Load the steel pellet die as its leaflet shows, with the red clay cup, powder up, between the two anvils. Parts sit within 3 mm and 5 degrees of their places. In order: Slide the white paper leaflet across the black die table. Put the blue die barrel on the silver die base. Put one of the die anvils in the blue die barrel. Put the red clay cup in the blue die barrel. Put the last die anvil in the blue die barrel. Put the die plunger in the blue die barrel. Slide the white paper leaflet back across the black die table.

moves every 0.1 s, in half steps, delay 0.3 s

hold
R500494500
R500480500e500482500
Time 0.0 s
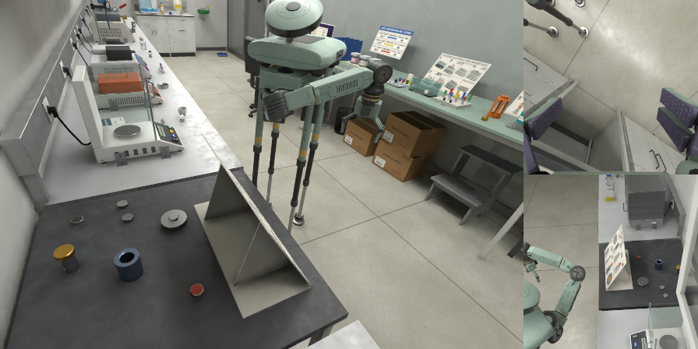C535 R606614491500600500589500455120e522586481

R500466500e500466500
R500460500e499458498
R500470500e499468498
R500486500e500482500
hold
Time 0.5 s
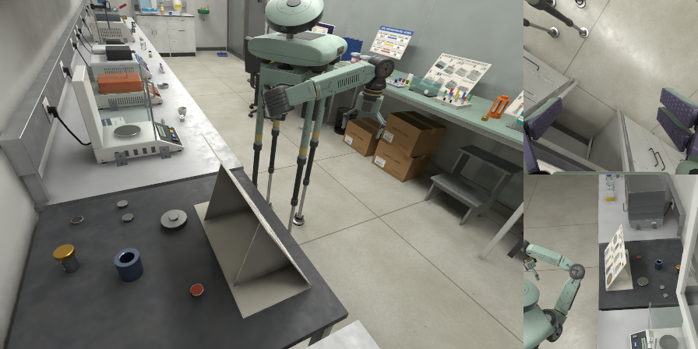C535 R606607491500600500589500455120e523580481

hold
hold
R500498500
R499498498500500500460
R482496495500500500460
R458490490500500500460
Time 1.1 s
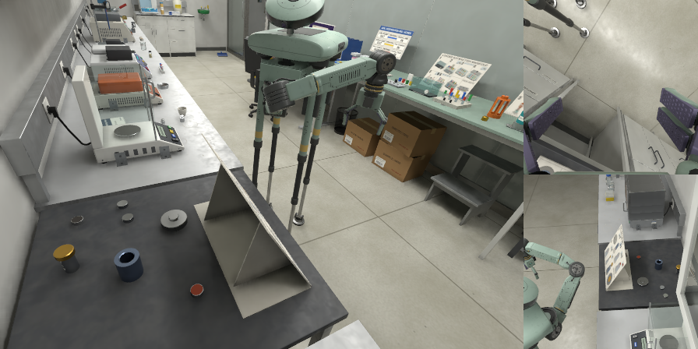C535 R606606491500600500589500455120e522577481

R433484482500500500460
R413480477500500500460e415486521
R414482479499510498460e406478531
R424482482498522495462e415490529
R433484482499530492500e425500527
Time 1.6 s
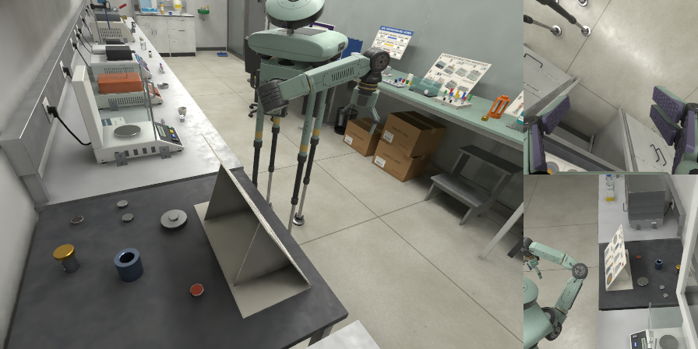C535 R593603487500600500589500455093e509577483

R437486482498534490500
R437486482498536490500
R438486484500536491500
R438484484501536488500
R440486483500534489500
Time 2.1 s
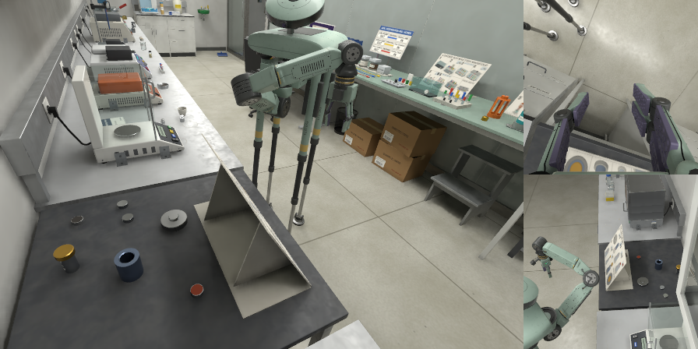C535 R576599483507600497576492435055e488576491

R437486482500534489500
R440486483501534488500
R437486482503536488500
R440486483504534489500e450504549
R440484483504534489500e448490565
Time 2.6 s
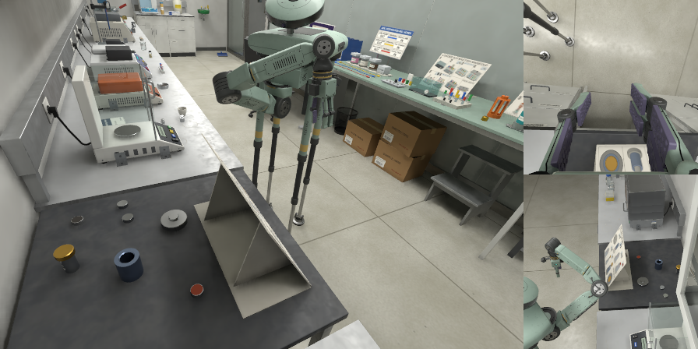C535 R559595478517598493549485414055e470580502

R438484484505534487500e452494563
R435484483505534487500
R438486484505534487500
R440486483505534487500
R440486483507532486500
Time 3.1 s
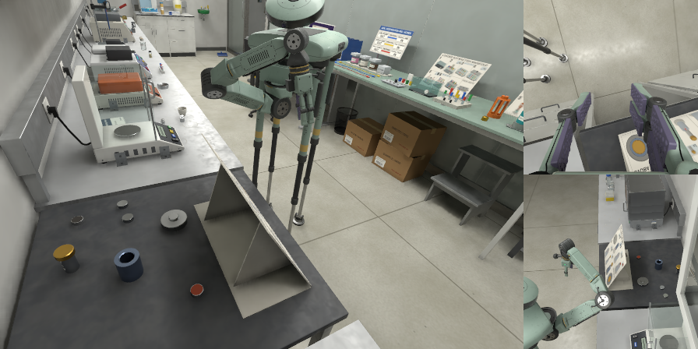C535 R542591474526596490517485403055e457581516

R440486483507532486500
R440486483507534486500
R438486484509532485500
R435486483509532485500
R437486482511532484500
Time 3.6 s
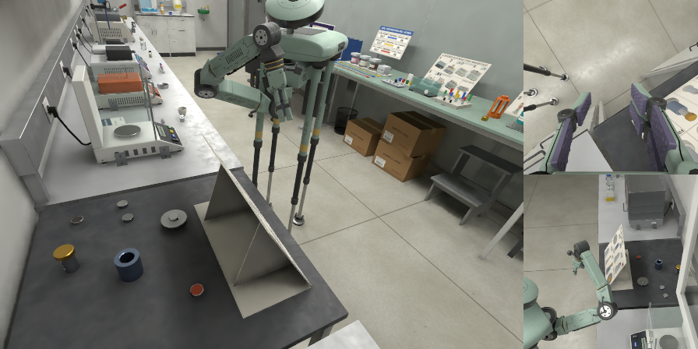C535 R525587469535593486484491402055e450585527

R440486483511532484500
R440486483511532486500
R435486483511532484500
R438486484511530484500
R440486483512530484500
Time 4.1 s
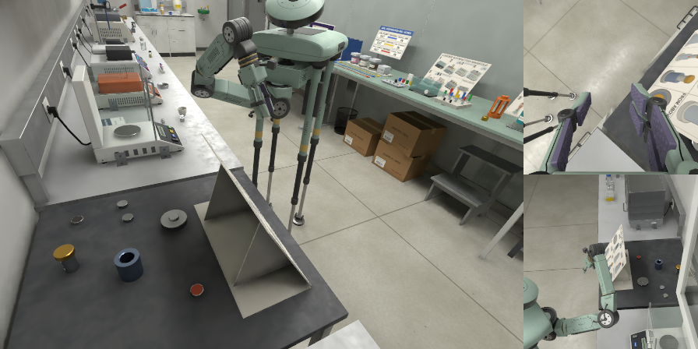C535 R506582464544588482452507413055e446587535

R440484483514530483500
R438484484514530483500
R438486484515530485500
R438486484515530485500
R438486484514528483500
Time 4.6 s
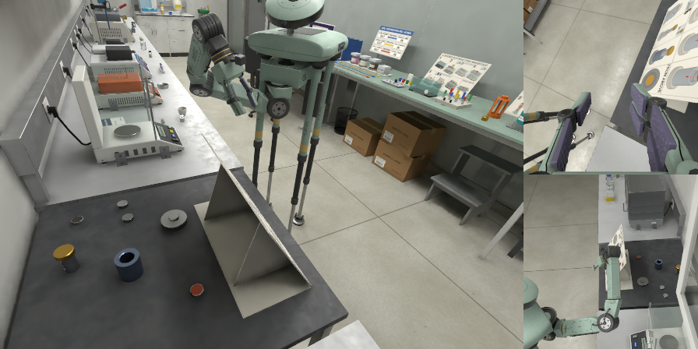C535 R489578459553582479432526431055e444587539

R440486483514528483500
R435484481513524485500
R427482480512518488500
R426484481506512493500
R430486481
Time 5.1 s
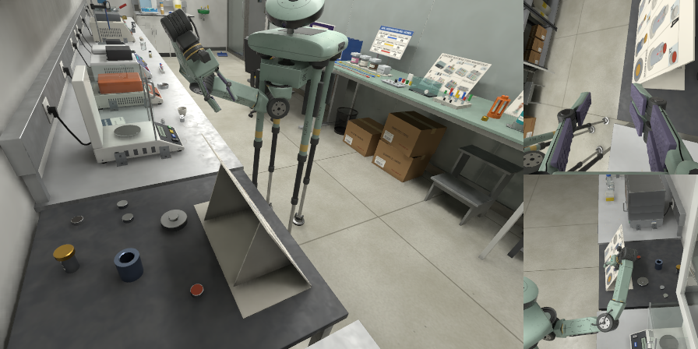C535 R474575455559577476423544453055e445585539

R447488484
R461490487501500502500e525466478
R480494494e516470493
hold
hold
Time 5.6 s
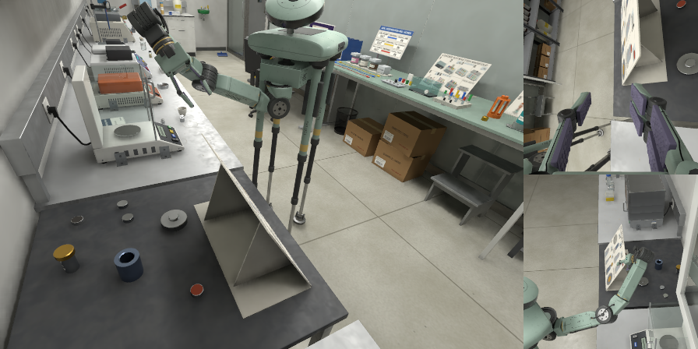C535 R456570450561575475423550461055e451578531

hold
B501501500
R500500500 B505505500
B510511500
B517518500
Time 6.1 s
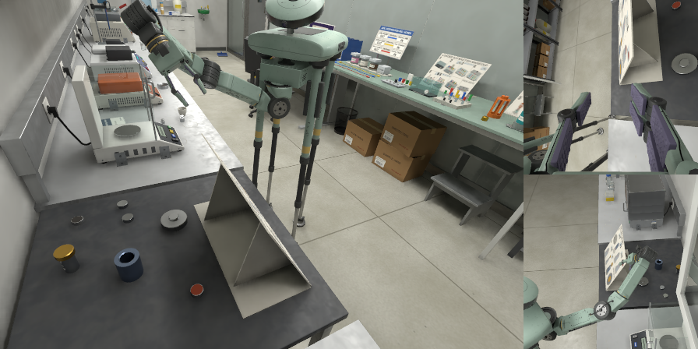C535 R455570450561575475422549461055e452576531

B522524500
B527529500
B532533500
B536537500
B537539500
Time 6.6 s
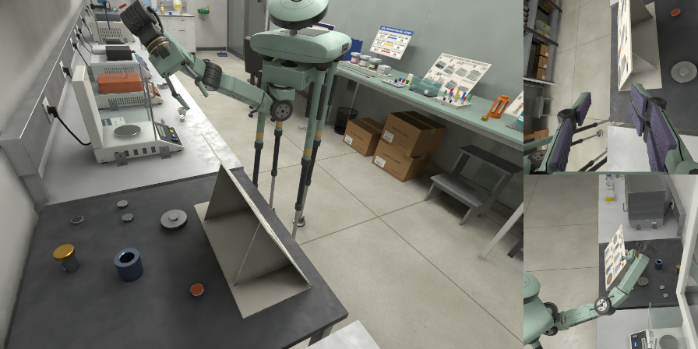C535 R459570439561575475422549461055e456576518

B538540500
B539542500
B538540500
B536538500
B533535500
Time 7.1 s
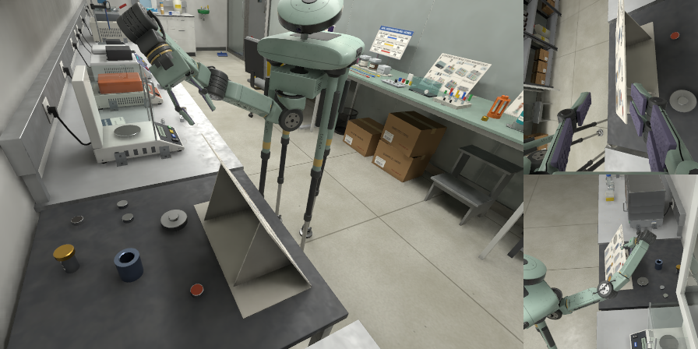C535 R470570409560576475422549461055e466576490

B530532500
B525526500
B521521500
B515515500
B509510500
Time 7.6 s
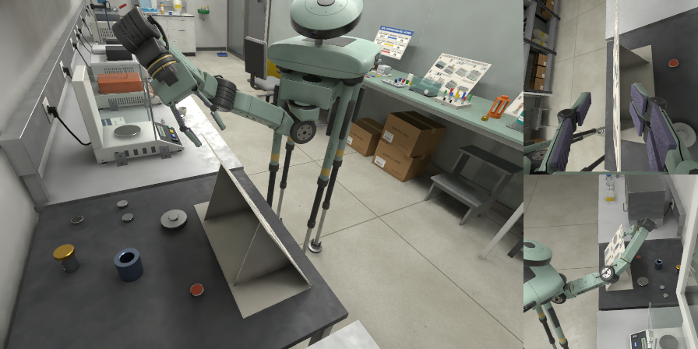C535 R478570386560576475422549461055e475576466

hold
hold
hold
hold
hold
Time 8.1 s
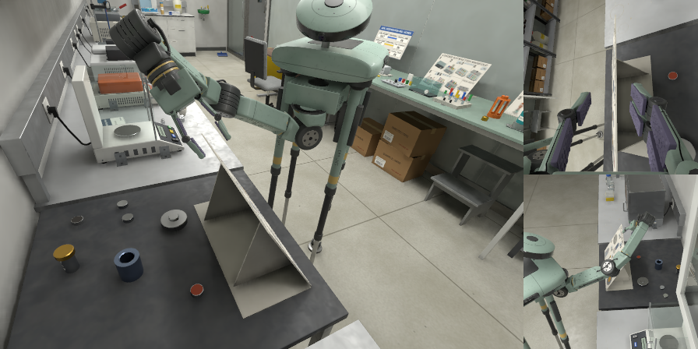C535 R480570379560576475422549461055e477576460

hold
hold
R505516498491506495500
R512534497483512490500
R513546501477514488500
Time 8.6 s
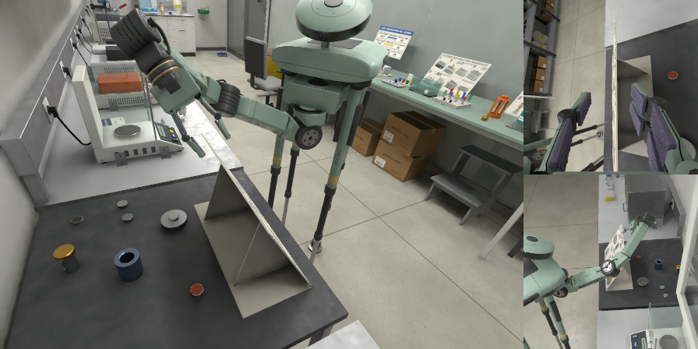C535 R480570379561576475422549461055e477576460

R518550501477514488500
R521552502483512490500
R522554505488508492481
R522552510494504496500
R522546510
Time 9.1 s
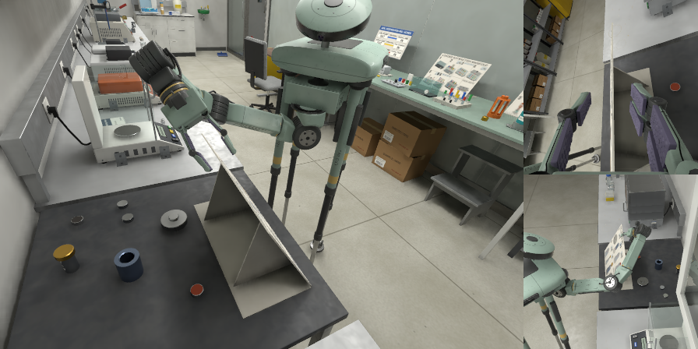C535 R484582379562564456422549461055e465594478

R517536510
R512526508
R506512504
hold
hold
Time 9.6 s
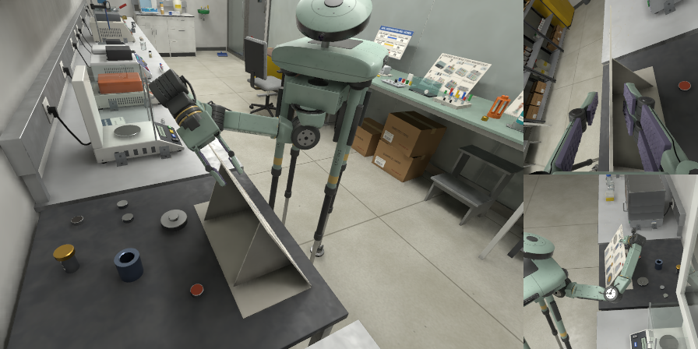C535 R490593381563562453422549461036e462604485

R500500500500500500464
hold
hold
hold
hold
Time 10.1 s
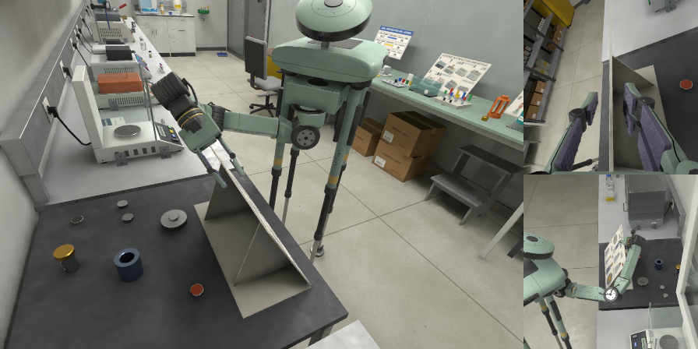C535 R490593381563562453422549461031e462604485

hold
hold
hold
hold
hold
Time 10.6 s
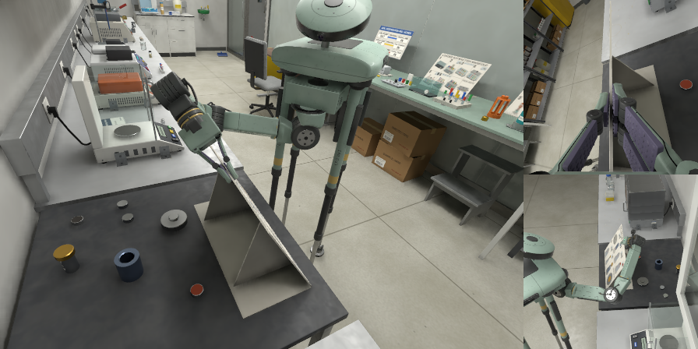C535 R490593381563562453422549461003e462604485

hold
hold
R503488497
R506476489
R516478467
R525486447499500498500
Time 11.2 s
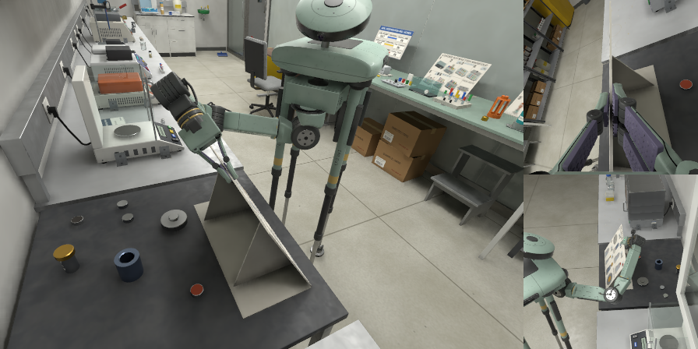C535 R490593381563562453422549461003e462604485

R531494433
R532498433
R527504444
R521510458
R512518477
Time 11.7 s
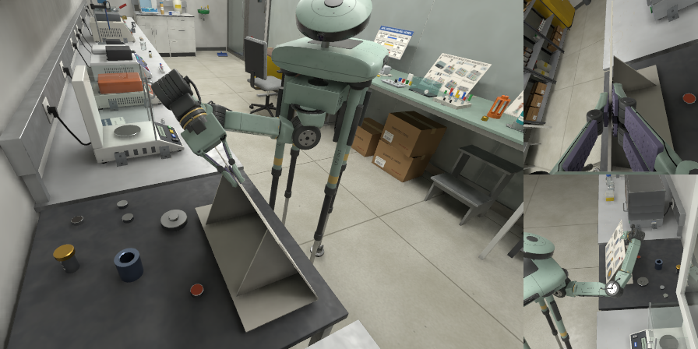C535 R496590369563562453422549461003e465599472

R505520491
hold
hold
R500500500
hold
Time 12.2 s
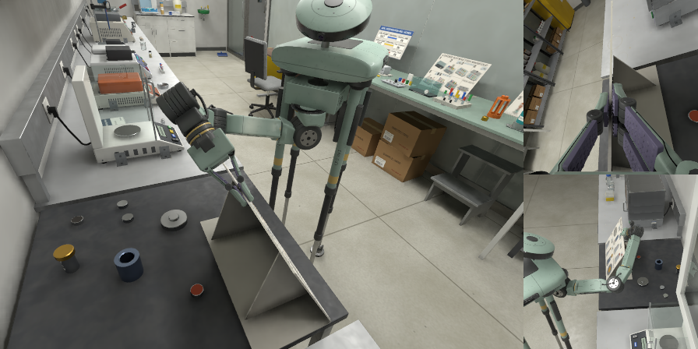C535 R499593361563561453422550461003e466600468

R500502500500500500528
R500500500
R500498500
hold
R497496499
hold
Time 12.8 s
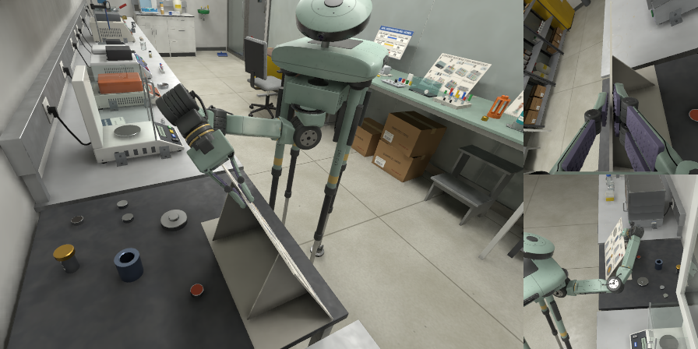C535 R499593361563562453422550461014e466600468

R497494499498500501521
R491482495
R483468492
R480458489
R479456487
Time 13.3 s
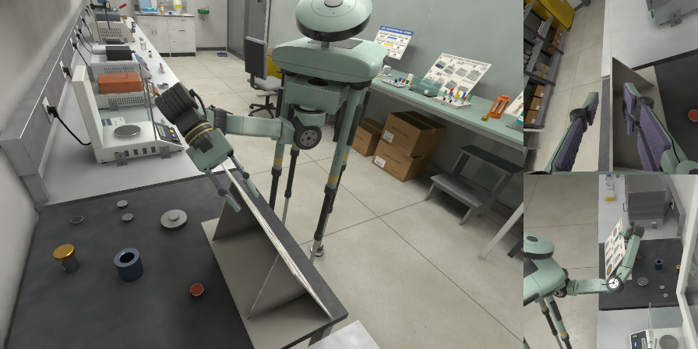C535 R499592361563561452422549461036e466599467

R483460490
R486472493
R492486497
hold
hold
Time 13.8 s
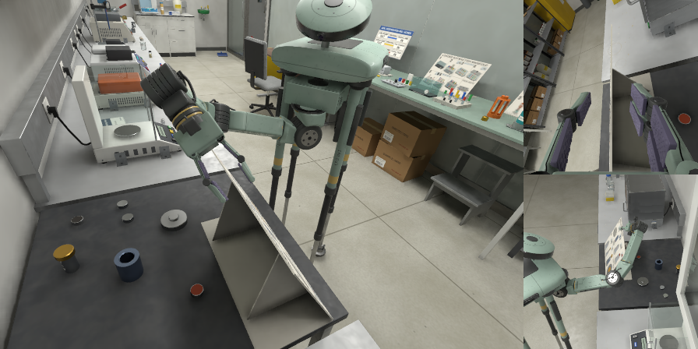C535 R493581358563561452422549461055e470592462

hold
B501501498
B504505491
B510511482
B516518472
B521524463
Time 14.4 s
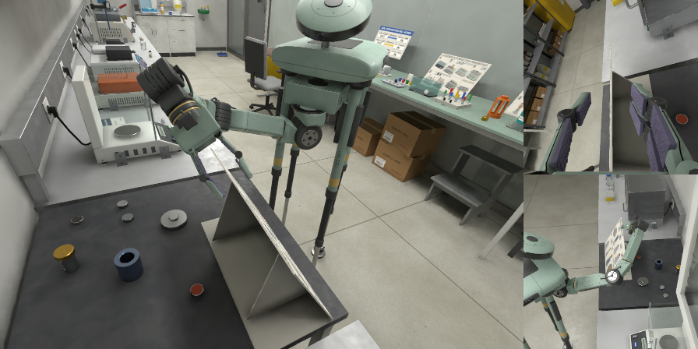C535 R491580358562561451422549462055e470592462

B525528455
B529532448
B533535442
B535537438
B537539435
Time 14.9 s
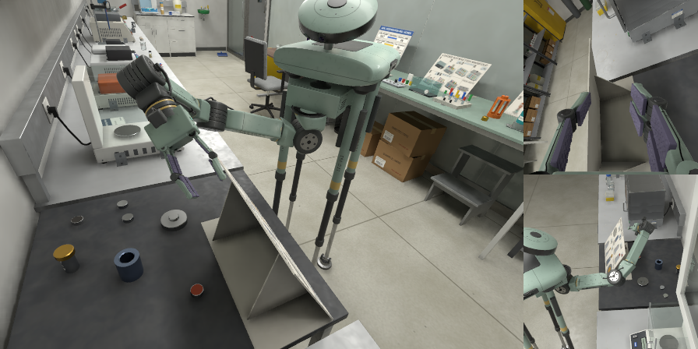C535 R474580356556561444418549472055e465592462

B537539436
B537539436
B535537437
B533535441
B531533445
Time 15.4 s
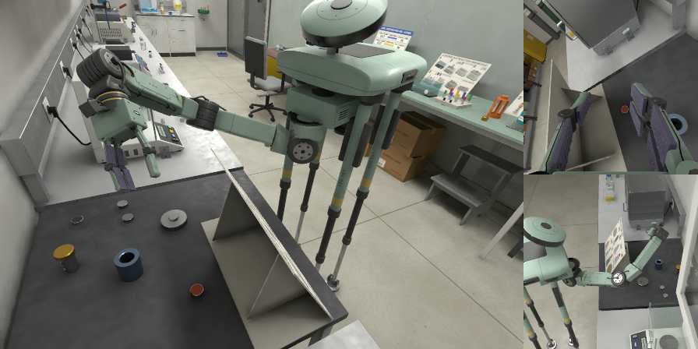C535 R441580358541561432413549492055e456592464

B528530450
B524526457
B519521466
B513515476
B507509486
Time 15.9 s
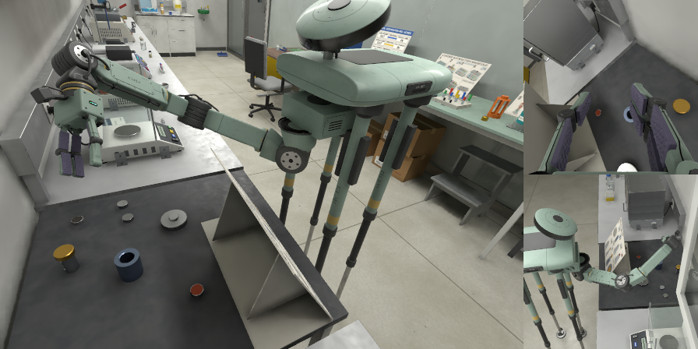C535 R410581368525561425414549512055e450592467

B503503494
hold
hold
hold
R503504499500500500521
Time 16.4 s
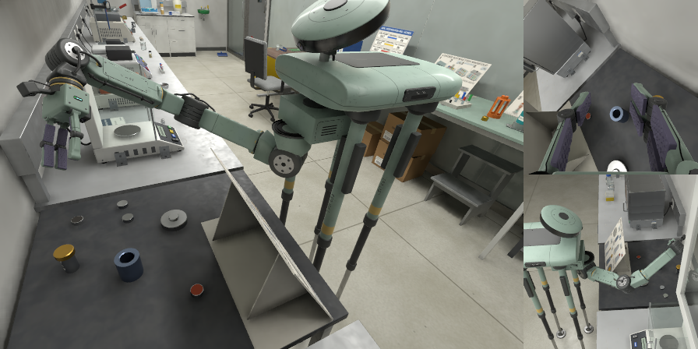C535 R404580371521561424414549516055e448592468

R511520492
R522538485503500499500
R528550481515502501500
R531552481526506503500
R533552482535506503500
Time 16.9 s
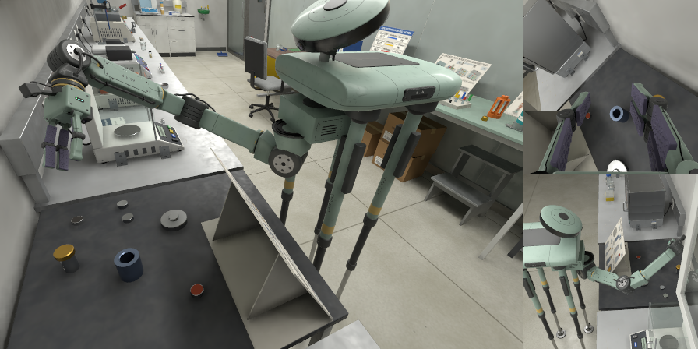C535 R406583370521562424414549516062e448594470

R531554481538506502500
R529554480538508505500
R530552482538508505500
R530552482537508504500
R530552482536508506500
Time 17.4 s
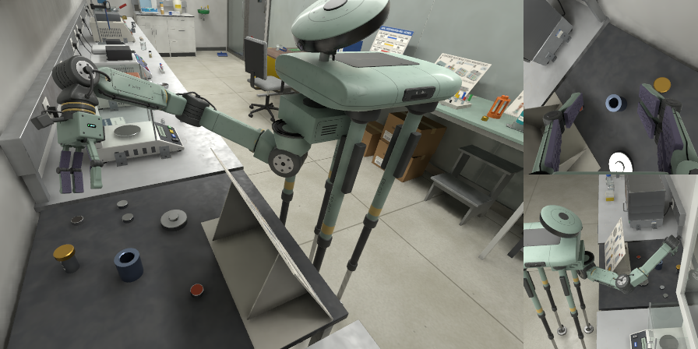C535 R414598365516580443415540533076e449587467

R530552482537510507500
R530550482537510507500e494490444
R530552482536508508500e491500441
R527556483535508508500
R527554485530508507500
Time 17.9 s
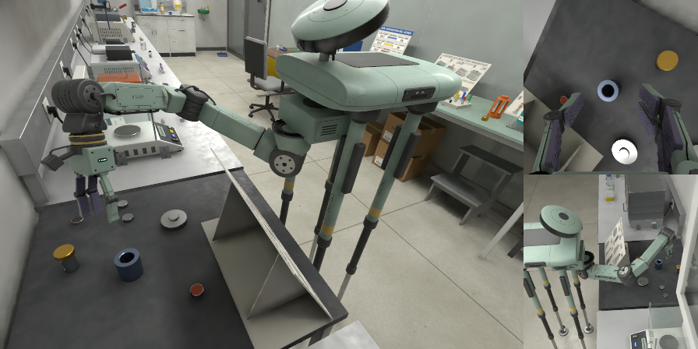C535 R422612360508596473417521551076e450580455

R524552486524508506500
R515544490514504503500
R508534493
R503520499
hold
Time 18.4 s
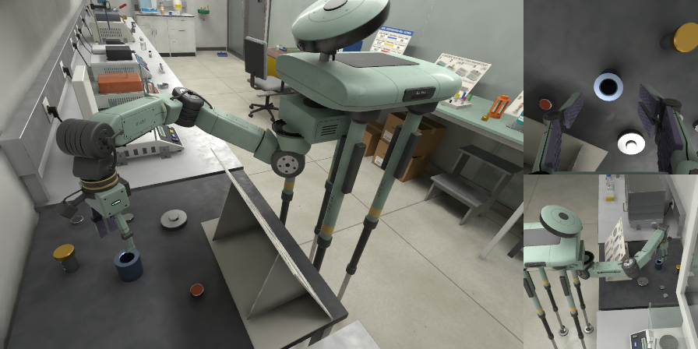C535 R429626356501600499420501560076e449579443

hold
hold
R500520500
R499542502499500502490
R499556502
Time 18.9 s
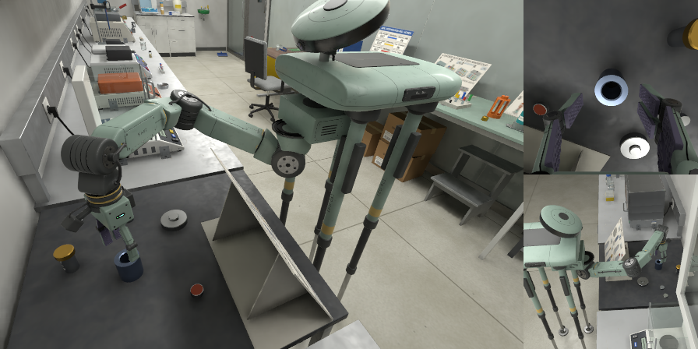C535 R430630355500600500420500560076e449580443

R499554502
R500548500
R500536500
R500516500
hold
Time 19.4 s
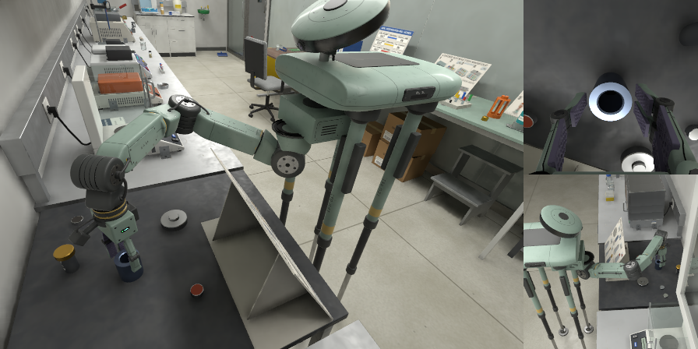C535 R430644356500600500420500560066e447586445

R500500500
hold
R501500498500500500477
hold
R500500500
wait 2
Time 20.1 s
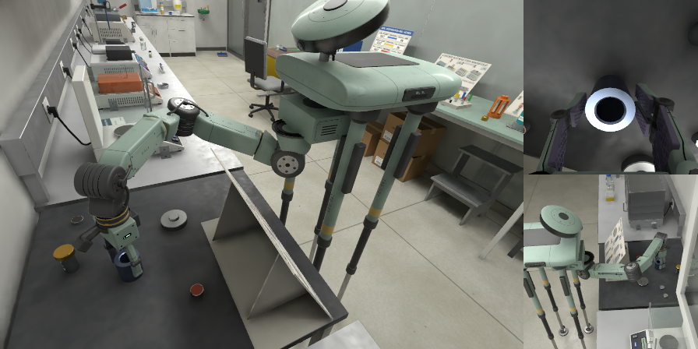C535 R430645355500600500420500560062e446586445

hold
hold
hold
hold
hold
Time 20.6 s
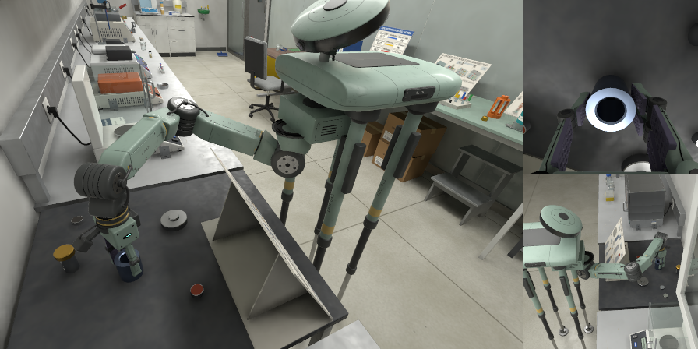C535 R430645356500600500420500560055e446586445

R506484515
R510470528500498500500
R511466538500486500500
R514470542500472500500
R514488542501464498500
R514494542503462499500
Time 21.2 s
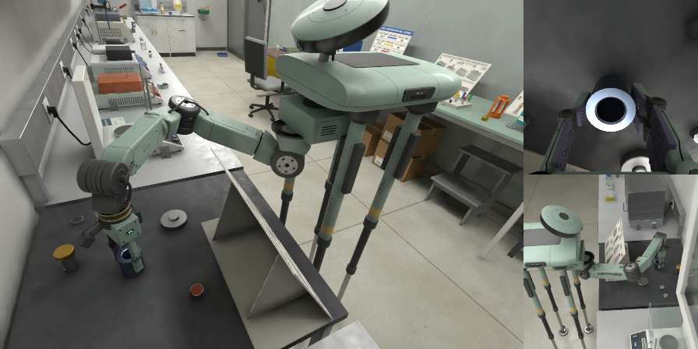C535 R431641361499600500417500556056e447584450

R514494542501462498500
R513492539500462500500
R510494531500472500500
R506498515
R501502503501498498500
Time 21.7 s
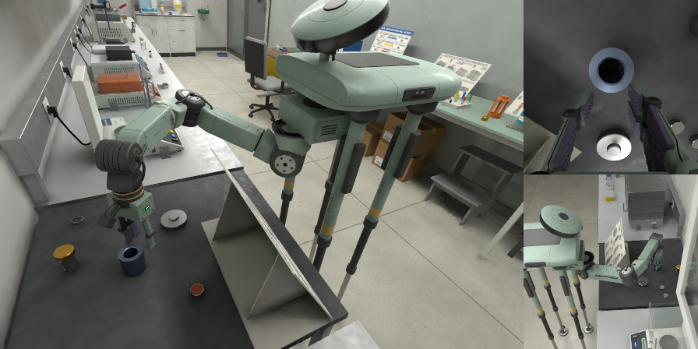C535 R435638371500600500404500528043e449585461

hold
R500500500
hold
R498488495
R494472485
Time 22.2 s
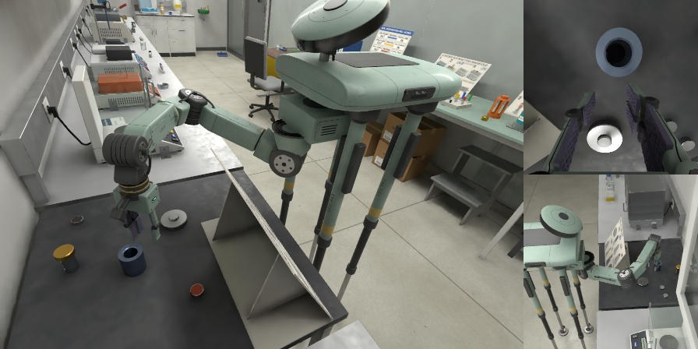C535 R436638374500600500402500519043e449585463

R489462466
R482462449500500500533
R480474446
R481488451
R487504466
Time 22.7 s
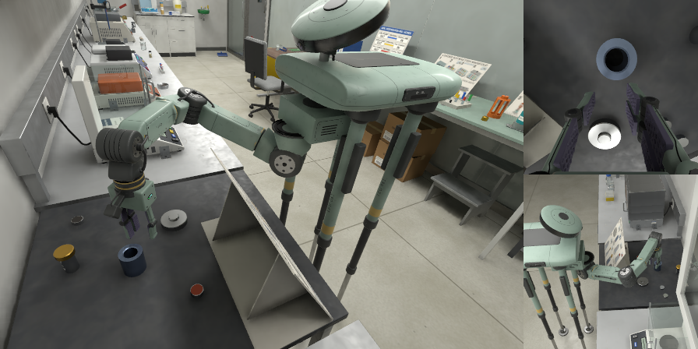C535 R433630367500600500402500519044e449582455

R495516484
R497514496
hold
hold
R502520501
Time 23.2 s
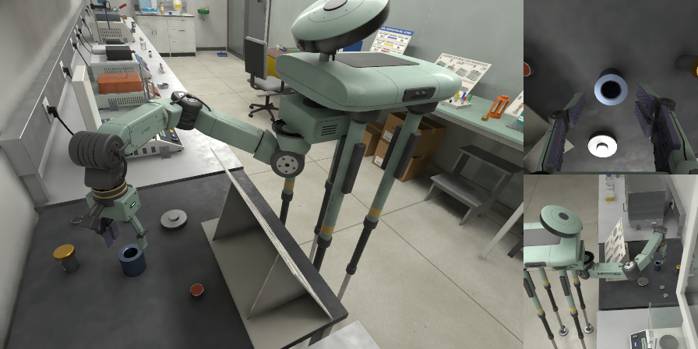C535 R430631359500600500402500519076e448583447

R502540501500500500490
R500550500
R500550500
R500542500
R500532500
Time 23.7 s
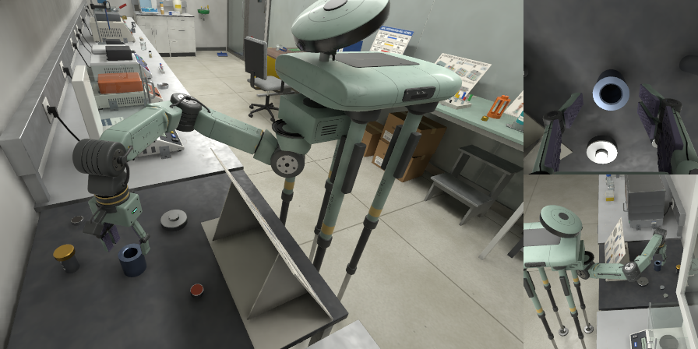C535 R430638359500600500402500519070e447586448

R500518500
hold
hold
hold
R500500500502500501477
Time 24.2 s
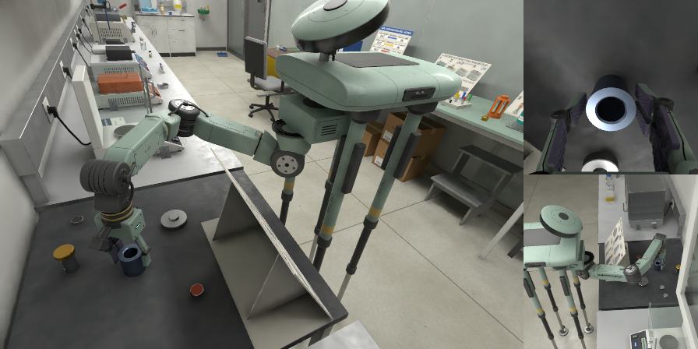C535 R431645359500600500402500519066e446589448

hold
R500500500500500500500
hold
hold
hold
hold
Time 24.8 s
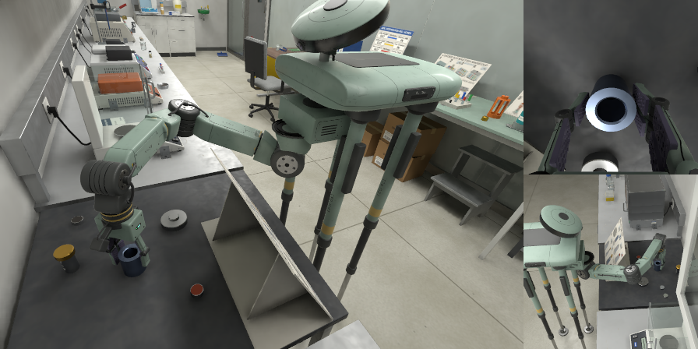C535 R430645359500600500402500519055e446589448

hold
hold
hold
R502480508
R506460519
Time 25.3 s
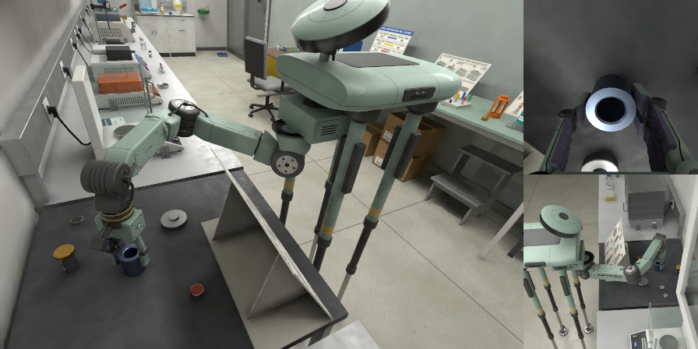C535 R430645359500600500402500519055e446589448

R515448547
R525450575
R530464591
R531478597
R532488600
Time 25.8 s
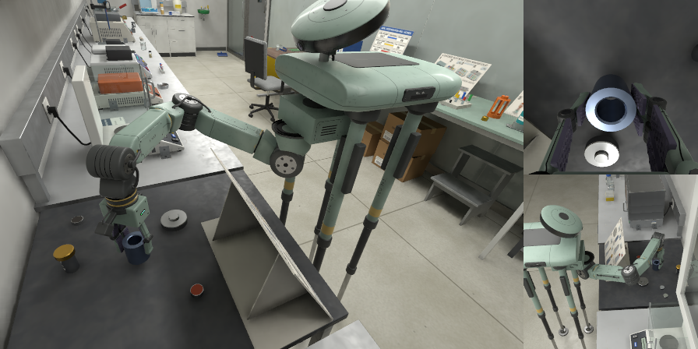C535 R434636372499600500402499519055e448584458

R533490598
R530492587
R523496570
R515504547
R509508530
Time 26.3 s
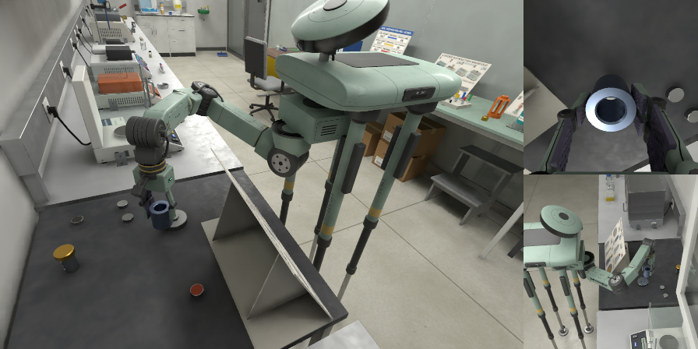C535 R443635397499600500402499519055e458584484

R504504514
hold
hold
R503498499
R502502501
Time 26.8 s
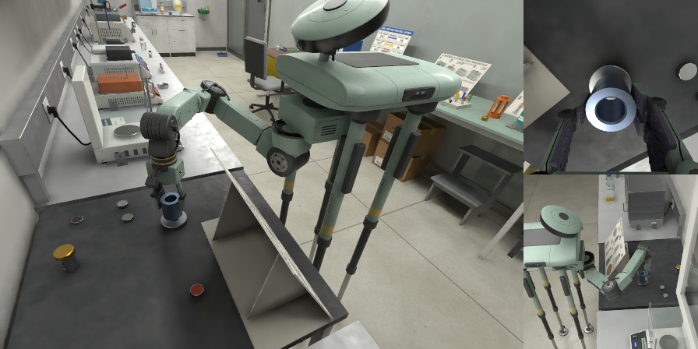C535 R444637402500600500402500519055e461585490

R500506500
R500506500
R500508500
R502508501
R502506501
R500504500
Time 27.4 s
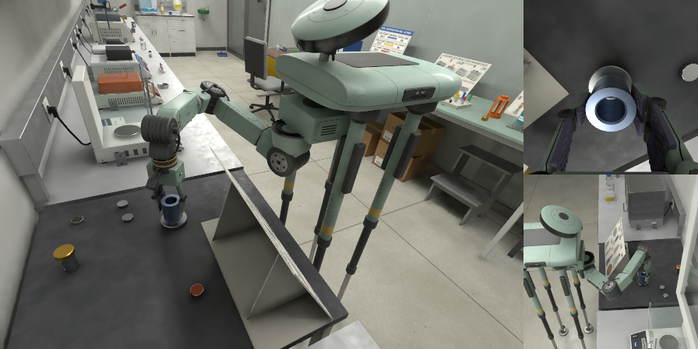C535 R444639402500600500402500519055e461586491

R500502500
hold
R500502500
hold
hold
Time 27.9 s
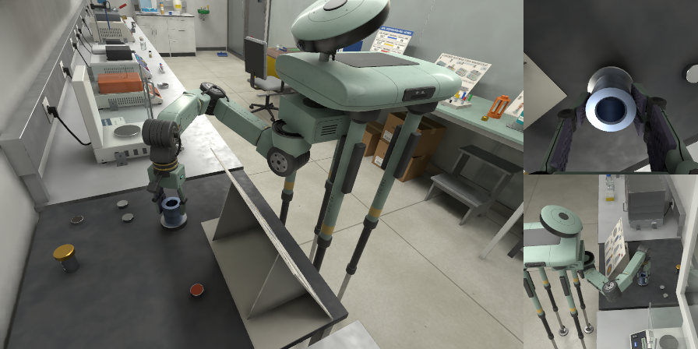C535 R444641402500600500402500519055e461587491

R500504500498500499517
hold
R500502500
hold
hold
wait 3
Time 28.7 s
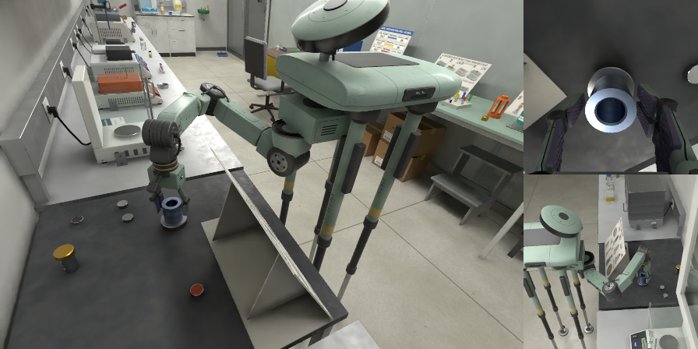C535 R444641402500600500402500519072e461588491

R500480500
R498458499
R491436500
R478428499502500501476
R448448499
R423478499
R411512499
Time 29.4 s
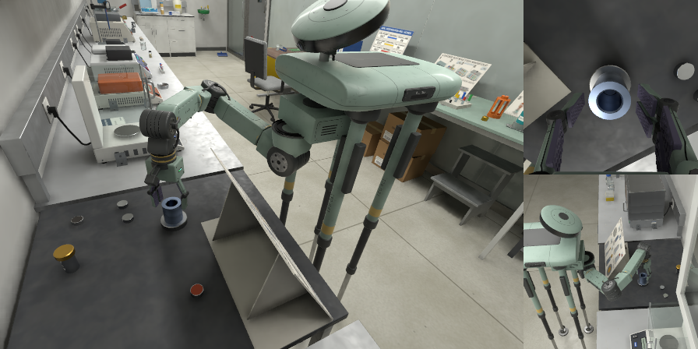C535 R443631402500600500402500519072e462582489

R412534502
R418544501
R422548501
R434548500
R450544500
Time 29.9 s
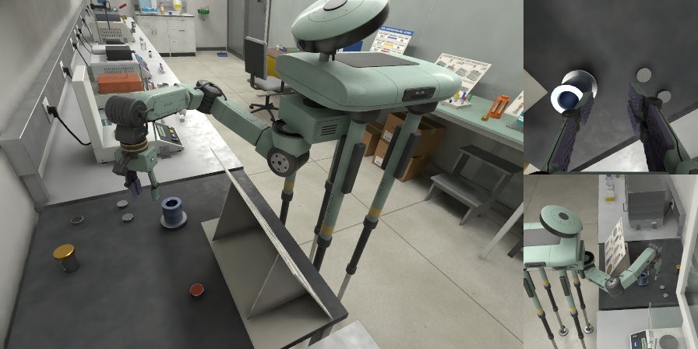C535 R420632402501600500402501519048e456586483

R470536500
R488528500
R496516500
hold
hold
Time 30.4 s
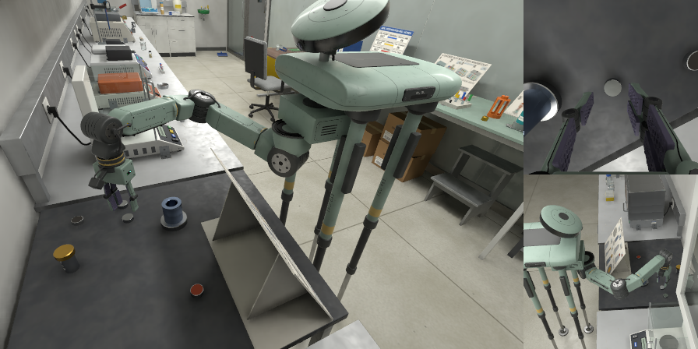C535 R409641402500600500402500519048e453592480

hold
R500518500
R500536500500500500493
R500540500
R501530498
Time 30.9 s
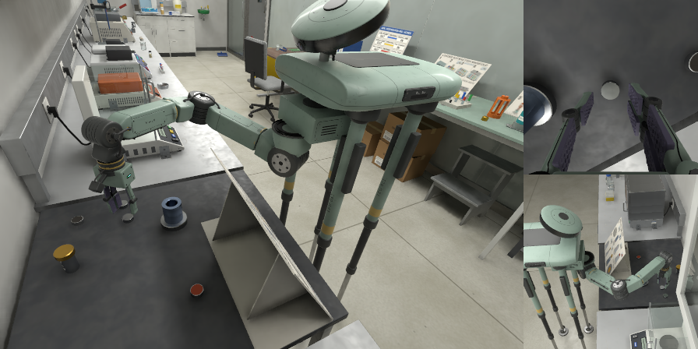C535 R409644402500600500402500519048e453593480

R502516501
hold
R500500500
hold
hold
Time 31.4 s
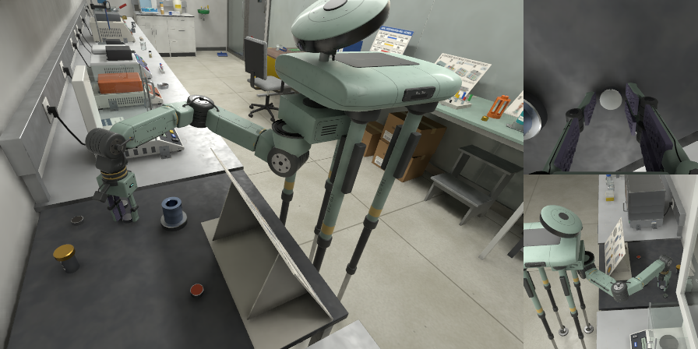C535 R409651402500600500402500519041e452596481

hold
R500500500500500500477
hold
hold
hold
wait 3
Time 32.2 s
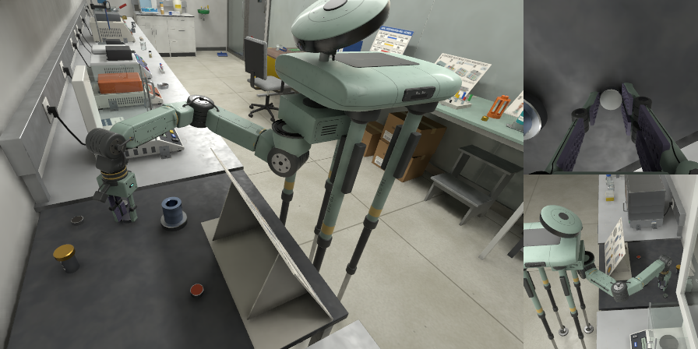C535 R409651402500600500402500519030e452596481

hold
hold
hold
R500476500
R504448500
R521424500
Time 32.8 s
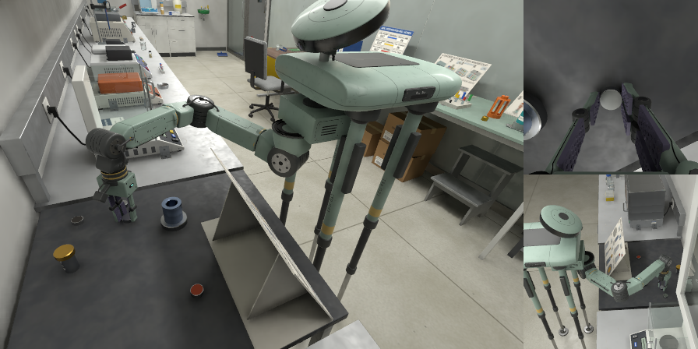C535 R409651402500600500402500519030e452596481

R540416501
R565424502
R584436500499500497500
R596452500
R600466500e520484522
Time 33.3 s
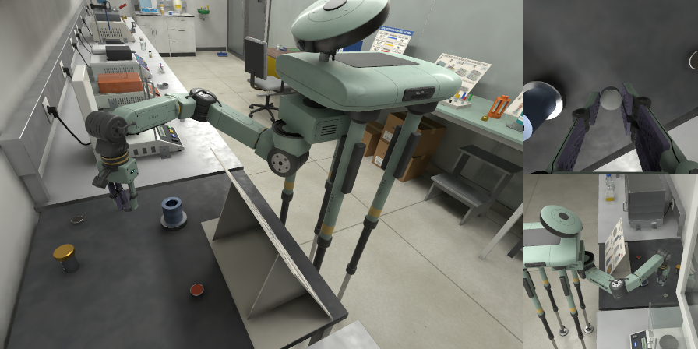C535 R415634402499600500402499519030e456586483

R590484502e516492520
R575500500
R548514499
R522522501
R506516501
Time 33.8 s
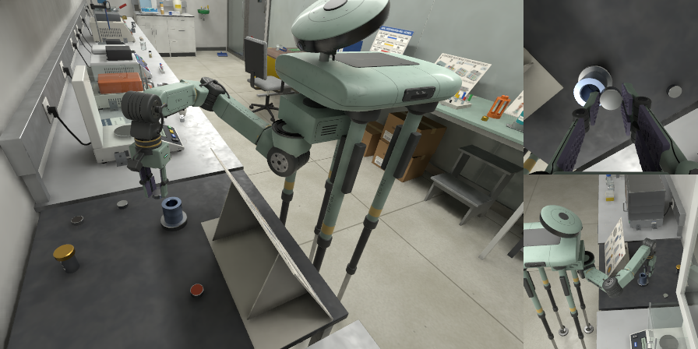C535 R440625402499600500402499519030e462581489

hold
R501500498
hold
hold
hold
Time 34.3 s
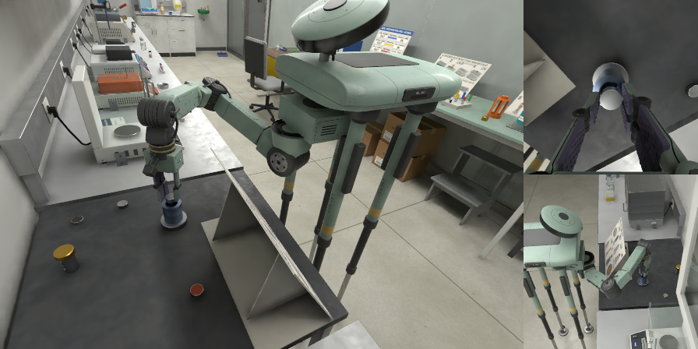C535 R444628403500600500402501519030e462583490

R498504499
R498506499
R500510500
R500510500
R500512500
R500510500
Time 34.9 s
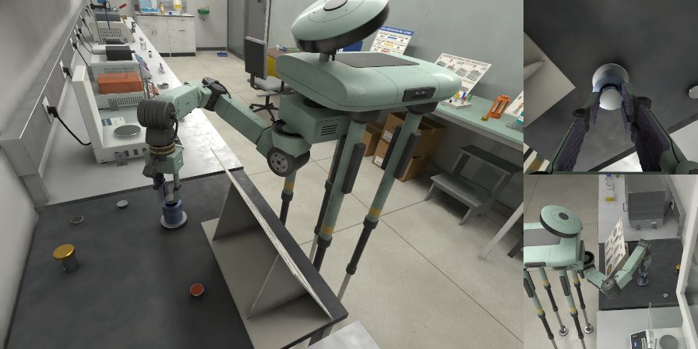C535 R444629402500600500402501519030e462583490

R500506500
R500502500
hold
hold
R500500500
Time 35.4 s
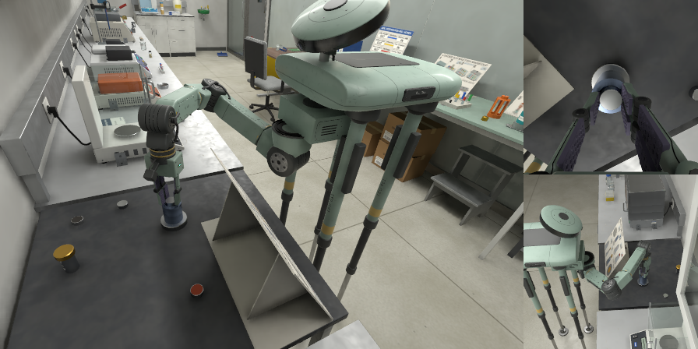C535 R444631402500600500402500519030e461584490

R500502500500500500518
hold
R500502500
hold
hold
hold
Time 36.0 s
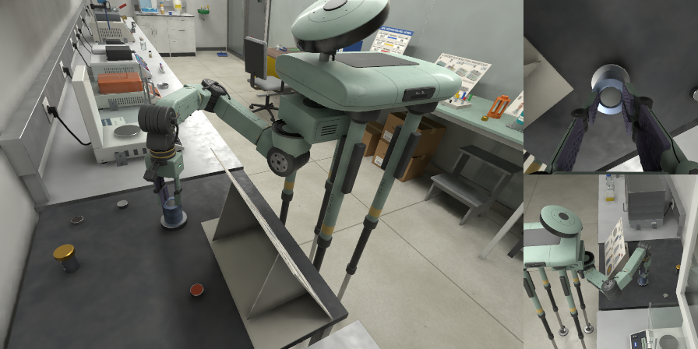C535 R444632402500600500402501519039e461584490

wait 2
R506484489
R513470475
R526474448
R536492426
R543508414
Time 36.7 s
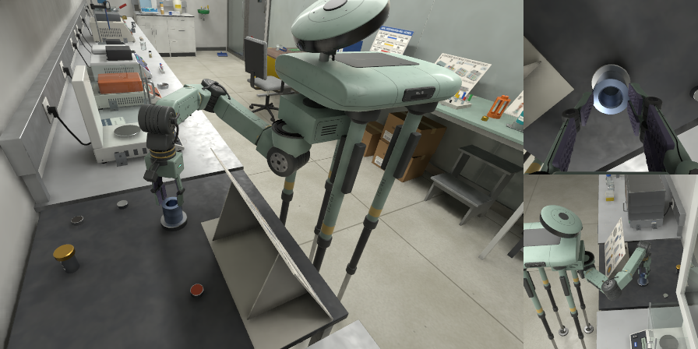C535 R446629400501600500402501519048e461582488

R544514410e464502416
R548518408e458520406
R546522407e467514407
R544522410e479500409
R545520413499500502500e488496409
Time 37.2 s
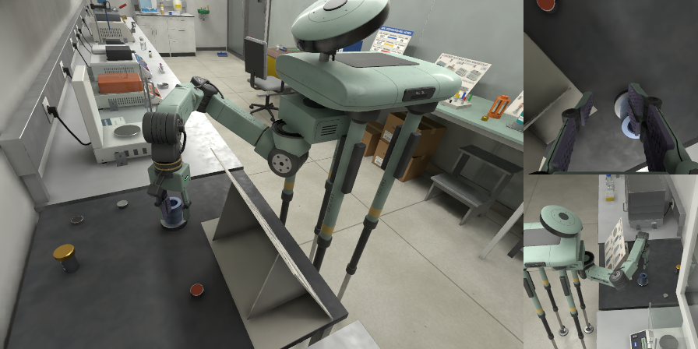C535 R456630380500600500402500519048e452580466

R544522412e492502407
R542524416e487528406
R536526426e488538418
R530528441
R517528464
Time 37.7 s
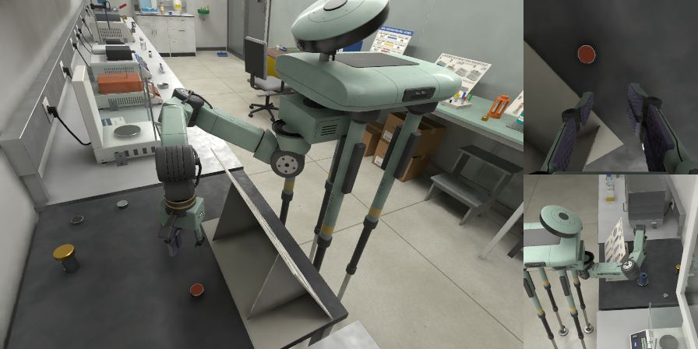C535 R468636355500600501402500519048e448582440

R510524482
R503516495
hold
hold
hold
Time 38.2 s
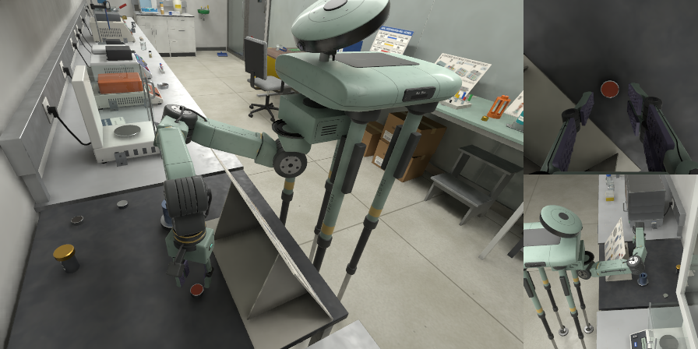C535 R474643344500600500402500519048e447587430

R500518500
R500534500500500500493
R500538500
R500530500
R500516500
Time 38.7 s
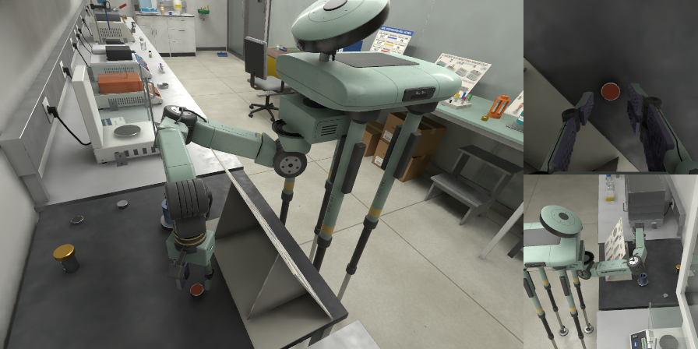C535 R474645344500600500402500519048e447588430

hold
hold
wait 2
R500500500500500500477
hold
hold
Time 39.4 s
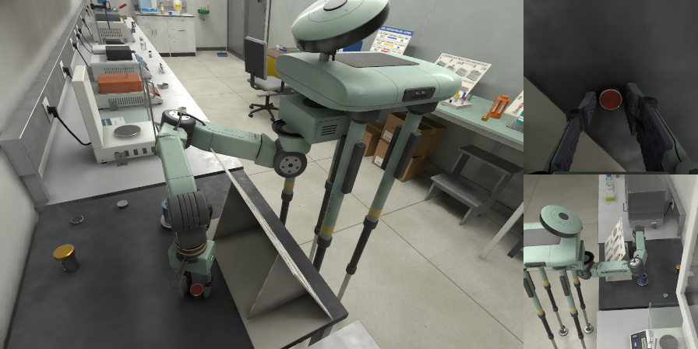C535 R474651344500600500402500519041e446590430

hold
hold
hold
hold
hold
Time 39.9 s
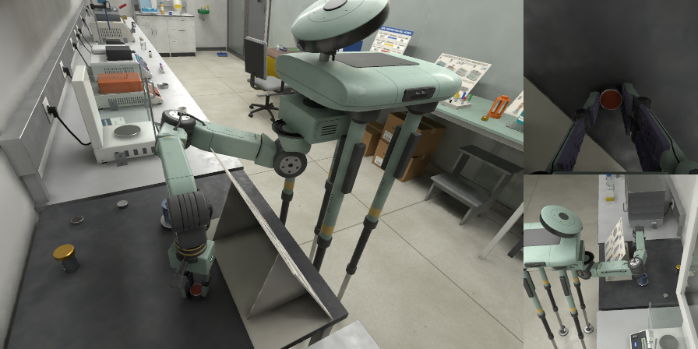C535 R474651344500600500402500519030e446590430

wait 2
R493482512
R486464526
R475454550
R464456569
R457458583
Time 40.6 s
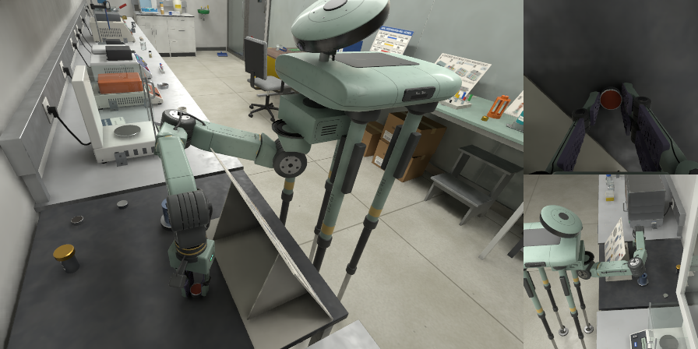C535 R473648346500600500402500519029e446588434

R456460590
R456462590
R454464589
R455466587e517508585
R453464590
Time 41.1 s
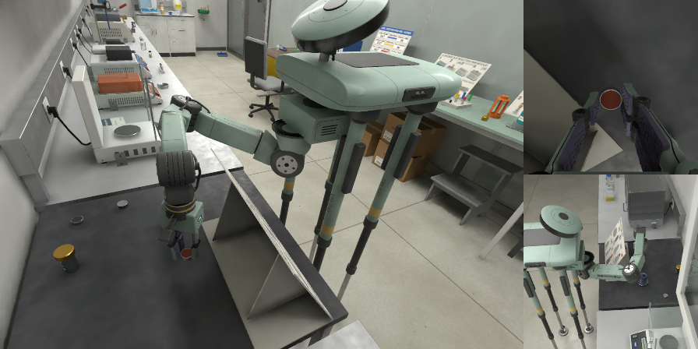C535 R462636366500600499402500519030e448585458

R455466591
R456472588
R460484576e537486566
R464494565e539480558
R480510541e524494536
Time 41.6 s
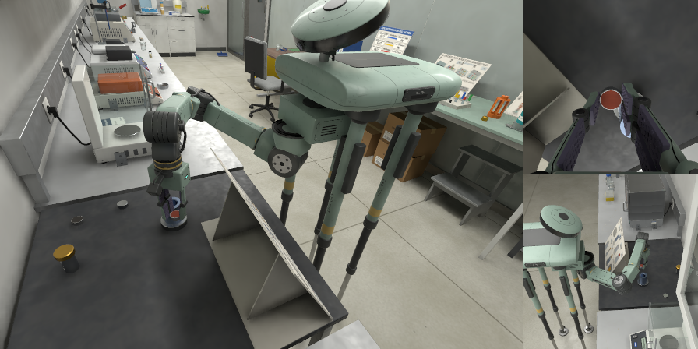C535 R449626392500600499402500519030e454587480

R491520520
R497516505
hold
hold
R500504500
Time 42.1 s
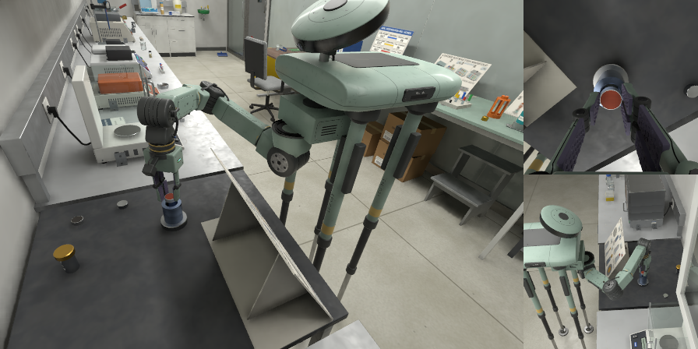C535 R444628402500600500402500519029e460586489

R500508500
R500510500
R501510498
R501508498
R500508500
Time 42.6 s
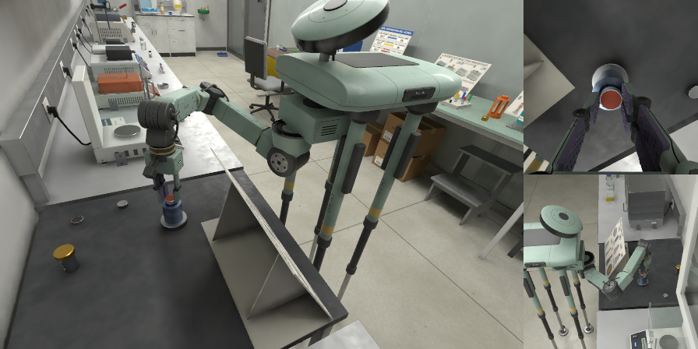C535 R444630402500600500402500519029e460587489

hold
hold
hold
hold
R500502500
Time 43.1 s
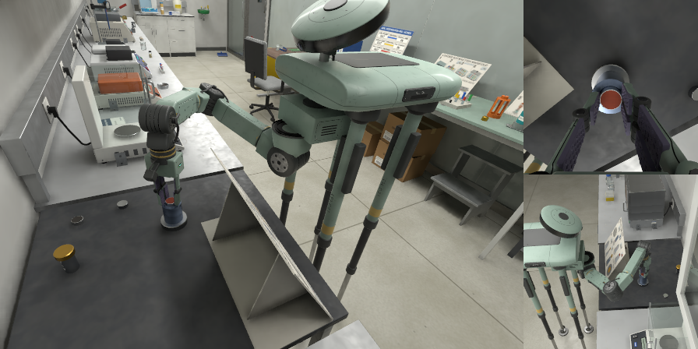C535 R444631402500600500402500519029e460588489

R500504500500500500518
hold
hold
hold
hold
hold
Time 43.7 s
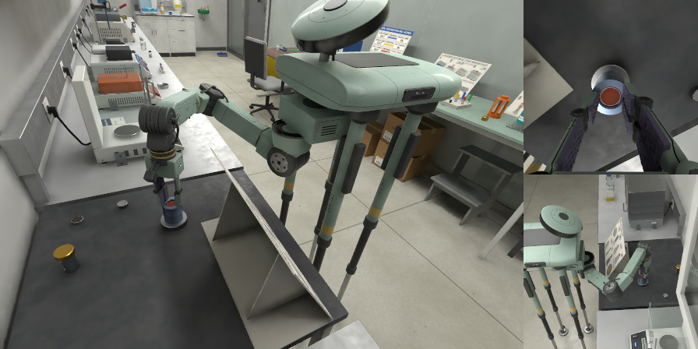C535 R444632402500600500402500519044e459588489

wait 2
R492484502
R477470508
R450474516
R425490525
R413506530
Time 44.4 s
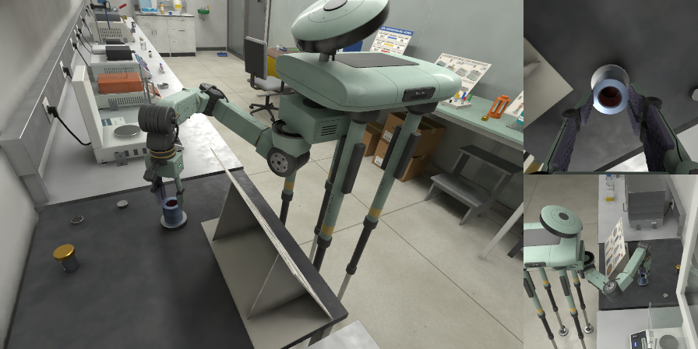C535 R443630402500600500402500519048e460587489

R408514531
R406518531e500490496
R409522530e499488493
R411526529e491504488
R418532526
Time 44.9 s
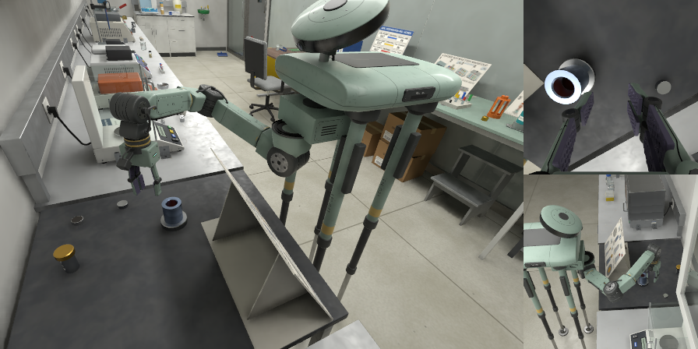C535 R422629410501600500402501519048e459588489

R433538523
R452542517
R473538508
R490530501
R498516499
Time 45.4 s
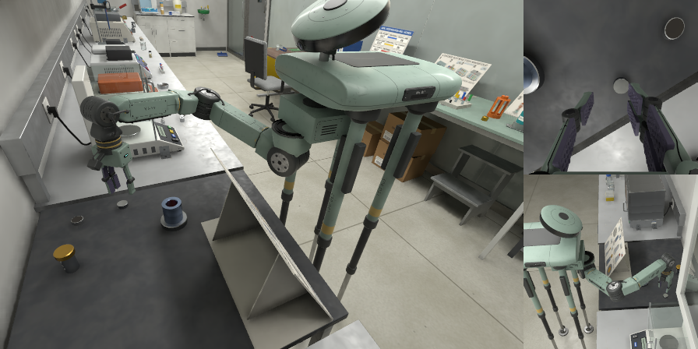C535 R400639417501600500402501519048e456592486

hold
hold
hold
R500518500
R501534498500500500493
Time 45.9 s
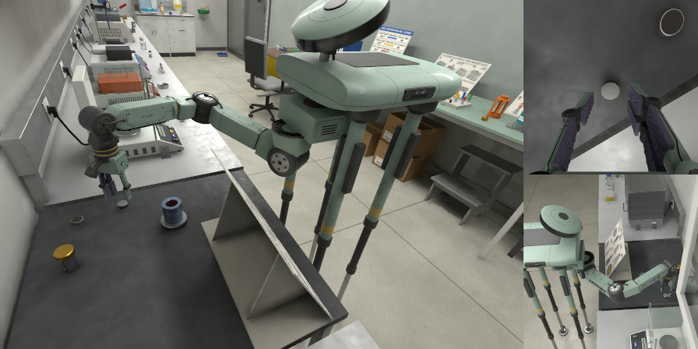C535 R398643417500600500402500519048e455594486

R501538498
R501528498
R502516501
hold
hold
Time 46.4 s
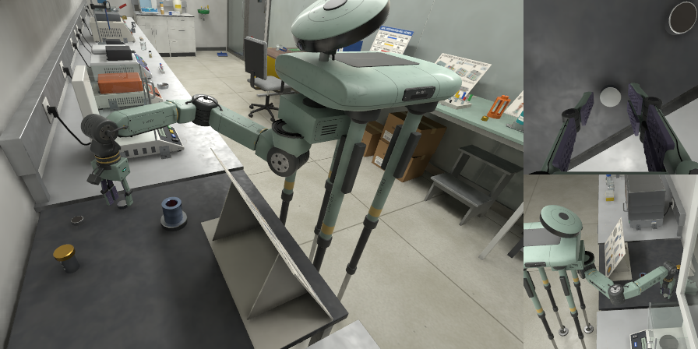C535 R398650417500600500402500519048e455597487

hold
hold
hold
R500500500500500500477
hold
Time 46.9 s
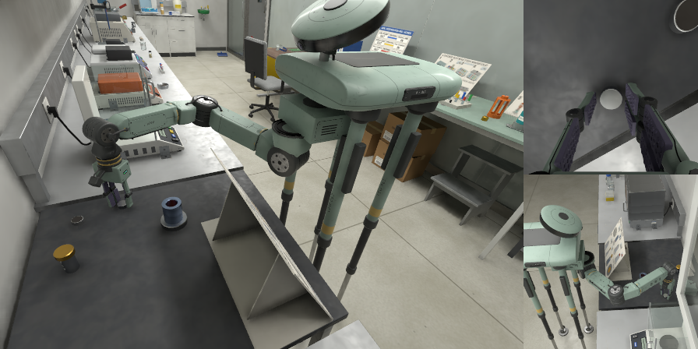C535 R398650417500600500402500519041e455598487

hold
hold
hold
hold
hold
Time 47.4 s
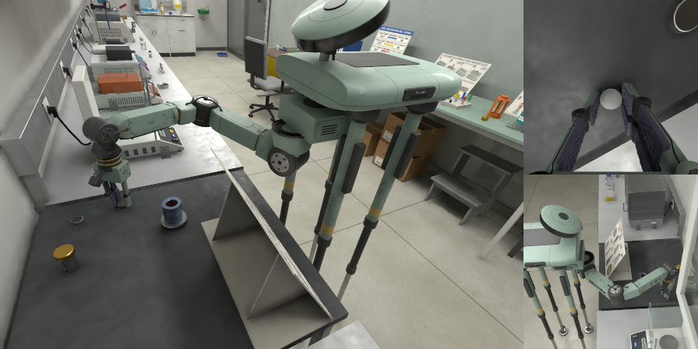C535 R398650417500600500402500519030e455598487

hold
R505480498
R515458494
R536444488
R561440481
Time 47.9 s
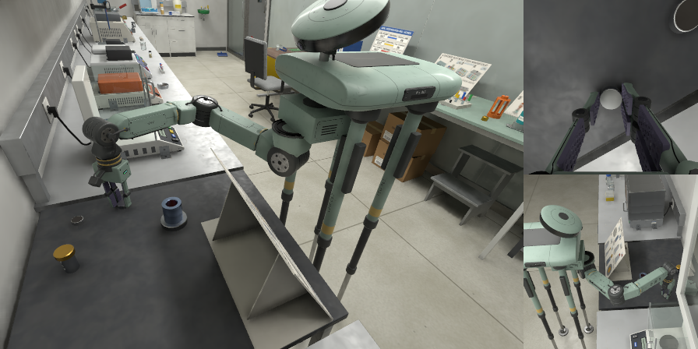C535 R399648417500600500402500519030e455597487

R578444474
R585452474
R589456471
R589460471
R589464471
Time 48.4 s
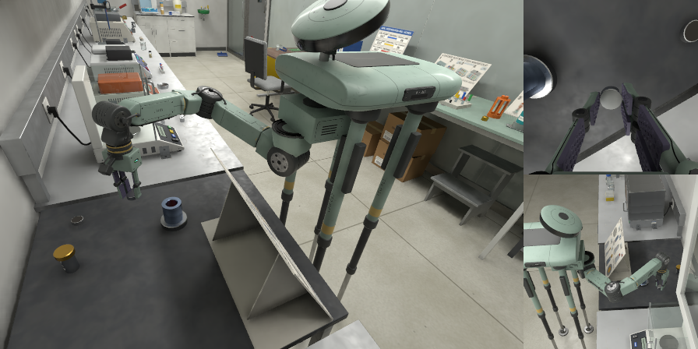C535 R418633411499600500402499519030e459588489

R588468473
R580480475
R564494478
R543508485
R520518493
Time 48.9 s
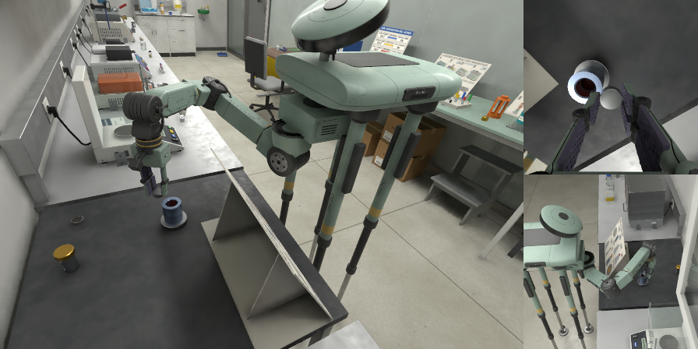C535 R439626404499600500402499519030e463581490

R505516498
hold
R500500500
hold
hold
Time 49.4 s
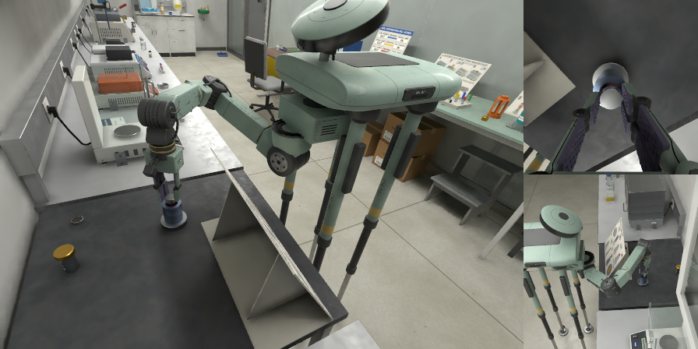C535 R444628402500600500402500519030e462581490

R500502500
R501506498
R501510498
R500510500
R500508500
R500508500
hold
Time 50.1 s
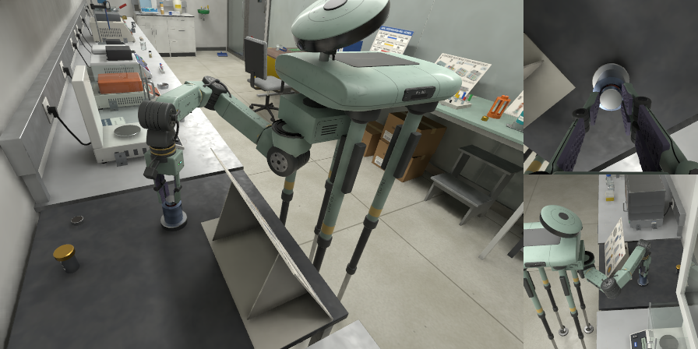C535 R444630402500600500402500519030e462582490

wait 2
R500500500
R500502500500500500518
hold
R500502500
hold
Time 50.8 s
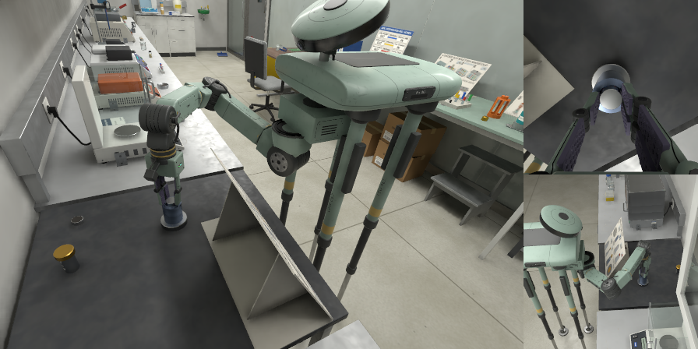C535 R444631402500600500402500519030e462582490

hold
hold
hold
hold
R488488489
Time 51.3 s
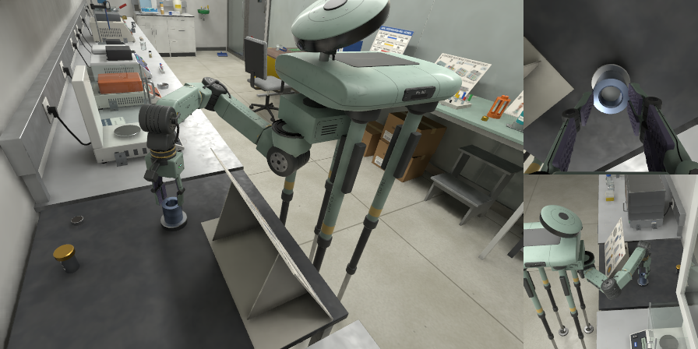C535 R444632402500600500402500519048e462583490

R472476476
R451478457
R432484440500500500512
R425490434
R421492432
R419492431
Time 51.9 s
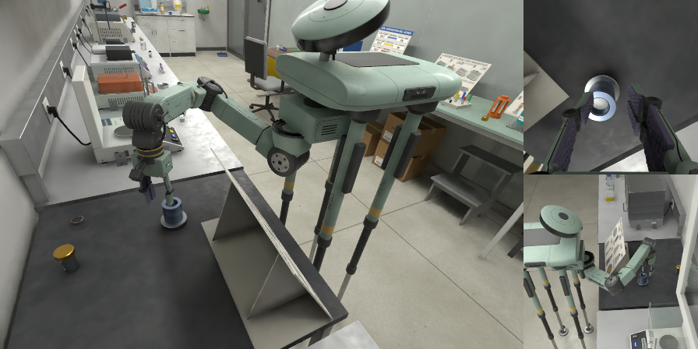C535 R433627392501600500402501519052e457581480

R420492429
R419494431
R421496432
R421496432
R425500434
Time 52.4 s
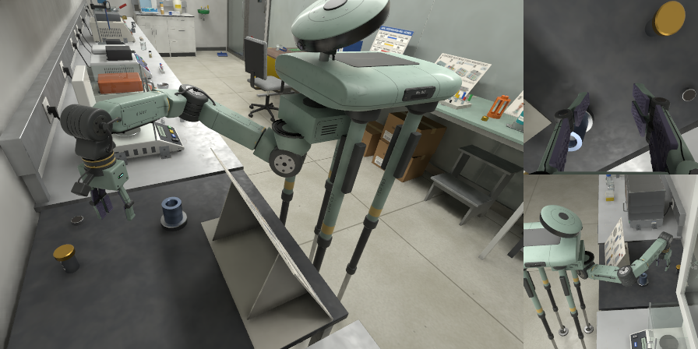C535 R413625375501600500402501519060e449582455

R433506443
R445512451
R463518468
R479520484
R491514495
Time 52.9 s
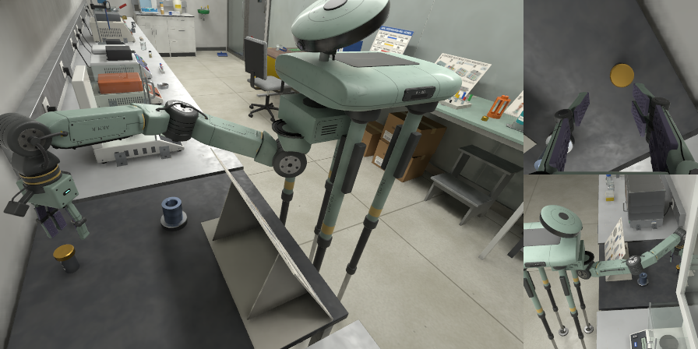C535 R395626359502600500402501519060e448585428

hold
hold
hold
R498516499
R496532498499500502492
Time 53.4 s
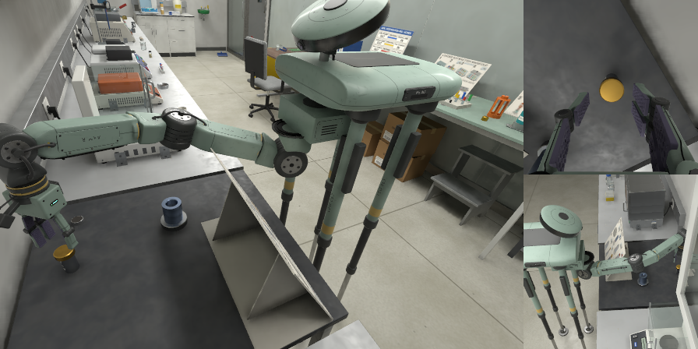C535 R392629357500600500402500519060e448587425

R498542499
R500540500
R500536500
R500526500
R500514500
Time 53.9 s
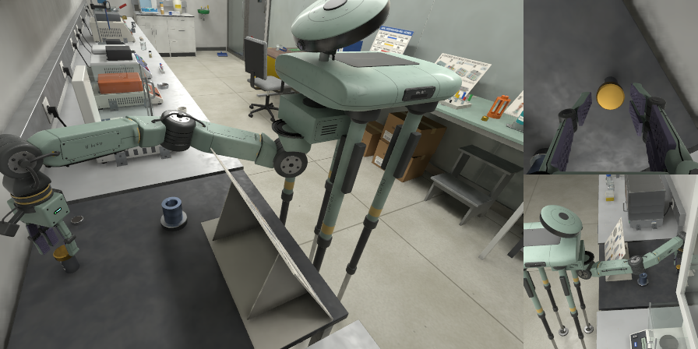C535 R392636356499600500402499519052e446590427

hold
R500500500
hold
R500500500500500500477
hold
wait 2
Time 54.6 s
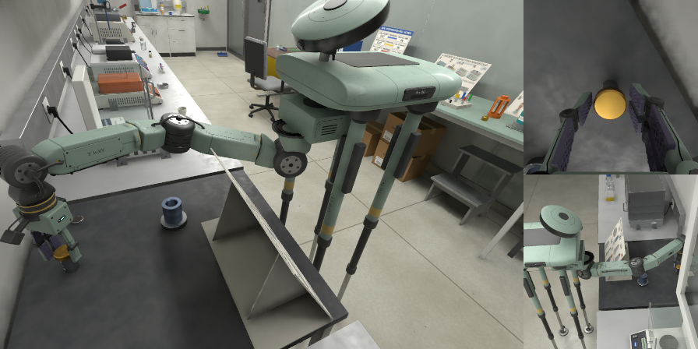C535 R392640356499600500402500519052e446592428

hold
hold
hold
hold
hold
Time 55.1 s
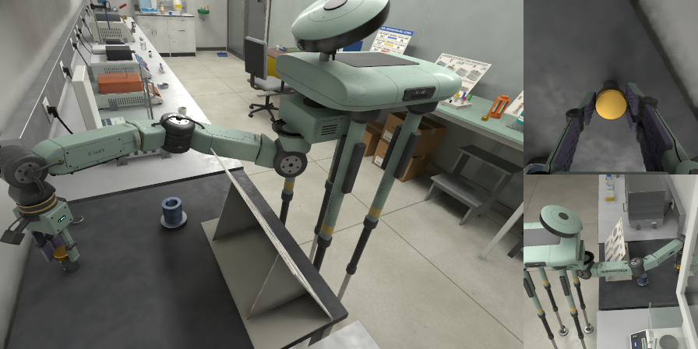C535 R392640356499600500402499519040e446592428

hold
R509480509
R522462521
R547448539
R565446556
R574450565501500498500
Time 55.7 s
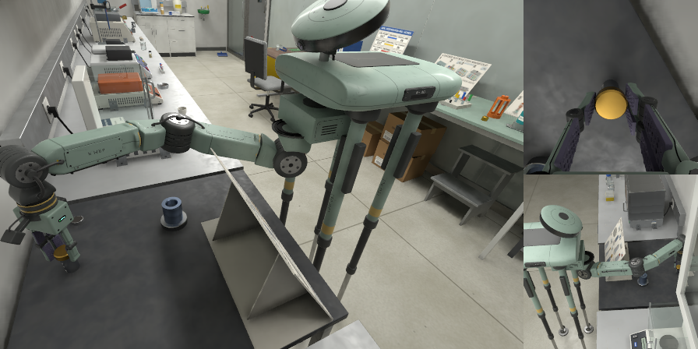C535 R394637359499600500402499519040e446590432

R578454570
R581458569
R581458569
R580458571
R578460570
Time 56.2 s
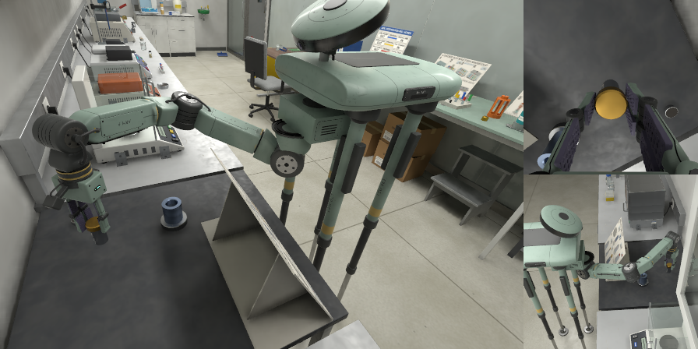C535 R411626374499600500402499519040e449581457

R581462569
R577466567
R569478561
R559490551
R539506533
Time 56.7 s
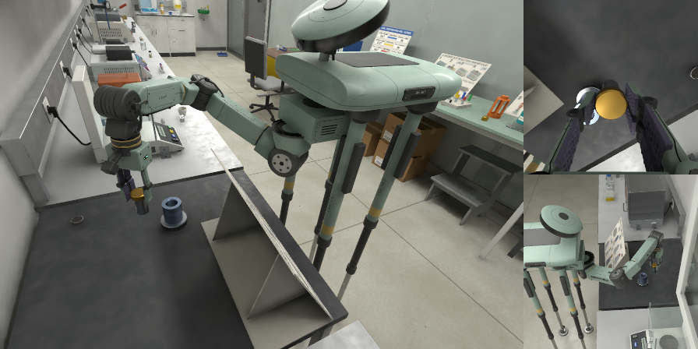C535 R433616392499600500402499519040e459575479

R518516517
R504512505
R502502501501500498500
hold
hold
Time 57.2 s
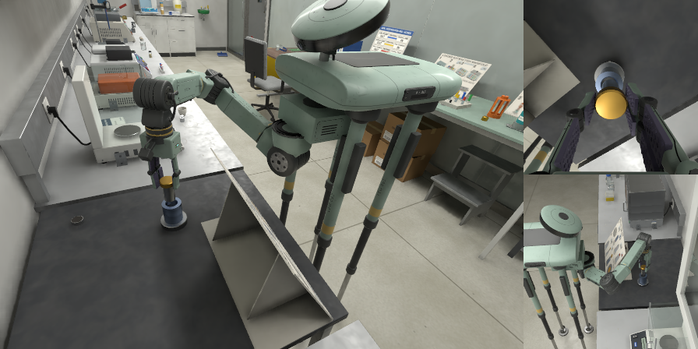C535 R444618402500600500402500519040e464576488

R501500498
R501502498
R503506499
R502510501
R500514500
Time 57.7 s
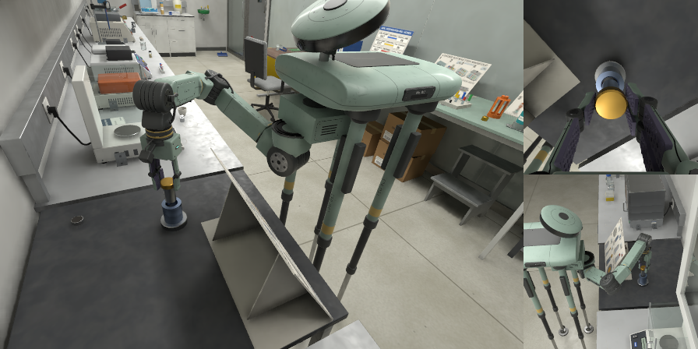C535 R444618402500600501402500519040e464576488

R500518500
R500516500
R500514500
R500508500
R500502500
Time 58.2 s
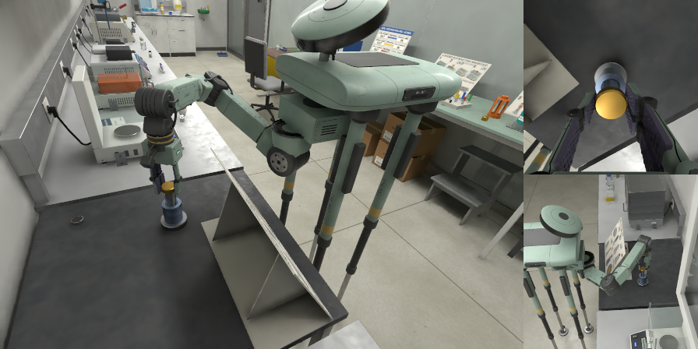C535 R444623402500600501402500519040e463578489

R500500500
hold
hold
R500500500500500500520
hold
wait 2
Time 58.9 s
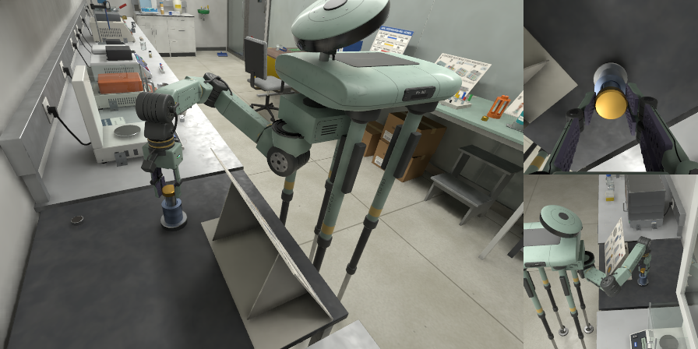C535 R444624402500600500402500519040e463579489

hold
hold
hold
hold
R500482500
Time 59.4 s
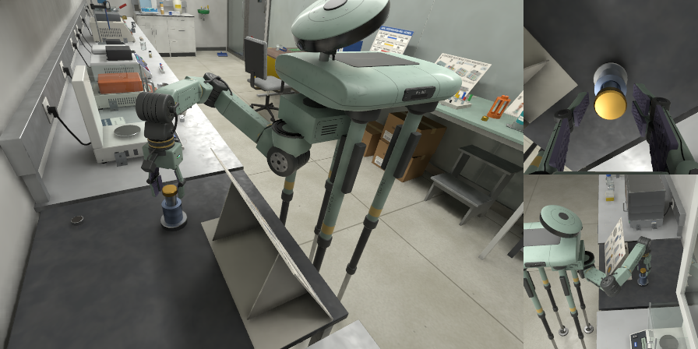C535 R444624402500600500402500519061e463579489

R500464500
R502448501
R502440501
R500442500
R498452499
R500466500
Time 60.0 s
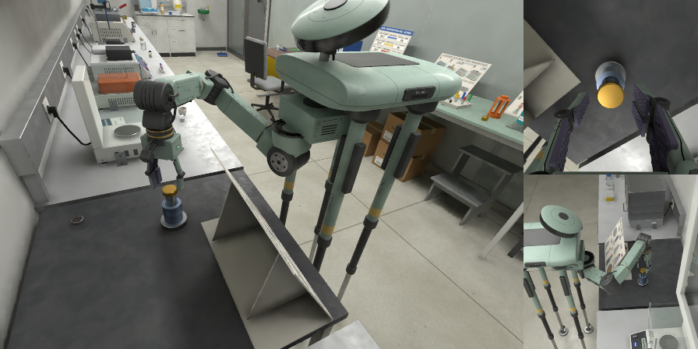C535 R444614402500600500402500519061e464574487

R500478500
R500488500
hold
hold
R517492486500500500495
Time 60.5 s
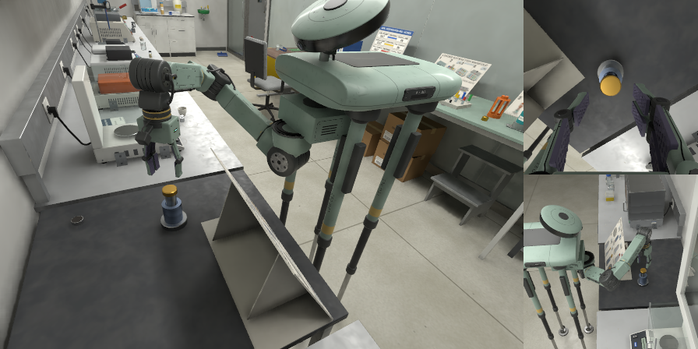C535 R444605402500600500402500519060e465571486

R532482470498498499500
R543476459493494492500
R548472458486490483500
R548472458482486479500
R549472456479484475500
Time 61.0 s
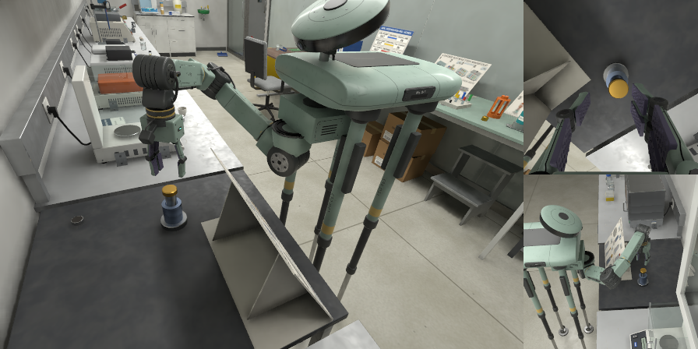C535 R450602396502600498402503517056e465569482

R546474457478484474500
R546474457477486476500
R548472458475486475500
R548472458474486477500
R545474459473486478500
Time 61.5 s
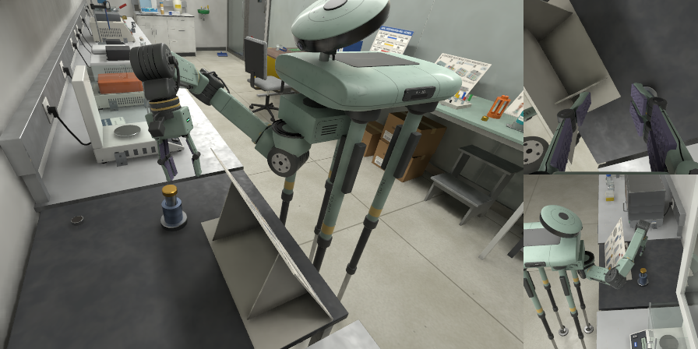C535 R465593384527594480404528499056e459574477

R546474457473486478500
R548472458473486478500
R548472458473486478500
R546474457471488477500
R545476459472490480500
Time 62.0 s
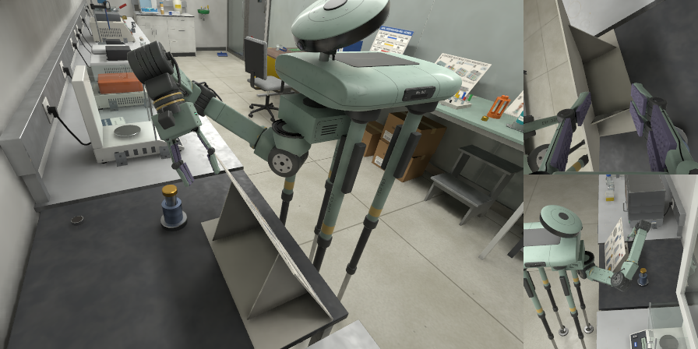C535 R478586372549579463413543478055e452584472

R547478460476492485500
R546482461483494489500
R538492468490496492500
R526500478
R512502491
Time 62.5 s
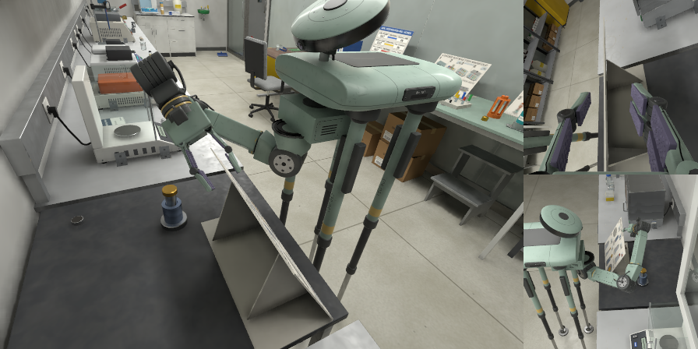C535 R491580361563562453422549461056e448592465

R504502497
hold
hold
R506518501499502502500
R515536501499502502481
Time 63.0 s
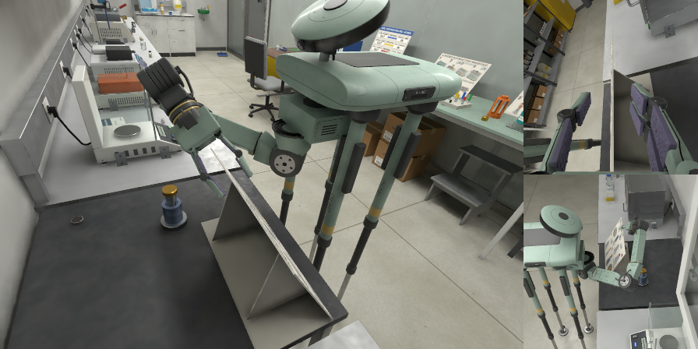C535 R493581359563561453423549460056e447592463

R522546505
R522548510
R519540511
R514528508
R507516504
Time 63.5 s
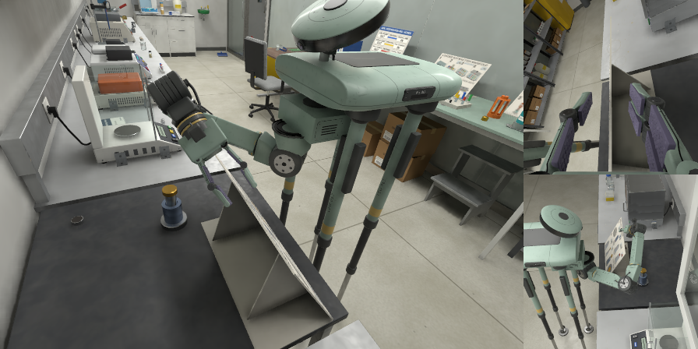C535 R498591360562562452422549461040e447597467

hold
hold
R500498500500500500464
hold
hold
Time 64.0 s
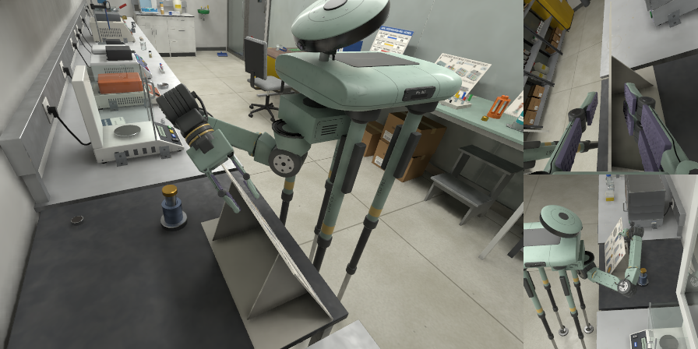C535 R499593361562562452422549461036e447599468

hold
hold
hold
hold
hold
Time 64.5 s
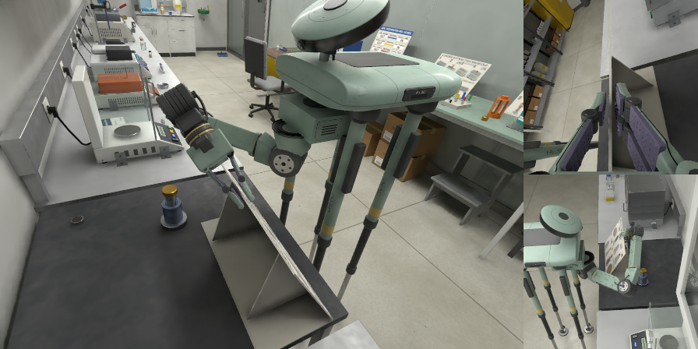C535 R499593361562562452422549461003e447599468

hold
hold
hold
hold
R497488505
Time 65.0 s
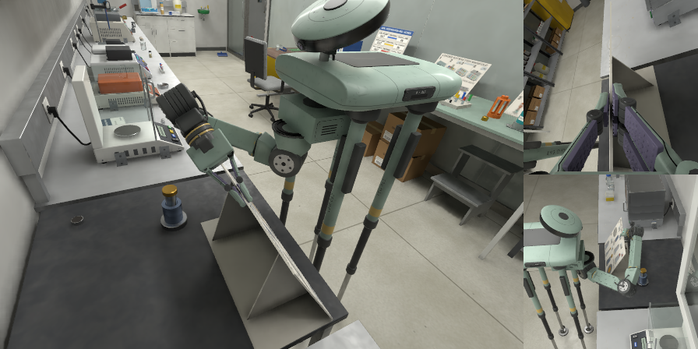C535 R499593361562562452422549461003e447599468

R495478513
R485478535e510496531
R474484556e514512549
R467492569
R470498568
R474506561
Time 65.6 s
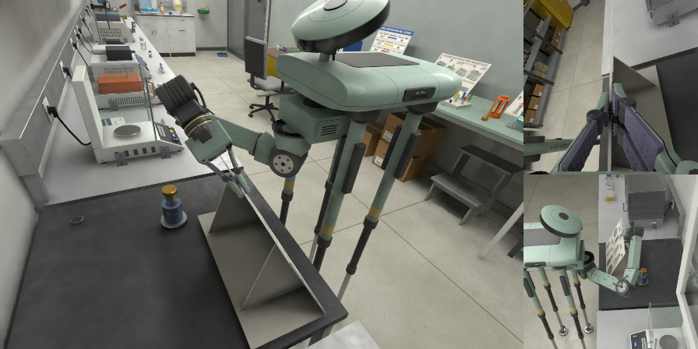C535 R496589368562562452421548461003e449599474

R480514546
R487518527
R495518509
R499512502
hold
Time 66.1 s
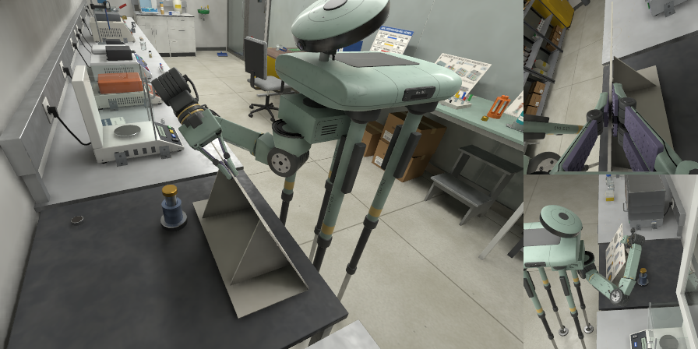C535 R489592382562562452422548461003e453607485

R500502500
hold
R500502500500500500528
hold
R498500499
hold
R498496499
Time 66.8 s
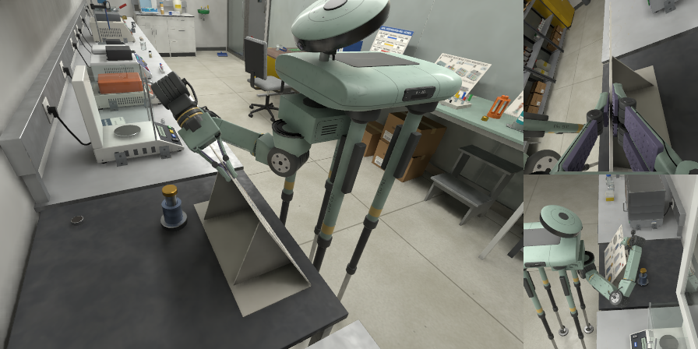C535 R489593382563562452422549461006e453608485

R498496499
R496494498500500500540
R493484496500500500540
R486470492500500500540
R477454488500500500540
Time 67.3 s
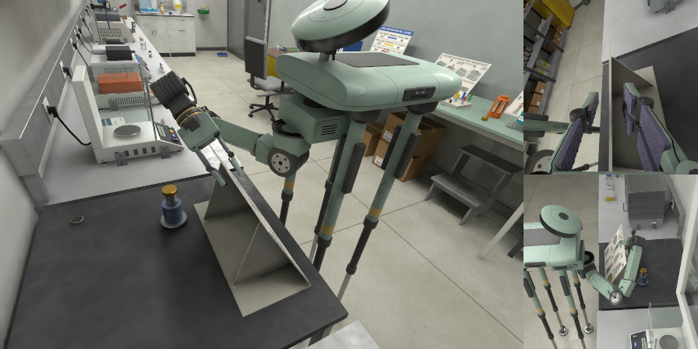C535 R489593382563562452422549461034e452608485

R472444485500500500540
R474444486500500500535
R475448487
R481460489
R488474493
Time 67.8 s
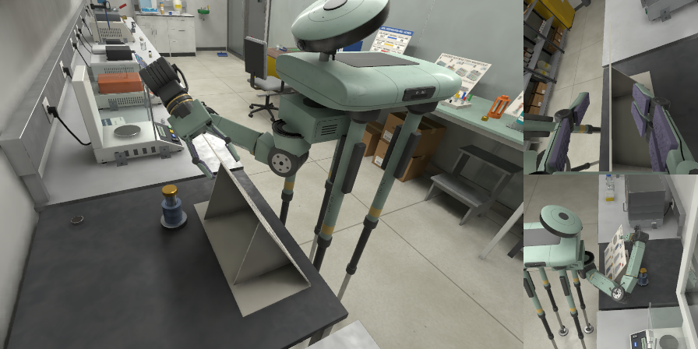C535 R483582379563562452422549461069e450599478

R493488496
hold
R500500500
hold
hold
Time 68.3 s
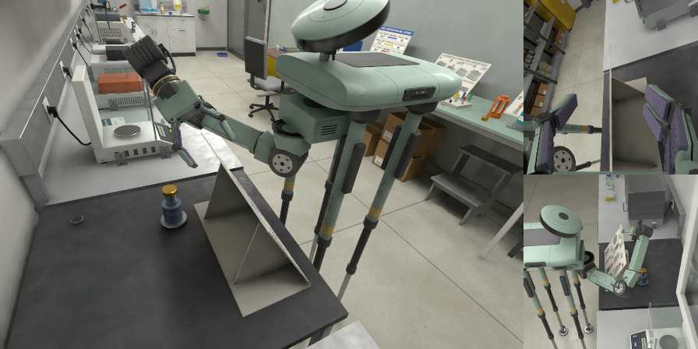C535 R480574377563562452422549461090e450595475

hold
hold
hold
hold
hold
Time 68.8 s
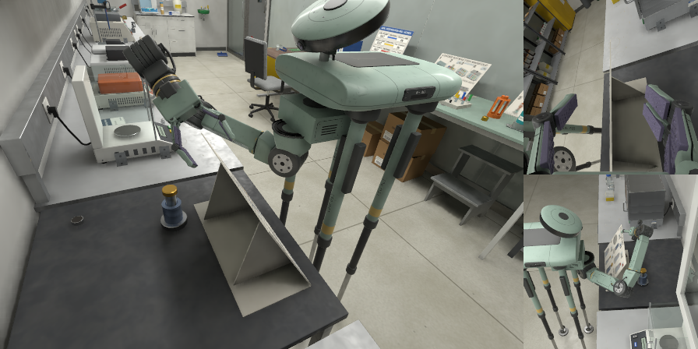C535 R480574377563561452422549461090e450595475

hold
hold
hold
hold
hold
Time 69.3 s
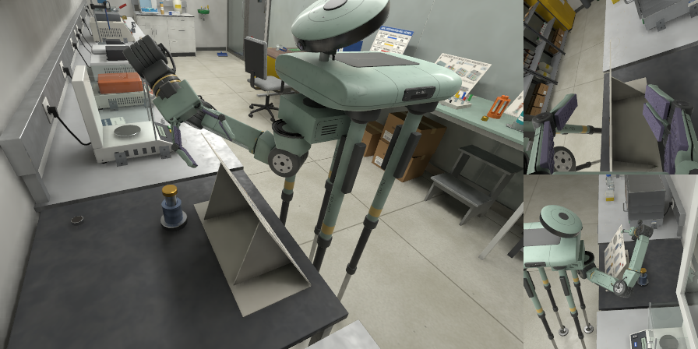C535 R480574377563561452422549461090e450595475

done
